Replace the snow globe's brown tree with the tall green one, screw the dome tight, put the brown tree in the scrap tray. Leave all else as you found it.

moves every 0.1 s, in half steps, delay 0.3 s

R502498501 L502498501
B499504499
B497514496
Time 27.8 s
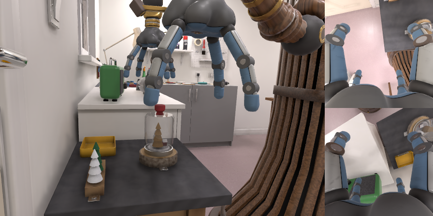C509 R489501475500600500417500444196t500390679i609500679m500609679r391500679e502373561 L513508352497600500425498566195t500610679i610500679m500390679r390500679e598470409

B495526491
R506498494 B493537488
B491546486
B490550485
B491550485
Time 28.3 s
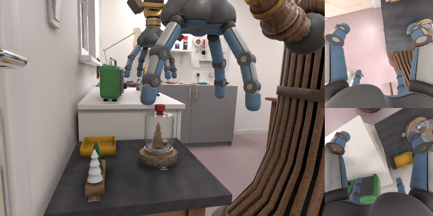C509 R490501471500600499416500446196t500390679i609500679m500609679r391500679e505373557 L513508348497600499426498568195t500610679i610500679m500390679r390500679e598470403

B492546486
B493538487
B494527491
B497515495
hold
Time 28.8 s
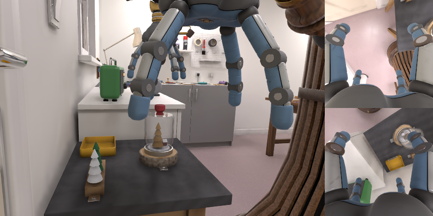C509 R497501451500600500413500450196t500390679i609500679m500609679r391500679e515373538 L512509326497600500430497572195t500610679i610500679m500390679r390500679e600470379

hold
hold
hold
hold
hold
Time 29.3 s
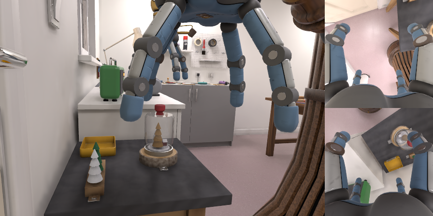C509 R498502449500600500413500452196t500390679i609500679m500609679r391500679e519373533 L511508324497600500431498573195t500610679i610500679m500390679r390500679e600470372

hold
hold
hold
R506498518t500502500i498500500m500498500r502500500 L500496519498516503500t500498500i498500500m500502500r502500500
R509498531t500508500i492500500m500493500r508500500 L498496534494536506500t500492500i492500500m500508500r508500500
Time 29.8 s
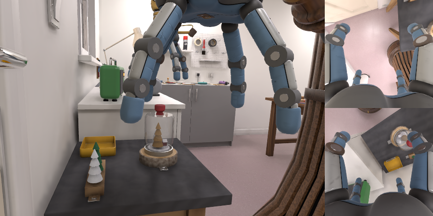C509 R498501448500600500413500451196t500390679i609500679m500609679r391500679e519373532 L512509323497600500431498572195t500610679i610500679m500390679r390500679e600470372

R515498552t500512500i488500500m500488500r512500500 L497496555488558512500t500488500i488500500m500512500r512500500
R520498566t500511500i489500500m500489500r511500500e517488553 L493494573485578517500t500489500i489500500m500511500r511500500
R519500573t500508500i489500500m500489500r511500500e516482550 L494494583482588517500t500492500i489500500m500511500r511500500
R517500564t500505500i489500500m500489500r511500500e517488545 L493496585480592518500t500495500i489500500m500511500r511500500
R515500549t500505500i489500500m500489500r511500500 L492498586478592517500t500495500i489500500m500511500r511500500
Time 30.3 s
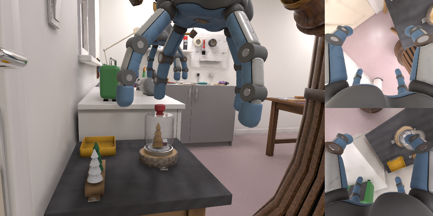C509 R500501456500600500413500452180t500400679i600500679m500600679r400500679e520372538 L510508332490599496460499592180t500600679i600500679m500400679r400500679e606472375

R507496530t500506500i489500500m500489500r511500500 L491498584477590514500t500494500i489500500m500511500r511500500
R505498515t500507500i489500500m500489500r511500500 L490502581476590509500t500493500i489500500m500511500r511500500
Rt500508500i489500500m500489500r511500500 L490502581475590506500t500492500i489500500m500511500r511500500
Rt500508500i489500500m500489500r511500500 L489502583477590503500t500492500i495500500m500504500r505500500
Rt500509500i489500500m500489500r511500500 L489502583479590496500t500491500i496500500m500504500r504500500
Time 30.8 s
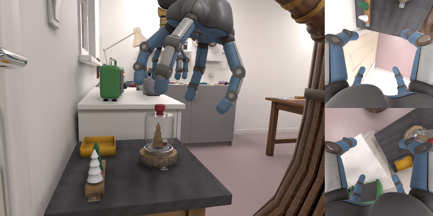C509 R503501470500600500413500451154t500410679i584500679m500584679r416500679e525369550 L507507356470595493545520587154t500590679i584500679m500416679r416500679e623473381

Rt500509500i489500500m500489500r511500500 L489504583477590491500t500491500
Rt500509500i488500500m500488500r512500500 L489504583478590486500t500498500i490500499m500510499r510500499
Rt500509500i488500500m500488500r512500500 L488504582480590483500t500502500i499500500m500501500r501500500
Rt500510500i488500500m500488500r512500500 L486504580482590480500t500498500
Rt500511500i487500500m500487500r513500500 L487504583486592477500
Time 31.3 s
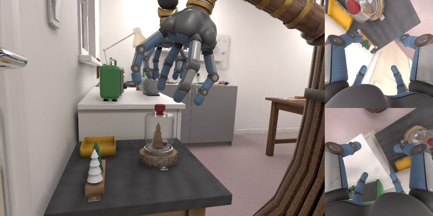C509 R503501470500600500413500451125t500424679i567500679m500568679r433500679e525369551 L504508380470595499594530514133t500577679i576500679m500424679r424500679e625473382

Rt500512500i487500500m500487500r513500500 L487504583488592474500
Rt500512500i487500500m500487500r513500500 L487504579490588475500
Rt500513500i487500500m500487500r513500500 L488504570494580480500
Rt500513499i487500499m500487499r513500499 L494502552497560489500
Rt500513499i487500499m500487499r513500499 L499500532499538497500
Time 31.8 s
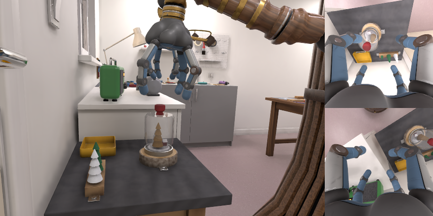C509 R503501470500600500413500451090t500440679i549500679m500549679r451500679e525369551 L500510403492600501572506431130t500575679i575500679m500425679r425500679e606472384

R504498498t500513500i494500500m500494500r506500500 L501498514500518500500
Rt500512500i495500500m500495500r505500500
Rt500511500i496500500m500496500r504500500
Rt500502499i494500498m500494498r506500498
Rt500508496i483500493m500483493r517500493
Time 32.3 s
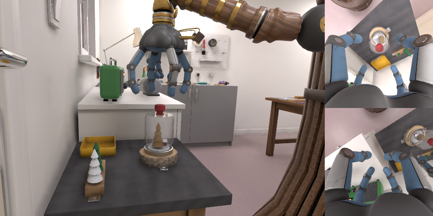C509 R503501470500600500413500451056t500458679i533500679m500534679r467500679e525368551 L499511413500600499538499407130t500575679i575500679m500425679r425500679e596470387

Rt500503500i499500500m500499500r501500500
Rt500507498i493500497m500493497r507500497
Rt500512495i486500492m500486492r514500492
Rt500500501i506500502m500506502r494500502
Rt500501500i500500501m500499500r500500501
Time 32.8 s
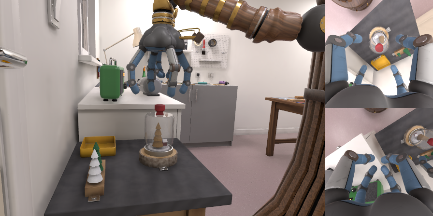C509 R503501470500600500413500451034t500470677i523500676m500523676r477500676e525369551 L499511413500600500538500408130t500575679i575500679m500425679r425500679e596470387

R504498498t500493505i514500507m500514507r486500507 L504498498
hold
hold
hold
L504504498500516500500t500495500i495500500m500505500r505500500
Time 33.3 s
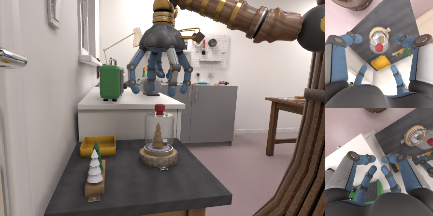C509 R503501470500600500413500452032t500473678i525500677m500524677r475500677e525369551 L499511413500600500538500408130t500575679i575500679m500425679r425500679e596470386

L504512498500536500500t500489500i489500500m500511500r511500500
L502518497500558500500t500488500i488500500m500512500r512500500
L502524497502576501500t500499500i498500500m500502500r502500500
L503532499502586501500t500493498i489500498m500511498r511500498
L503542499500590500500t500497500i498500500m500503500r502500500
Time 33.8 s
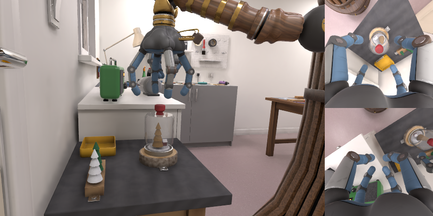C509 R504501470500600500413500451040t500470679i529500679m500529679r471500679e525369551 L499513413500600500519500402117t500568679i568500679m500432679r432500679e596470386

L501554498500588500500t500494499i492500499m500508499r508500499
L501566498500582500500t500485497i480500496m500520496r520500496
L503570499501578503500t500500501i500500501m500499500r500500501
L504568500501572503500t500503501i505500501m500495501r495500501
L507556497500556500500t500508502i510501502m501489502r490499502
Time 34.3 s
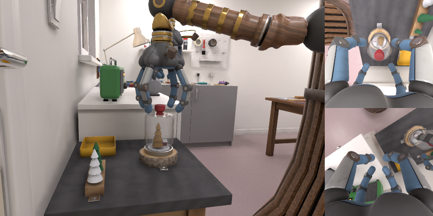C509 R504501470500600500413500451040t500470679i529500679m500529679r471500679e525369551 L499525413501600500440501420100t500560678i559500678m500441678r441500678e598471385

L502536497502536501500i505500500m500495501
L501516498501518503500t500501500i501500500m500499500r498500500
hold
hold
hold
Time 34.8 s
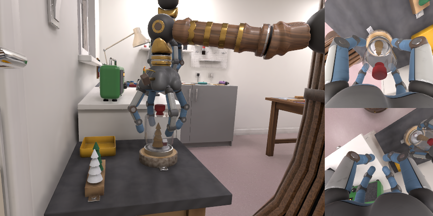C509 R503501470500600500413500451040t500470679i529500679m500529679r471500679e525369551 L499540413501600500408501461103t500561679i561500679m500439679r439500679e599471384

hold
L500498500t500497500i497500500m500502500r503500500
L497498501500498500500t500491500i492500500m500508500r508500500
Lt500496500i497500500m500503500r503500500
L503498499500498500500t500493498i490500498m500510498r510500498
Lt500498500i498500500m500501500r502500500
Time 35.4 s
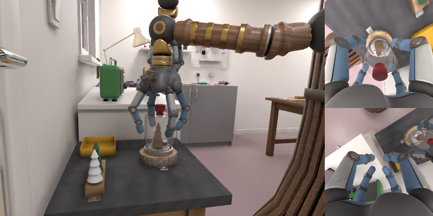C509 R504501470500600500413500451040t500470679i529500679m500529679r471500679e525369551 L499540413500600500408500462102t500561679i560500679m500439679r439500679e600471384

L503498499500498500500t500495500i496500500m500504500r504500500
Lt500502501i502500501m500503501r498500501
L501500498500498500500t500502500
Lt500495499i495500499m500504499r505500499
L501498498502494501500t500484496i480500495m500518495r520500495
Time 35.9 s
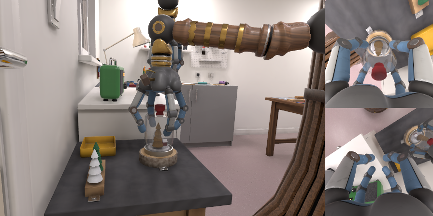C509 R504501470500600500413500451040t500470679i529500679m500529679r471500679e525369551 L499540413500600500408500460087t500553678i553500678m500447678r446500678e600471385

L503498499502476501500t500476492i468500488m500530488r532500488
L503498499500454500500t500475491i465500486m499535486r535501486
L503498499500432500500t500476491i467499487m498533487r532501487
L503496499500414500500t500477492i469498488m497531488r531502489
L503496499500406500500t500478492r530502489
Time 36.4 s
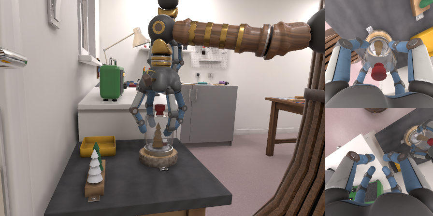C509 R503501470500600500413500451040t500470679i529500679m500529679r471500679e525369551 L499540413500600501412500452082t500551679i551501678m501449678r449499678e600471385

L503496499500404500500i470499489m498530489r530501489
L501496498500406500500t500479492i471499489r529501489
L501496498500406500500m500529489
L501496498500406500500t500479493
L501496498500406500500
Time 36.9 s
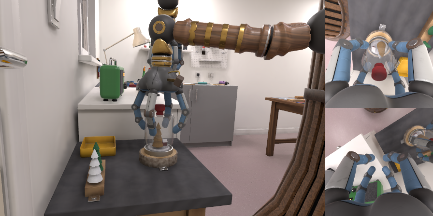C509 R503501470500600500413500451040t500470679i529500679m500529679r471500679e525369551 L499540413500600500474500404082t500551678i550500678m500449678r449500678e600471385

L501496498500408500500
L501496498500408500500
L501496498501406498500
L501496498501406498500
L503496499500406500500
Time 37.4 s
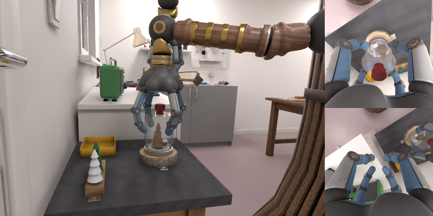C509 R503501470500600500413500451040t500470679i529500679m500529679r471500679e525369551 L499540413500600500560500420082t500551678i550500678m500449678r449500678e600471386

L503496499500406500500
L501496498500408500500
L501496498500408500500
L503496499500406500500
L503496499502406501500
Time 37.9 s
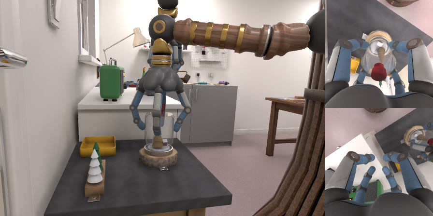C509 R503501470500600500413500451040t500470679i529500679m500529679r471500679e525369551 L499540413500600500600500499082t500551678i550500678m500449678r449500678e600471386

L503496499502408501500
L503496499500408500500
L503496499500406500500m498529490r529501490
L503496499502406501500
L503496499502406501500
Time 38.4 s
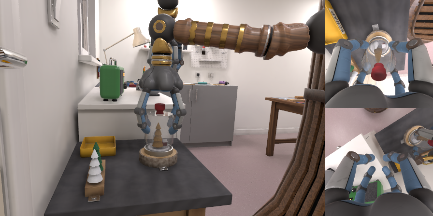C509 R503501470500600500413500451040t500470679i529500679m500529679r471500679e525369551 L499539413500600500562500578082t500551678i550500678m500449678r449500678e601471387

L503496499500408500500i472498490
L503496499500422500500
L503496499502440501500
L503498499502466501500
hold
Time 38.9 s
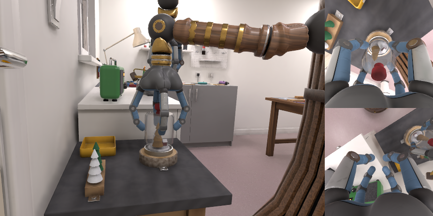C509 R503501470500600500413500451040t500470679i529500679m500529679r471500679e525369551 L499539413500600500476500597082t500551678i550499678m500449678r449500678e600471388

L503498499500500500500
L503498499500500500500
hold
Lt500483494i476499492m499525492r524500492
Lt500493498i490500497m500511497r511500497
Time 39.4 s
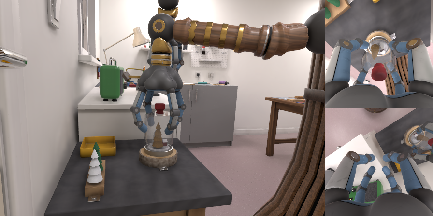C509 R504501470500600500413500451040t500470679i529500679m500529679r471500679e525369551 L499539413500600500449500586082t500551678i550499678m500449678r449500678e600471388

Lt500501500i500500501m500500501r500500501
L503498499500502500500t500501500i501500500m500499500r499500500
L503498499t500501500i501500500m500498500r498500500
L503498499502502501500t500502499i502500499m500498499r498500499
L503498499502504501500t500504500i503500500m500496500r496500500
L503498499500520500500i503500500r497500500
L500498500500542500500m500498500
L500500500500564500500i502500500m500499500r499500500
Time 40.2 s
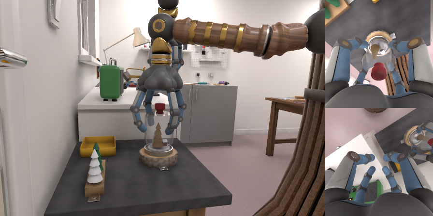C509 R504501470500600500413500451040t500470679i529500679m500529679r471500679e525369551 L499539413500600500450500587087t500553678i553499679m500446678r446500678e600471388

L503500499500582500500t500501500m500499500r499500500
L501498498502592501500
L501498498502594501500i501501500
L503498499499594502500
L503498499499594502500
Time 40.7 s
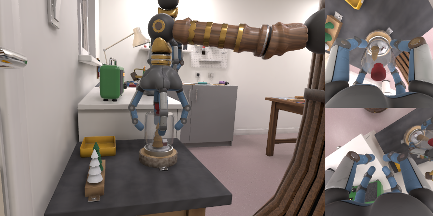C509 R503501470500600500413500451040t500470679i529500679m500529679r471500679e525369551 L499539413501600500496500600094t500557679i557499678m500443678r443500678e600471388

L501498498500594500500
L501500498500592500500
L501500498500592500500
L503498499500594500500
L503498499500594500500
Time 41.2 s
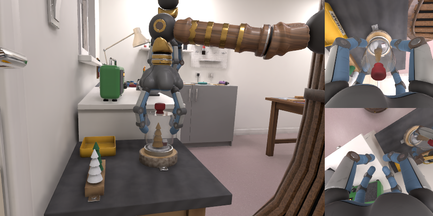C509 R504501470500600500413500451040t500470679i529500679m500529679r471500679e525369551 L499539413500600500577500563095t500557679i557500678m500443678r443500678e600471387

L503498499500594500500
L501498498500592500500
L501498498500592500500
L501500498500594500500
L501500498500594500500
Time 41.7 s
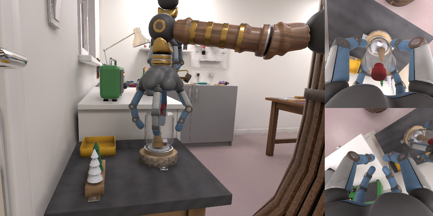C509 R504501470500600500413500451040t500470679i529500679m500529679r471500679e525369551 L499539413500600500597500477095t500557679i557500678m500443678r443500678e600471386

L503498499500594500500
L503498499499592502500
L503498499499592502500
L503498499500594500500
L501498498500594500500
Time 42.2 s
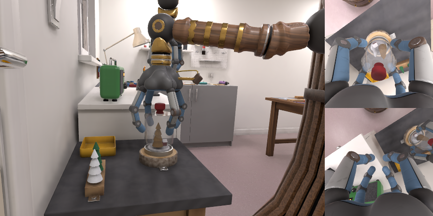C509 R503501470500600500413500451040t500470679i529500679m500529679r471500679e525369551 L499539413500600500541500409095t500557679i557500678m500443678r443500678e600471386

L502500501500594500500
L502500501500592500500
L501498498502592501500
L503498499502582501500
L504498498500564500500
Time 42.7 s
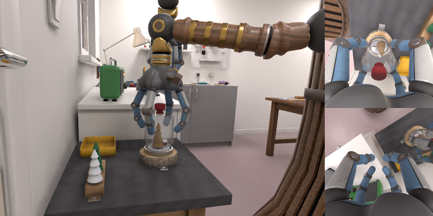C509 R504501470500600500413500451040t500470679i529500679m500529679r471500679e525369551 L499539413500600500453500412095t500557679i557500678m500443678r443500678e600471385

L503498499500540500500
L502498501499516502500
hold
hold
hold
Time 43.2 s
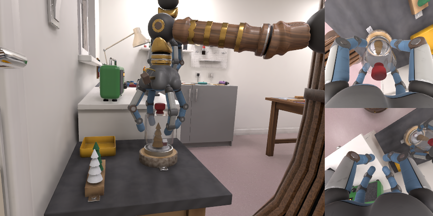C509 R504501470500600500413500451040t500470679i529500679m500529679r471500679e525369551 L499539413500600500408501461095t500557679i557500678m500443678r443500678e599471384

Lt500496500i496500500m500504500r504500500
L501500498500498500500
Lt500496500i496500500m500504500r504500500
L501498498500494500500t500496500i496500500m500504500r504500500
L503498499500476500500t500496500i501500500m500504500r504500500
L503498499500454500500t500497499i495500499m500506499r505500499
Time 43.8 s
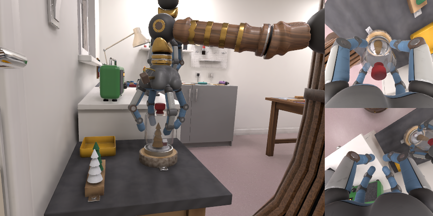C509 R504501470500600500413500451040t500470679i529500679m500529679r471500679e525369551 L499539413500600500408500461089t500555679i555500678m500445678r445500678e600471385

L503498499502432501500t500488496i481499494m500519494r519500494
L503498499502414501500t500478492i468499488m499531488r531500488
L503496499500406500500t500475491i465499486m499534486r534500486
L503496499501406498500i466499488
L503496499501406498500m500533487
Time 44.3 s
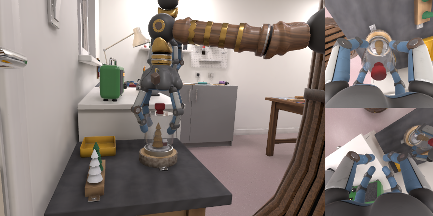C509 R503501470500600500413500451040t500470679i529500679m500529679r471500679e525369551 L499539413500600500426500433084t500552678i553501678m501448678r449500678e600471385

L503496499500406500500t500477492i467500488
L503496499500406500500
L503496499500406500500
L503496499500406500500
L503496499502408501500
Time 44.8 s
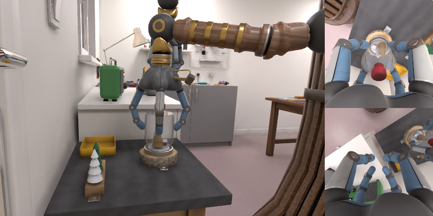C509 R503501470500600500413500451040t500470679i529500679m500529679r471500679e525369551 L499539413500600500508500400082t500551678i551500678m500449678r449500678e600471385

L503496499502408501500
L503496499500406500500
L503496499500406500500
L503496499500406500500
L502496501500406500500
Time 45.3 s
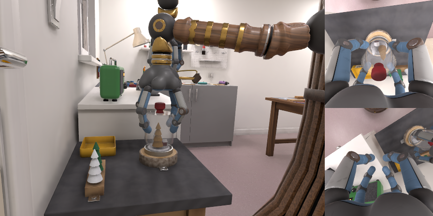C509 R503501470500600500413500451040t500470679i529500679m500529679r471500679e525369551 L499539413500600500584500446082t500551678i551500678m500449678r449500678e600471386

L502494501500406500500
L503494499502406501500
L503494499500406500500
L502494501500408500500
L502494501500408500500
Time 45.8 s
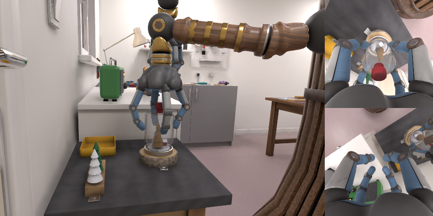C509 R503501470500600500413500451040t500470679i529500679m500529679r471500679e525369551 L499539413500600500594500534082t500551678i551500678m500449678r449500678e600471387

L502494501500406500500
L502494501500406500500
L502494501500406500500
L502494501500408500500
L501494498500422500500
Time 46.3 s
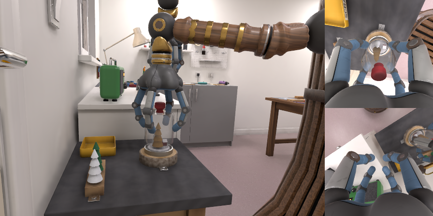C509 R503501470500600500413500451040t500470679i529500679m500529679r471500679e525369551 L499538413500600500530500595082t500551678i551500678m500449678r449500678e601471387

L501494498500440500500
L502494501500464500500
L503496499
L501494498
hold
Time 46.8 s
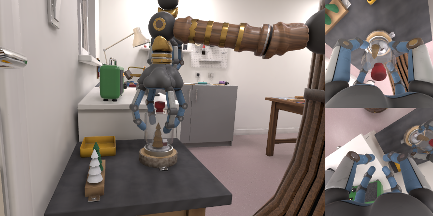C509 R504501470500600500413500451040t500470679i529500679m500529679r471500679e525369551 L499538413500600500454500589082t500551678i551500678m500449678r449500678e601471388

hold
L503496499
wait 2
L504482498i467500487m498533487r533501487
L504462498
L501438498
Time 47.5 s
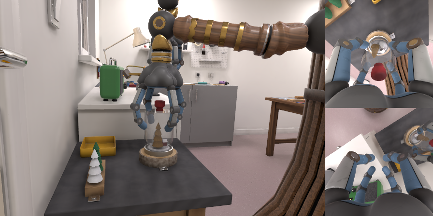C509 R503501470500600500413500451040t500470679i529500679m500529679r471500679e525369551 L499537413500600500449500586082t500551678i551500678m500449678r449500678e601471388

L501420498
L503410488500510500500
L507416474501524498500
L512450449499544497500
L515486429498562499500
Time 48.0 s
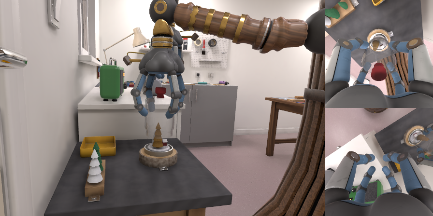C509 R504501470500600500413500451040t500470679i529500679m500529679r471500679e525369551 L499525413499600500449500586082t500551678i551500678m500449678r449500678e600471388

L517502419500570500500
L517504419500570500500
L519510420498570499500
L516518423498568499500
L513540437500558500500
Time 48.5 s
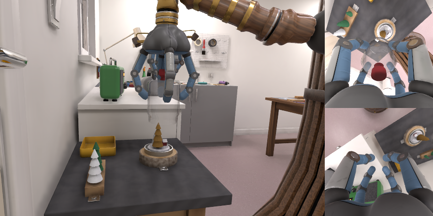C509 R503501470500600500413500451040t500470679i529500679m500529679r471500679e525369551 L502514398499600500494500600082t500551678i551500678m500449678r449500678e602471385

L510564452500544500500
L508578472498526499500
L505582489499510502500
L503580499
L503570502
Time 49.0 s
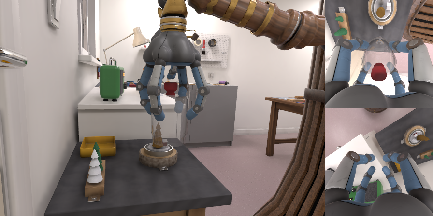C509 R504501470500600500413500451040t500470679i529500679m500529679r471500679e525369551 L505524379500600501550499587082t500551678i551500678m500449678r449500678e608472382

R503498499 L503548502
L502528501
L502518501
L502512501i467502487m500533487
L502504501
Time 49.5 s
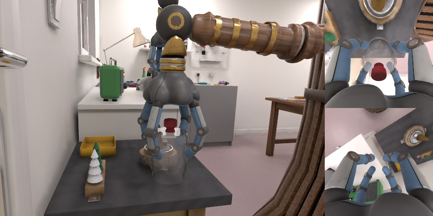C509 R503501470500600500413500452040t500470679i529500679m500529679r471500679e525369551 L506544378500600500554499584082t500551678i551500678m500449678r449500678e610473382

hold
hold
L502498501t500488496i483501495m500517495r517500495
L502498501500502500500t500500501i499500500m500501500r501500500
Lt500501500i501500500m500499500r499500500
Lt500501500i501500500m500499500r499500500
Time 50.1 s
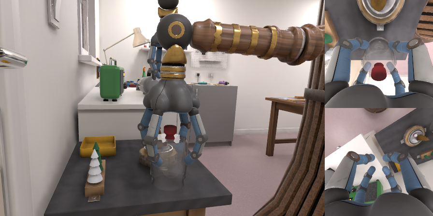C509 R504501470500600500413500451040t500470679i529500679m500529679r471500679e525369551 L505548378500600500554500584082t500551678i551500678m500449678r449500678e610473382

L501500498500502500500t500501499i501500500m500499500r499500500
R502498497 L501498498t500502500i502500500m500498500r498500500
R500500484500496504500 L503484499500498500500t500507500i507500500m500493500r493500500
R500504465498490508500 L503464499500496500500t500507500i507500500r492500500
R501508442496484514500e485516460 L503442499t500505500r494500500
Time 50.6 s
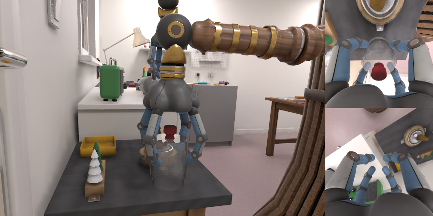C509 R504501470500600500413500451040t500470679i529500679m500529679r471500679e525369551 L505548378500600500555500584088t500554678i554500678m500447678r447500678e610473382

R499510422495478520500e480518448 L501424498
R497512409494474522500e481522444 L494416499
R497514405492474521500e483528440 L481420500
R496512404495474516500e482524433 L451448500r500500501
R495514405498472508500e483522421 L422478501
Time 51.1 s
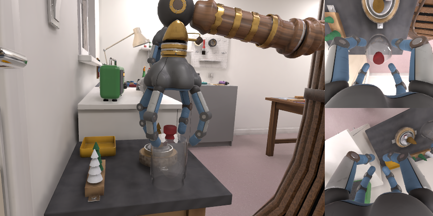C509 R502504455488599496421488440040t500470679i529500679m500529679r471500679e522371543 L505533378500600500554500584101t500561678i561500678m500440678r439500678e610472382

R491514403502472501500e483514410 L407494502
R492518406505476496500e486514400 L404502500
R495532412509480489500e494528395 L407510499
R496548422510484483500e502546393 L410516501
R496562441511492481500e512560404 L419522502
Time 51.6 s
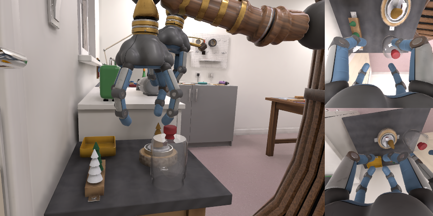C509 R499508428483598490441482422040t500470679i529500679m500529679r471500679e517377521 L486524378501600500553499584101t500561678i561500678m500440678r439500679e592469382

R497564458510498483500e519566420 L428526503
R501550472506500490500 L449524504
R501532487 L470516503
R502512497 L490506501
R503500499 L502500501
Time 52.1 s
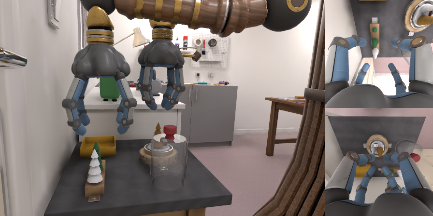C509 R498524410500600500447500415040t500470679i529500679m500529679r471500679e518390494 L463531378501600500553499585101t500561678i561500678m500440678r439500679e569459383

hold
hold
hold
hold
hold
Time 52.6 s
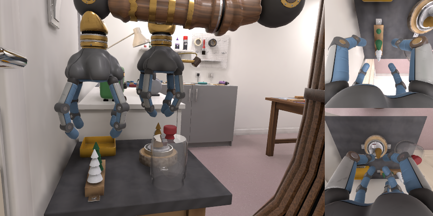C509 R498526409500600500447500415040t500470679i529500679m500529679r471500679e519394490 L461532378500600500554500584101t500561678i561500678m500440678r439500679e565457383

R504498505 L502496504
hold
R502498504 L502498504
L502498504
hold
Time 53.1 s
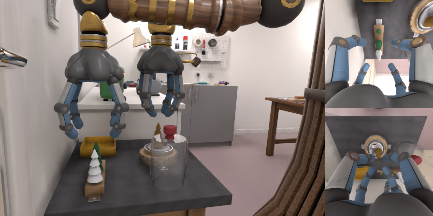C509 R498527409500600500447500415040t500470679i529500679m500529679r471500679e519394491 L460533378500600500553500584101t500561678i561500678m500440678r439500679e565457383

hold
R502514504t500503499i498500499m500498499r502500499 L503514502t500495501i495500501m500505501r506500500
R502530504t500508497i490500496m500490496r510500496 L502530504t500490501i489500501m500510501r512500500
R503542502t500502499i498500499m500497499r503500499e513532482 L502540504t500489500i488500500m500511500r513500499
R502544501t500507497i490500496m500490496r510500496e515534476 L501542503t500487500i487500500m500512500r513500500
R502546501t500497501i503500502m500503502r497500502e517538480 L502544501t500487500i487500500m500513500r513500500
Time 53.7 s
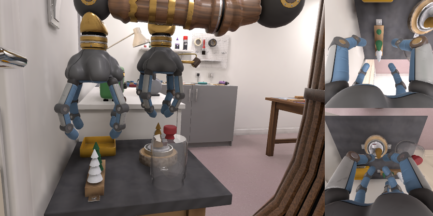C509 R498528409500600500447500415039t500471679i529500679m500529679r471500679e520395491 L460534379500600500554500584100t500560679i560500679m500441678r440500679e565457383

R501542503t500502499i498500499m500498499r502500499 L502542501499500502500t500488500i488500500m500512500r512500500
R502538504t500496502i505500503m500505503r494500503 L503536502t500487500i487500500m500513500r513500500
R502528504 L503528502t500487500i487500500m500513500r513500500
R503516502r496500502 L503516502t500495500i494500500m500506500r505500500
Ri502500501m500502501 Lt500493497i489500496m500511496r511500496
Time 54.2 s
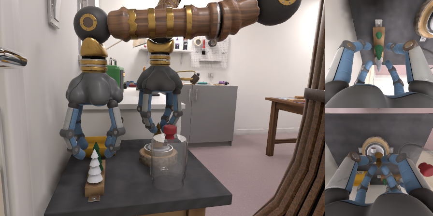C509 R498541409500600500447500415029t500475677i523500677m500523677r477500677e524404486 L460547379500600500554500584062t500540679i542500679m500458679r459500679e563456383

Lt500497499i497500499m500503499r503500499
Lt500495498i493500497m500506497r506500497
Lt500489495i484500492m500516492r515500492
Rt500502500i497500500m500497500r502500500 Lt500501501i501500501m500499501r499500501
Rt500508500i492500500m500492500r508500500 Lt500498502i499500503m500501503r501500503
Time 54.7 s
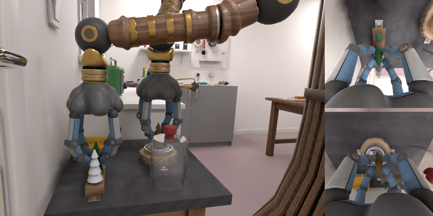C509 R498545409500600500447500415034t500473678i526500679m500526679r473500678e525407485 L460551379500600500554500584035t500527677i527500677m500473677r473500677e562455383

Rt500504500i497500500m500497500r503500500 Lt500496504i510499505m500490505r490500505
Rt500506497i490500495m500490495r510500495 Lt500495501i503499501m500497501r497500501
Rt500501500i498500500m500498500r502500500 Lt500492496i486500494m500514494r514500494
Rt500503501i497500501m500497501r503500501 Lt500498500i498500501m500501501r502500501
Rt500504498i493500497m500493497r506500497 Lt500498501i495500501m500505501r505500501
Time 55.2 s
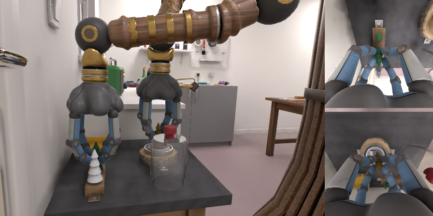C509 R498545409500600500447500415024t500479679i522500679m500522679r478500679e525407485 L460551379500600500554500584027t500522678i525500678m500475678r476500678e562455383

Rt500513492i479500487m500480487r520500488 Lt500499500i501500501m499501500r500499500
Rt500521486i469500477m500469477r530500478 Lt500491494i486500492m499516491r515500492
Rt500520487i471500479m500471479 Lt500483488i475500483m499527482r525500483
R503496502m500472481 L502496501t500480486i473500481m499530479r528500481
R503488502r528501481 L502486501t500483489i478500486m500526483r523500485
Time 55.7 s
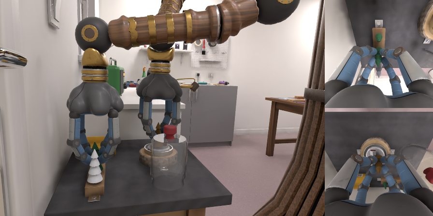C509 R498545409500600500447500415019t500480678i519500678m500519678r481500678e525407485 L460551379500600500554500584020t500517679i521500678m501477679r479500678e562455383

R501476503 L503476502t500488492i485500491m500519488r516500490
R501466503e490480505 L503468502
R502460501e488474504 L502460501
R504450500e486468508 L502448501
R502440501 L502440501
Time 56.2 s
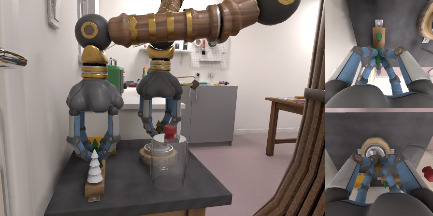C509 R498543409500600500447500415017t500482677i518500677m500518677r482500677e524406486 L460549379500600500554500584016t500516677i518500676m501480676r481500676e563456383

R503448502501500498500 L502448501t500485491i482499489m499522486r519500489
R503466502 L503466502t500483489i479499487m499526483r522500486
R501482503 L503482502t500480487i476499484m500528481r525500484
Lt500483489i480499487m500526483r522499487
Lt500487492i486499492m500520488r515499491
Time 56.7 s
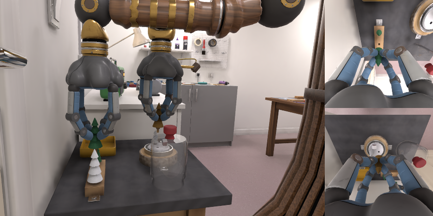C509 R498529409500600500447500415017t500482677i518500677m500518677r482500677e520396490 L460535379499600500554500584017t500516677i518500676m501480676r481500676e565457383

hold
Lr515500492
hold
hold
R497492517495500504500
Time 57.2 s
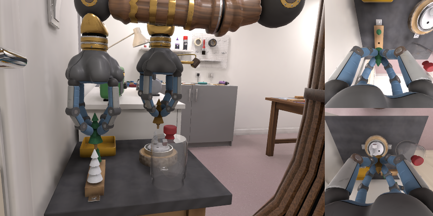C509 R498527409500600500447500415017t500482677i518500677m500518677r482500677e520395490 L460533379500600500554500584017t500516677i518500676m501480676r481500676e565457383

R490484536491500511500e489478549 L504498505
R481476561484500518500e486464585 L515494514
R477470580478500521500e491466614 L529492525
R474464592476500523500e501470632 L548488541
R473464594475500525500e517488641 L562484552
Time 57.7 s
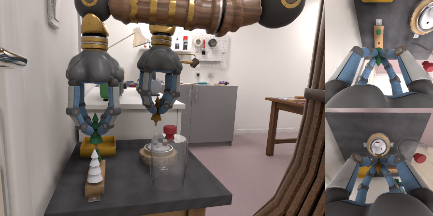C509 R496525414494600495447493416017t500482677i518500677m500518677r482500677e518392496 L461533379500600500553500584017t500516677i518500676m500480676r481500676e566457383

R472466591474500524500e531500645 L571484557t500485491m500522486r516499491
R475466588474500524500 L572484558t500482488i481499488m500527482r521499487
R474468585476500523500 L572486558t500480486i478499486m500530479r524499485
R472470584478500524500e567522628 L571488557
R472470581478500524500e576528617 L570492554
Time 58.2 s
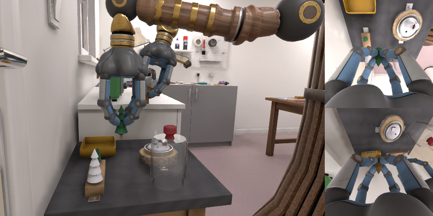C509 R487516438472592473452462421017t500482677i518500677m500518677r482500677e521385533 L476530392499600500554501584017t500516676i518500676m500480676r481500676e579464386

R474472578476500523500e591544612 L565496551t500480487r523500486
R477476564481500519500e582542585 L552498541
R486484543487500513500e558530552 L537500527
R492492521493500507500e532522524 L520500513t500481487i479499487r522500487
Re510510506 Lt500486491i487499493m500523485r514500492
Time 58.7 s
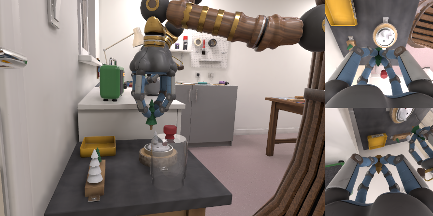C509 R479507460454576455463437432017t500482677i518500677m500518677r482500677e542393569 L495527407499600500554501584016t500516676i518500675m501480676r481500676e596470387

Lt500486492i488499494m500522486r513500493
hold
Lt500486491
hold
hold
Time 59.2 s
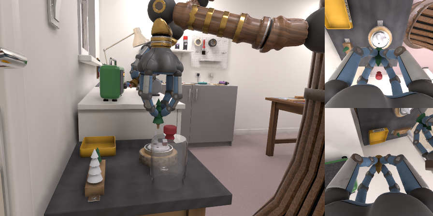C509 R477505464451572451466432434017t500482677i518500677m500518677r482500677e550397577 L498527410500600500553500585017t500516677i518500676m501480676r481500676e600470387

R501498498
hold
hold
hold
R501498494 L500500496t500485491m500523485r512499494
L501500494
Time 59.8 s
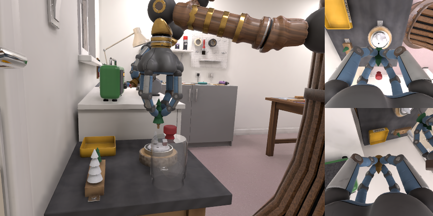C509 R477505464451572451466432435017t500482677i518500677m500518677r482500677e550397577 L498527410500600500554500584017t500516676i518500676m501480676r481500676e599470388

hold
hold
hold
L503514499
L503530499
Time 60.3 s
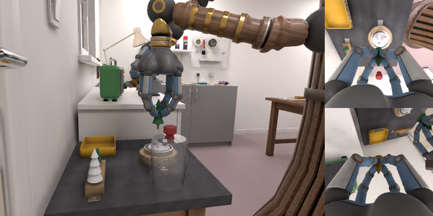C509 R477505464451572451466432435017t500482677i518500677m500518677r482500677e550397577 L498528409500600500554500584017t500516677i518500676m501480676r481500676e599470387

L503540499
L503546499
L501542498t500484489i487499493m500525483r514500493
L501534498t500481488i484499491m500528481r517500491
L502524497t500479486i481499489m500530478r520500489
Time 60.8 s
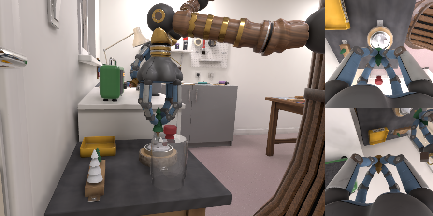C509 R477505464451572451466432435017t500482677i518500677m500518677r482500677e550397576 L498535410500600500553500584017t500516677i518500676m501480676r481500676e600470387

L504516498t500484490i488499494m500524484r512500494
L501512498t500485490i489499494r511500494
L501512498
Rm501473481r528500480 L501512498
L501512498
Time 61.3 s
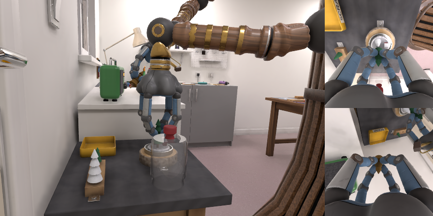C509 R477505464451572451466432434017t500482677i518500677m500518677r482500677e550397576 L498543410500600500554500584016t500516676i518500676m501480676r481500677e600471387

L501506498
Lt500483489i488499494m500525483r513499494
Lt500481487i485499491m500528480r516499491
Lt500479485i482499489m500531477r519499489
Lt500483489i485499491m500525483r516499491
Lt500494497i495500498m500509495r505500498
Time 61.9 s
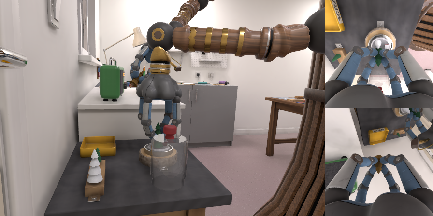C509 R477505464451572451466432435017t500482677i518500677m500518677r482500676e550397576 L498545410500600500554500584016t500516676i518500676m500480676r481500676e600470387

Lt500501500i501500500m500499500r499500500
L501500498t500502500i501500500m500499500r498500500
Lt500502500i502500500m500498500r498500500
Lt500502500i502500500m500498500r498500500
L504500498t500508500i507500500m500494500r494500500
Lt500516501i514500501m500486501r486500501
L503496499t500520502i519500502m500481502r482500502
L501484498t500520502i522500503m500478503r479500502
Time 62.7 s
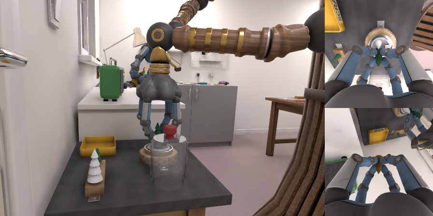C509 R477505464451572451466432435017t500482677i518500677m500518677r482500676e550397576 L498546410500600500554500584023t500520677i520500676m500477676r478500677e600471387

L501470498t500519501i522500502m500479502r480500501
L501450498t500518501i521500501m500480501r480500501
L502434497t500518500i520500500m500480500r480500500
L504424493i513500500m500487500r487500500
L505424484m500494500
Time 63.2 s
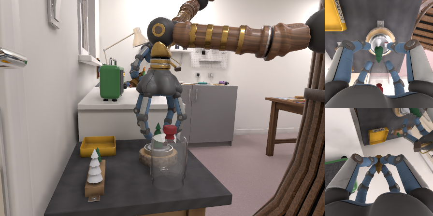C509 R477505464451572451466432435017t500482677i518500677m500518677r482500676e550397577 L498541410500600500554500584078t500548679i548500679m500451679r453500679e601471387

L510440457
L518462429t500501500
L523482413
L523492409
Rm500473482 L522496415
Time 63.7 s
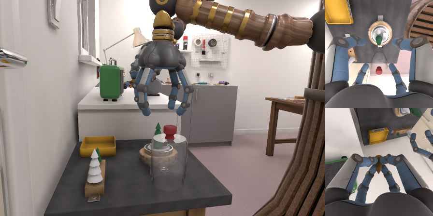C509 R477505464451572451466432435017t500482677i518500677m500518677r482500676e550397577 L499524405499600500554501584107t500563679i563500679m500436679r437500679e601471386

L520496425
L516498447
L509498466
L503498483
hold
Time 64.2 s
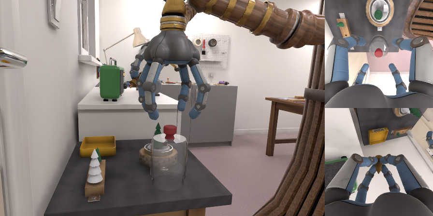C509 R477505464451572451466432434017t500482677i518500677m500518677r482500676e550397576 L505521381500600500554500584108t500563679i563500679m500436679r437500679e607472382

hold
L503500499
hold
hold
hold
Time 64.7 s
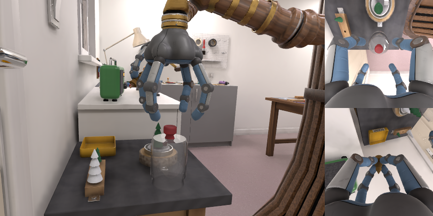C509 R477505464451572451466432434017t500482677i518500677m500518677r482500676e550397576 L505521378500600500554500584108t500563679i563500679m500436679r437500679e608472382

L503518499t500499500i499500500m500502500r501500500
L501540498t500493499i490500499m500510499r510500499
L501558498t500498500i498500500m500502500r502500500
L503572499t500494499i491500498m500509498r509500498
L503578499t500502500i503500500m500498500r497500500
L503574499
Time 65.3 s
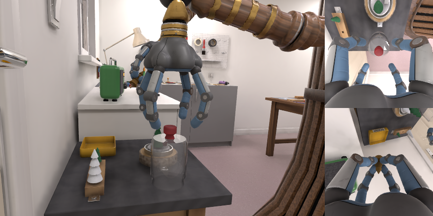C509 R477505464451572451466432434017t500482677i518500677m500518677r482500676e550397576 L505527378500600500553500584100t500560678i559500678m500441679r441500678e608472382

L503558499
L503540499
L503520499
hold
hold
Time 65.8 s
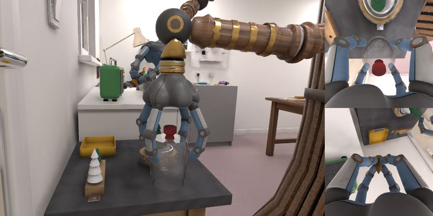C509 R477505464451572451466432434017t500482677i518500677m500518677r482500676e550397576 L505546378500600500553500584101t500561678i560500678m500440679r440500678e610472382

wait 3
Lt500495500i495500500m500505500r505500500
Lt500490500i490500500m500511500r510500500
Lt500489500i489500500r511500500
Lt500495499i492500498m500509498r508500498
Lt500488496i480500494m500520493r519500494
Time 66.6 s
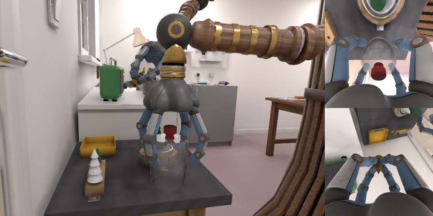C509 R477505464451572451466432434017t500482677i518500677m500518677r482500676e550397576 L505548378500600500554500584100t500560678i560500678m500440679r440500678e610472382

Lt500479492i468500488m500532487r530500488
L501488498t500477492i466499487m500533487r532499488
L501472498
L501450498
L503428499
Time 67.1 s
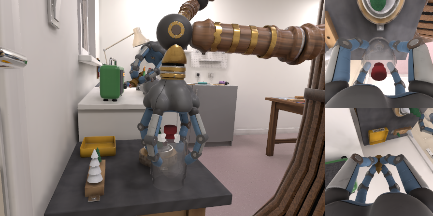C509 R477505464451572451466432434017t500482677i518500677m500518677r482500676e550397576 L505548378500600500554500584083t500552678i552501678m500450678r449501677e610472382

L502414501500498500500
L501408503501496498500
L497410512501488498500
L494416529501472498500
L491434549500456500500
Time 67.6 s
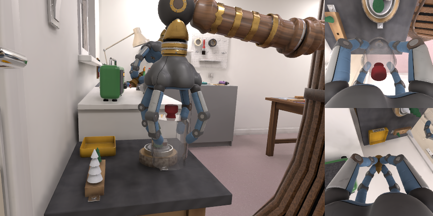C509 R477505464451572451466432434017t500482677i518500677m500518677r482500676e550397577 L506533378499600500553500585082t500551678i551500678m500450678r450500677e610472382

L489460564500444500500
L489482571501436498500
L487492572501434498500
L487496572500434500500
L487496572500434500500
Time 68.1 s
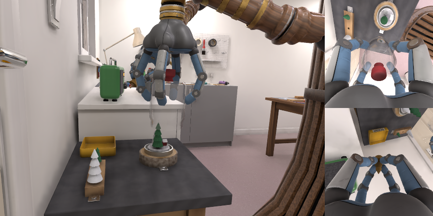C509 R477505464451572451466432434017t500482677i518500677m500518677r482500676e550397576 L503513388499600500523500597082t500551678i551500678m500450678r450500677e605471384

L489506564502440501500
L492524551502454501500
L497542531502470501500
L500554512
L503560499502498501500
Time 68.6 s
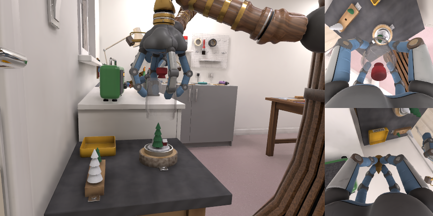C509 R477505464451572451466432434017t500482677i518500677m500518677r482500676e550397576 L499513408500600500461500592082t500551678i551500678m500450678r450500677e598470388

L502562497
Ri471500479m500474483r528500481 L502556497
L504542498
L504524498
hold
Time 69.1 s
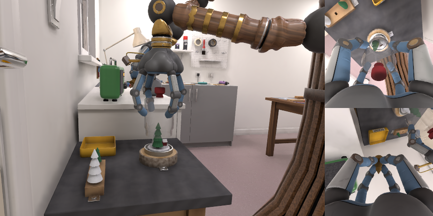C509 R477505464451572451466432434017t500482677i518500677m500518677r482500676e550397576 L499529413500600500449500586082t500551678i551500678m500450678r450500677e599470389

hold
L501496498
hold
hold
L501500498
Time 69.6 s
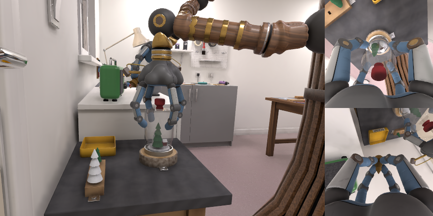C509 R477505464451572451466432435017t500482677i518500677m500518677r482500677e550397577 L499536413500600500449500586082t500551678i551500678m500450678r450500677e601471388

L502502497
L504504498
L503506499
L503508499i467500487m501532488r531500489
L501506498
L501502498
L501498498
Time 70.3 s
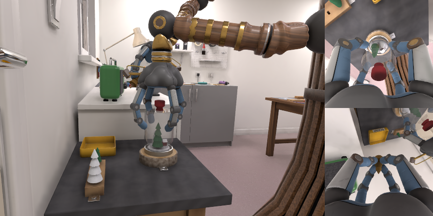C509 R477505464451572451466432435017t500482677i518500677m500518677r482500677e550397577 L499537413500600500449500586082t500551678i551500678m500450678r450500677e601471388

hold
hold
L501498498500522500500
L501498498500548500500
L501498498500570500500
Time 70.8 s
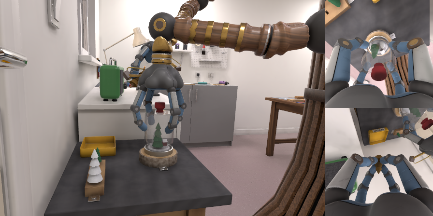C509 R477505464451572451466432435017t500482677i518500677m500518677r482500677e550397576 L499538413500600500449500586082t500551678i551501678m500450678r450500678e601471388

L501498498500586500500
L501498498500592500500
L501498498500592500500
L501498498502592501500
L501498498502590501500
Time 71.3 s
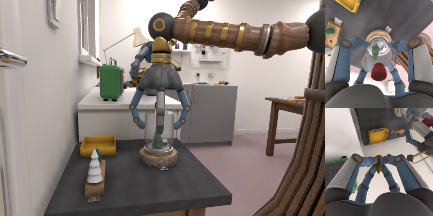C509 R477505464451572451466432434017t500482677i518500677m500518677r482500677e550397576 L499539413500600500507500600082t500551678i551500678m500450678r450500678e601471388

L501498498499590502500
L501498498499592502500
L501498498500594500500
L503498499500592500500
L503498499502590501500
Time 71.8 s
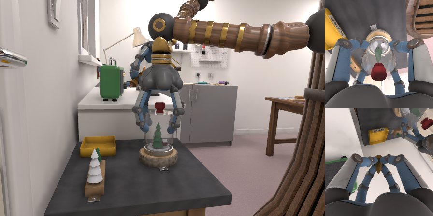C509 R477505464451572451466432435017t500482677i518500677m500518677r482500677e550397577 L499539413500600500582500557082t500551678i551501678m500450678r450500678e600471387

L503498499502592501500
L503498499500592500500
L503498499500590500500
L503498499502592501500
L503498499502594501500
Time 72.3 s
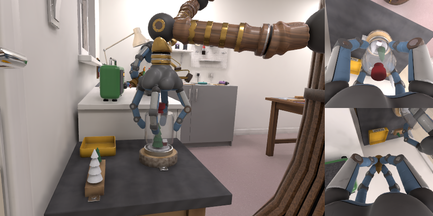C509 R477505464451572451466432434017t500482677i518500677m500518677r482500677e550397577 L499539413500600500596500471082t500551678i551500678m500449678r450500678e600471387

L503498499500594500500
L503496499500594500500
L503496499502594501500
L504496498502594501500
L502496497500594500500
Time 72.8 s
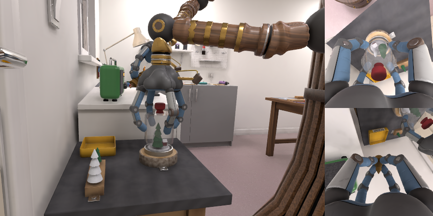C509 R477505464451572451466432434017t500482677i518500677m500518677r482500677e550397577 L499539413500600500536500407082t500551678i551500678m500450678r450500678e600470386

L501496498500596500500
L501496498502596501500
L502496497500594500500
L502496497500586500500
L502496497500568500500
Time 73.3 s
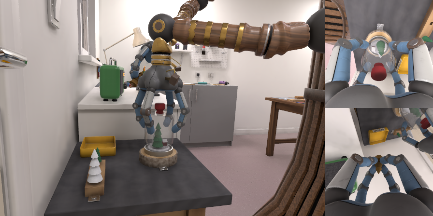C509 R477505464451572451466432435017t500482677i518500677m500518677r482500677e550397577 L499539413500600500447500415082t500551678i551500678m500449678r450500678e600471385

L501496498500544500500
L501496498500520500500
hold
hold
Lt500482494i473500491m502526491r525501491
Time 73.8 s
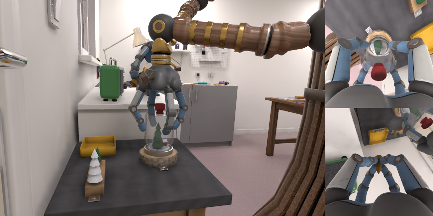C509 R477505464451572451466432435017t500482677i518500677m500518677r482500677e550397577 L499539413500600500407500464082t500551678i551500678m500449678r450500678e600471385

L502498497500498500500t500493498i489500497m501510497r510500497
Lt500501500i501500500m499500500r499500500
L502498497500498500500t500501500m500499500r499500500
Lt500502500i501500500m500499500r499500500
L501498498500494500500t500502500i502500500m500499500r499500500
L501498498500476500500t500503500i502500500m500498500r498500500
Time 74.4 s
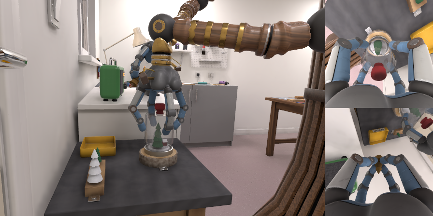C509 R477505464451572451466432435017t500482677i518500677m500518677r482500677e550397577 L499539413500600500407500463085t500552678i553500678m500448678r448500678e600471385

L503500499500454500500t500501500i502500500r498501500
L503500499500430500500i501500500
L503498499500414500500
L503498499500408500500t500501500m500499500r499500500
L502500497502406501500i501500500m500498500r498500500
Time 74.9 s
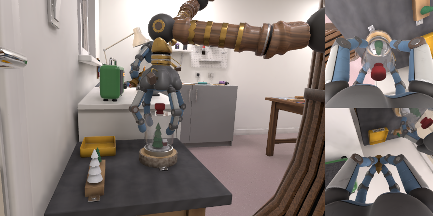C509 R477505464451572451466432434017t500482677i518500677m500518677r482500677e550397576 L499539413500600500420500440091t500555678i555500678m501445678r446500678e600470385

L501500498502406501500t500502501i502500501
L501498498501406498500r498500501
L501498498501406498500
L503498499500406500500t500501500
L504498498500406500500m500499501
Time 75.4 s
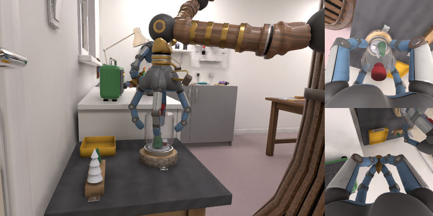C509 R477505464451572451466432435017t500482677i518500677m500518677r482500677e550397576 L499539413499600500489500401093t500556678i556500678m500444678r444501678e600471386

L502498497500406500500
L501498498500406500500
L501500498500406500500
L501500498501406498500
L501498498501406498500
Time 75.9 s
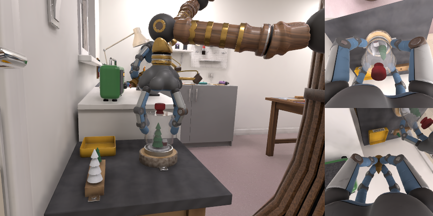C509 R477505464451572451466432435017t500482677i518500677m500518677r482500677e550397576 L499539413500600500578500438096t500558679i557500679m500442679r442501679e600471386

L503498499500406500500
L504500498500406500500
L503498499500408500500
L501498498500408500500
L501498498500406500500
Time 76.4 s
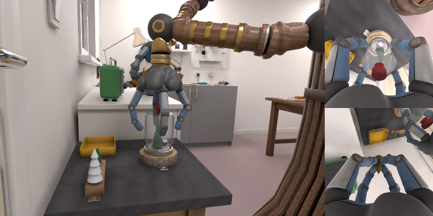C509 R477505464451572451466432435017t500482677i518500677m500518677r482500677e550397576 L499539413500600500597500525096t500558679i557500679m500442679r442501679e600470387

L501500498502406501500
L502500497500406500500
L504498498500406500500
L503498499499406502500
L501498498500408500500
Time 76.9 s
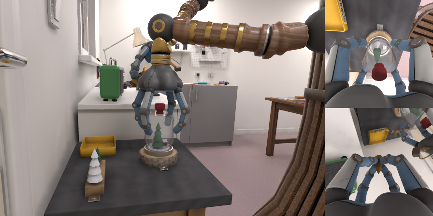C509 R477505464451572451466432435017t500482677i518500677m500518677r482500677e550397576 L499539413500600500539499592096t500558679i557500679m500442679r442501679e600470388

L501498498500422500500
L501498498500440500500
L504500498500464500500
hold
hold
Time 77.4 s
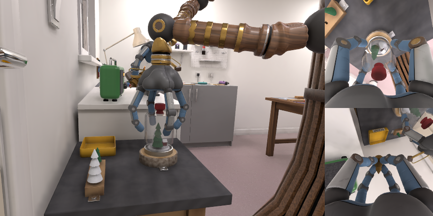C509 R477505464451572451466432435017t500482677i518500677m500518677r482500677e550397576 L499539413500600500458500591096t500558679i557500679m500442679r442501679e600470388

L501498498
Lt500499500i498500500m500502500r502499500
Lt500495500i495500500m500506500r505499500
hold
L501498498502502501500t500495500i495500500m500506500r505500500
L501498498502504501500t500495500i495500500m500504500r505500500
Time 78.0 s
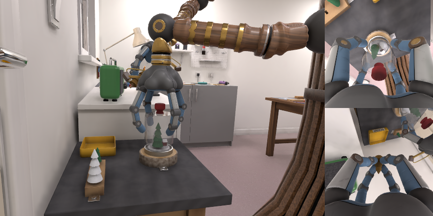C509 R477505464451572451466432435017t500482677i518500677m500518677r482500677e550397576 L499539413500600500449500586096t500558679i557500679m500442679r443500679e600471388

L503498499500520500500t500494498i490500497m500511497r510500497
L503500499500540500500t500485495i477500492m500524492r524500492
L501500498500564500500t500477491i466500486m500535485r534500486
L501498498500584500500
L501498498500592500500t500478492i467500487m500534486r533500487
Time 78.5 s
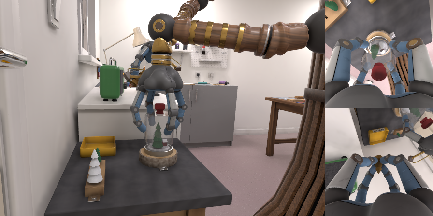C509 R477505464451572451466432435017t500482677i518500677m500518677r482500677e550397576 L499539413500600500460500591084t500552679i552500679m500448679r448500679e601471388

L501498498501594503500i466500487m500535486r534500487
L501498498502594501500t500477492
L501498498500594500500m501535486
L503498499499594502500
L501498498501594503500
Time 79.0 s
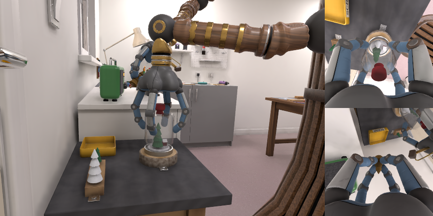C509 R477505464451572451466432435017t500482677i518500677m500518677r482500677e550397577 L499540413500600500540500592082t500551678i551500678m500449678r449500678e601471388

L501498498502594501500
L501498498500594500500
L501498498500594500500
L501498498502594501500t500478492i467501487m501534487r534499487
L501498498502594501500
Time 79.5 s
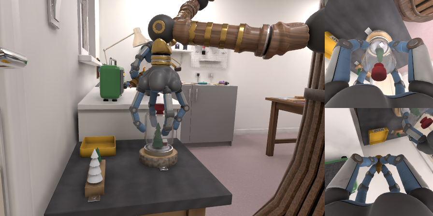C509 R477505464451572451466432435017t500482677i518500677m500518677r482500677e550397577 L499540413500600500597500523082t500551678i551500678m500449678r449500678e600471387

L501498498502594501500
L501498498502594501500
L501498498502594501500
L501498498502594501500
L501498498500594500500
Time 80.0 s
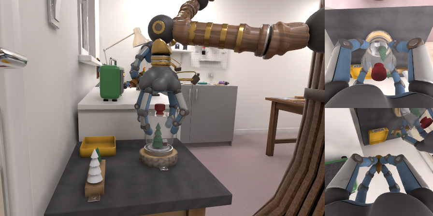C509 R477505464451572451466432435017t500482677i518500677m500518677r482500677e550397576 L499540413500600500578500437082t500551678i551501678m500449678r449500678e600470386

L501498498500594500500
L501498498502594501500
L503498499502594501500
L501498498500592500500
L501498498500578500500
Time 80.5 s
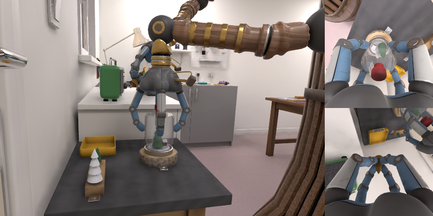C509 R477505464451572451466432435017t500482677i518500677m500518677r482500677e550397576 L499540413500600500497500400082t500551678i551501678m501449678r450500678e600470386

L501496498500562500500
L501496498500552500500
L501496498503550499500
L501496498502546501500r533498487
L501496498500538500500
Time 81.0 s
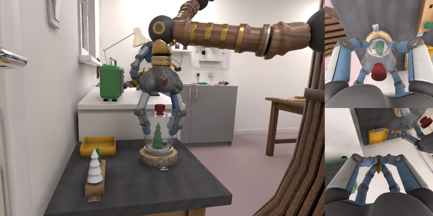C509 R477505464451572451466432435017t500482677i518500677m500518677r482500677e550397576 L499540413500600500429500429082t500551678i551500678m500449678r449500678e600471385

L502496501500534500500i468506487m507534486r533493487
L502496501500530500500t500479493i469511488m511533487r532489488
L503496499500522500500i470515488m515533487r532486488
Lt500480493i470518488m517532487r531482488
Li471520488m519531488r530480488
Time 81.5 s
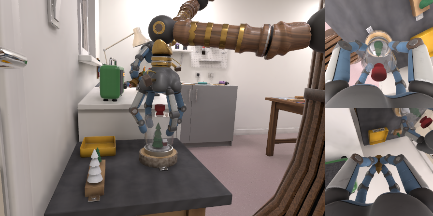C509 R477505464451572451466432434017t500482677i518500677m500518677r482500677e550397576 L499540413500600500410500457081t500550678i549491678m491449678r449508678e600471385

Li471521488m520531488r530479488
Li470523487m521531487r529478488
Li470524487r529477488
L502496501
L502494501i470524487m521532487r530479487
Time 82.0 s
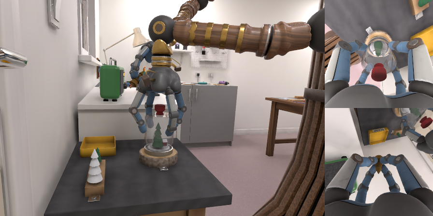C509 R477505464451572451466432434017t500482677i518500677m500518677r482500677e550397577 L499540413500600500409500458081t500551678i550492678m492449678r449507678e600471385

hold
Lt499478492i468523486m521532486r531480487
hold
L503494499t499478492m521533486
Lt500487496i478511493m510522493r521492493
Lt500498499i496502499m502504499r503498499
L503494499500516500500t500501500i501500500m499499500r499500500
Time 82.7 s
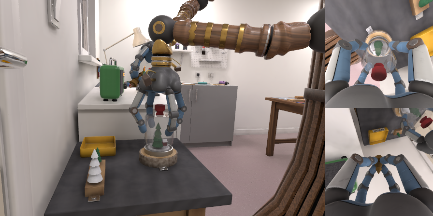C509 R477505464451572451466432434017t500482677i518500677m500518677r482500677e550397577 L499540413500600500410500457082t500551678i550495678m495450678r449502678e600471385

Lt500501500i501500500m500498500r499499500
L502496501500510500500t500501500i501501500m500498500r499499500
L503498499500504500500t500501500i502501500m500498500r498499500
L501492498t500506500i507503500m502492500r492498500
L502476497500504500500t500508500i508505500m504492500
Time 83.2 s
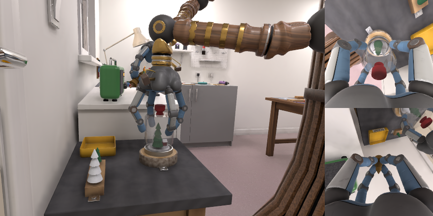C509 R477505464450572451466432434017t500482677i518500677m500518677r482500677e550397577 L499540413500600500408500461087t500554678i553494679m495448679r447503679e600471385

R498500492502500501500 L502456497500506500500t500506500i506504500m504494500r494498500
R489506479507500504500 L504434498t500501500m503497500
R474514463513498506500 L500416496502498501500i500501500
R458522442522498506500e427494413 L497412486503494507500i500501500
R448526428525498508500e416492388 L494426471506486513500m501500500
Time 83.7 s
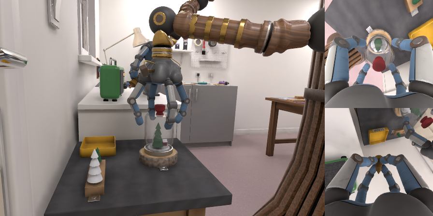C509 R476505463450572452467433434017t500482677i518500677m500518677r482500677e550397576 L499532413500600500407500464102t500562678i561499679m498440679r440501679e600471385

R444530419527496509500e421496372 L491454450510474522500
R443536421527496509500 L486476438512468531500
R449548426525496508500 L489486434511464535500
R456560438519498507500 L488486436510464537500
R465572453513500506500e489546392 L485488437510464537500
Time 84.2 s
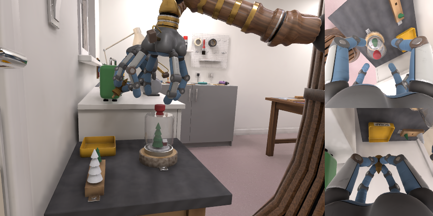C509 R464513448447577464473444421017t500482677i518500677m500518677r482500677e532397552 L497514407488599504412491454102t500561678i561500679m500439679r439501679e604472384

R477570469e500546416 L485488440513466536500
R487552483502500501500e506540445 L485488437512464538500
R494532494 L485488440510464537500
R500514500 L488490443510468534500
L490490452509472531500
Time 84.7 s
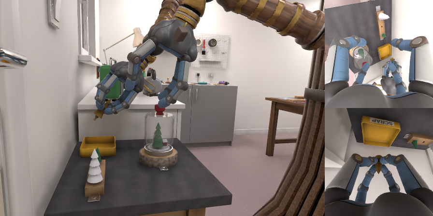C509 R451532432444579475477456413017t500482677i518500677m500518677r482500677e525406522 L490510388452587505442472424102t500561678i561500679m500439679r439501679e624473384

L493494465507478523500
L496496479503488514500
hold
L501498498499498502500
hold
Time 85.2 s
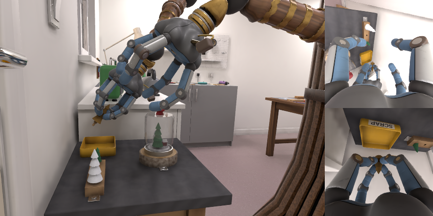C509 R451535432443579475477456413017t500482677i518500677m500518677r482500677e526410519 L486507375431572497471468410102t500561678i561500679m500439679r439501679e638472386

hold
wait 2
R501498503 L501502503
R502496504
hold
R502498501
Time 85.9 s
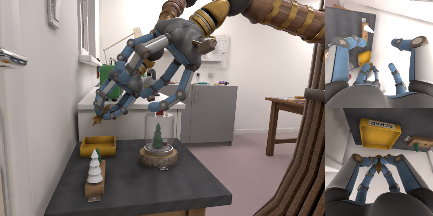C509 R451535432443579475477456413017t500482677i518500677m500518677r482500677e526410519 L486507374430571496473468409102t500561678i561500679m500439679r439501679e639472386

hold
hold
R500510500
R497526498
R491542495
R490552494
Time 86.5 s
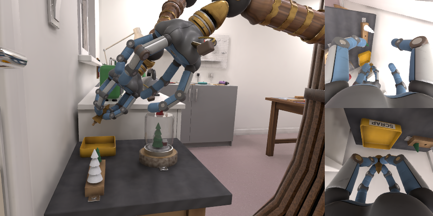C509 R451535432443579475477456413017t500482677i518500677m500518677r482500677e526410519 L486507374430571496473468409102t500561678i561500679m500439679r439501679e639472386

R490550494502500501500
R492544498
R495534497e512522458
R497524498 L502498501
R498518499
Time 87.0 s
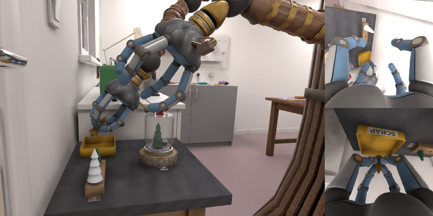C509 R448546431444579475477457413017t500482677i518500677m500518677r482500677e530418510 L486508374430571496473468409102t500561678i561500679m500439679r439501679e639472386

R500518500
R499510502
hold
hold
Rt499516490i474500482m500478486r525500483
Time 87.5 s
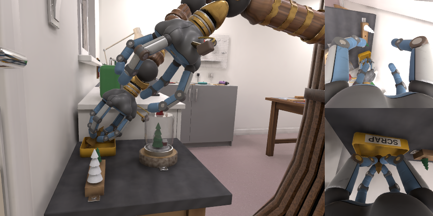C509 R446554430443579476477457413017t500482677i518500677m500518677r482500677e533424503 L486507374430571496473468409102t500561678i561500679m500439679r439501679e638472386

Rt500507496i489500493m500491495r511500494
Rt500499500i501500500m500501500r499500500
Rt500499500
Rt500498500i501500500m500501500r499500500
Rt500498500i501500500m500501500r499500500
Rt500496500i505500500m500505500r496500500
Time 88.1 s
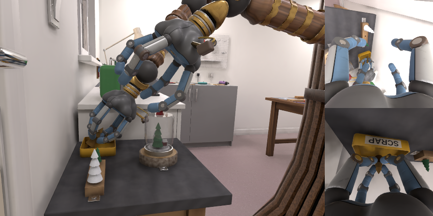C509 R446555430443579476477457413020t500480677i519500677m500519677r480500677e533424502 L486508374430571496473468409102t500561678i561500679m500439679r439501679e638472386

Rt500493500i509500500m500509500r492500500
Rt500494501i508500501m500508501r492500501
Rt500495501
hold
R508484502m500501501r499500501
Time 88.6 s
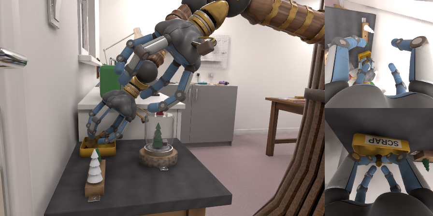C509 R446555430443579476477457413032t500474677i526500677m500525677r475500677e533424502 L486507374430571496473468409102t500561678i561500679m500439679r439501679e638472386

R515466507r499500501
R520452510
R522440511
R522426511e474446550
R524414510e471436551
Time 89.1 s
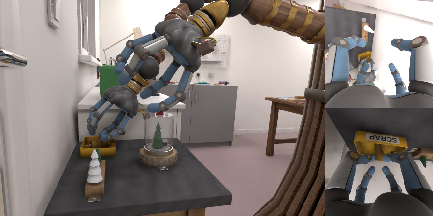C509 R448550431443579476477457413039t500471678i529500678m500529679r470500679e532422506 L485508374430571496473468409102t500561678i561500679m500439679r439501679e638472386

R524410510e475434548
R523410509e480434544
R517426506
R513450506
R508474502
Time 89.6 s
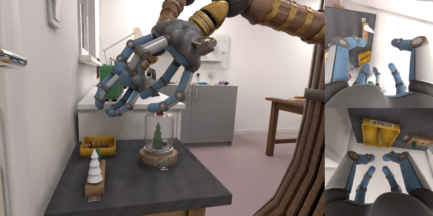C509 R454528433443578476477457413039t500471678i529500678m500529679r470500679e526407523 L486507374430571496473468409102t500561678i561500679m500439679r439501679e639472386

R502490501
hold
hold
hold
hold
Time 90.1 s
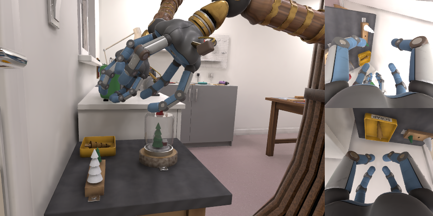C509 R456519434443579476477457413039t500471678i529500678m500529679r470500679e524399529 L486507374430571496473468409102t500561678i561500679m500439679r439501679e639472386

hold
hold
hold
hold
hold
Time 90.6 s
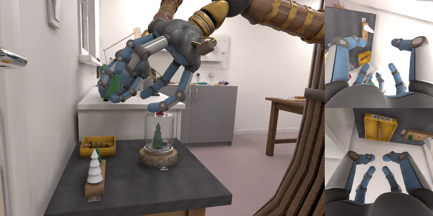C509 R456519434443579476477457413039t500471678i529500678m500529679r470500679e524399529 L486507374430571496473468409102t500561678i561500679m500439679r439501679e639472386

hold
hold
hold
hold
hold
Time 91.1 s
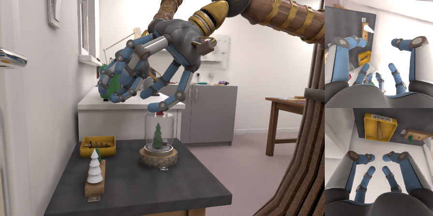C509 R456519434443579476477457413039t500471678i529500678m500529679r470500679e524399529 L486507374430571496473468409102t500561678i561500679m500439679r439501679e639472386

done
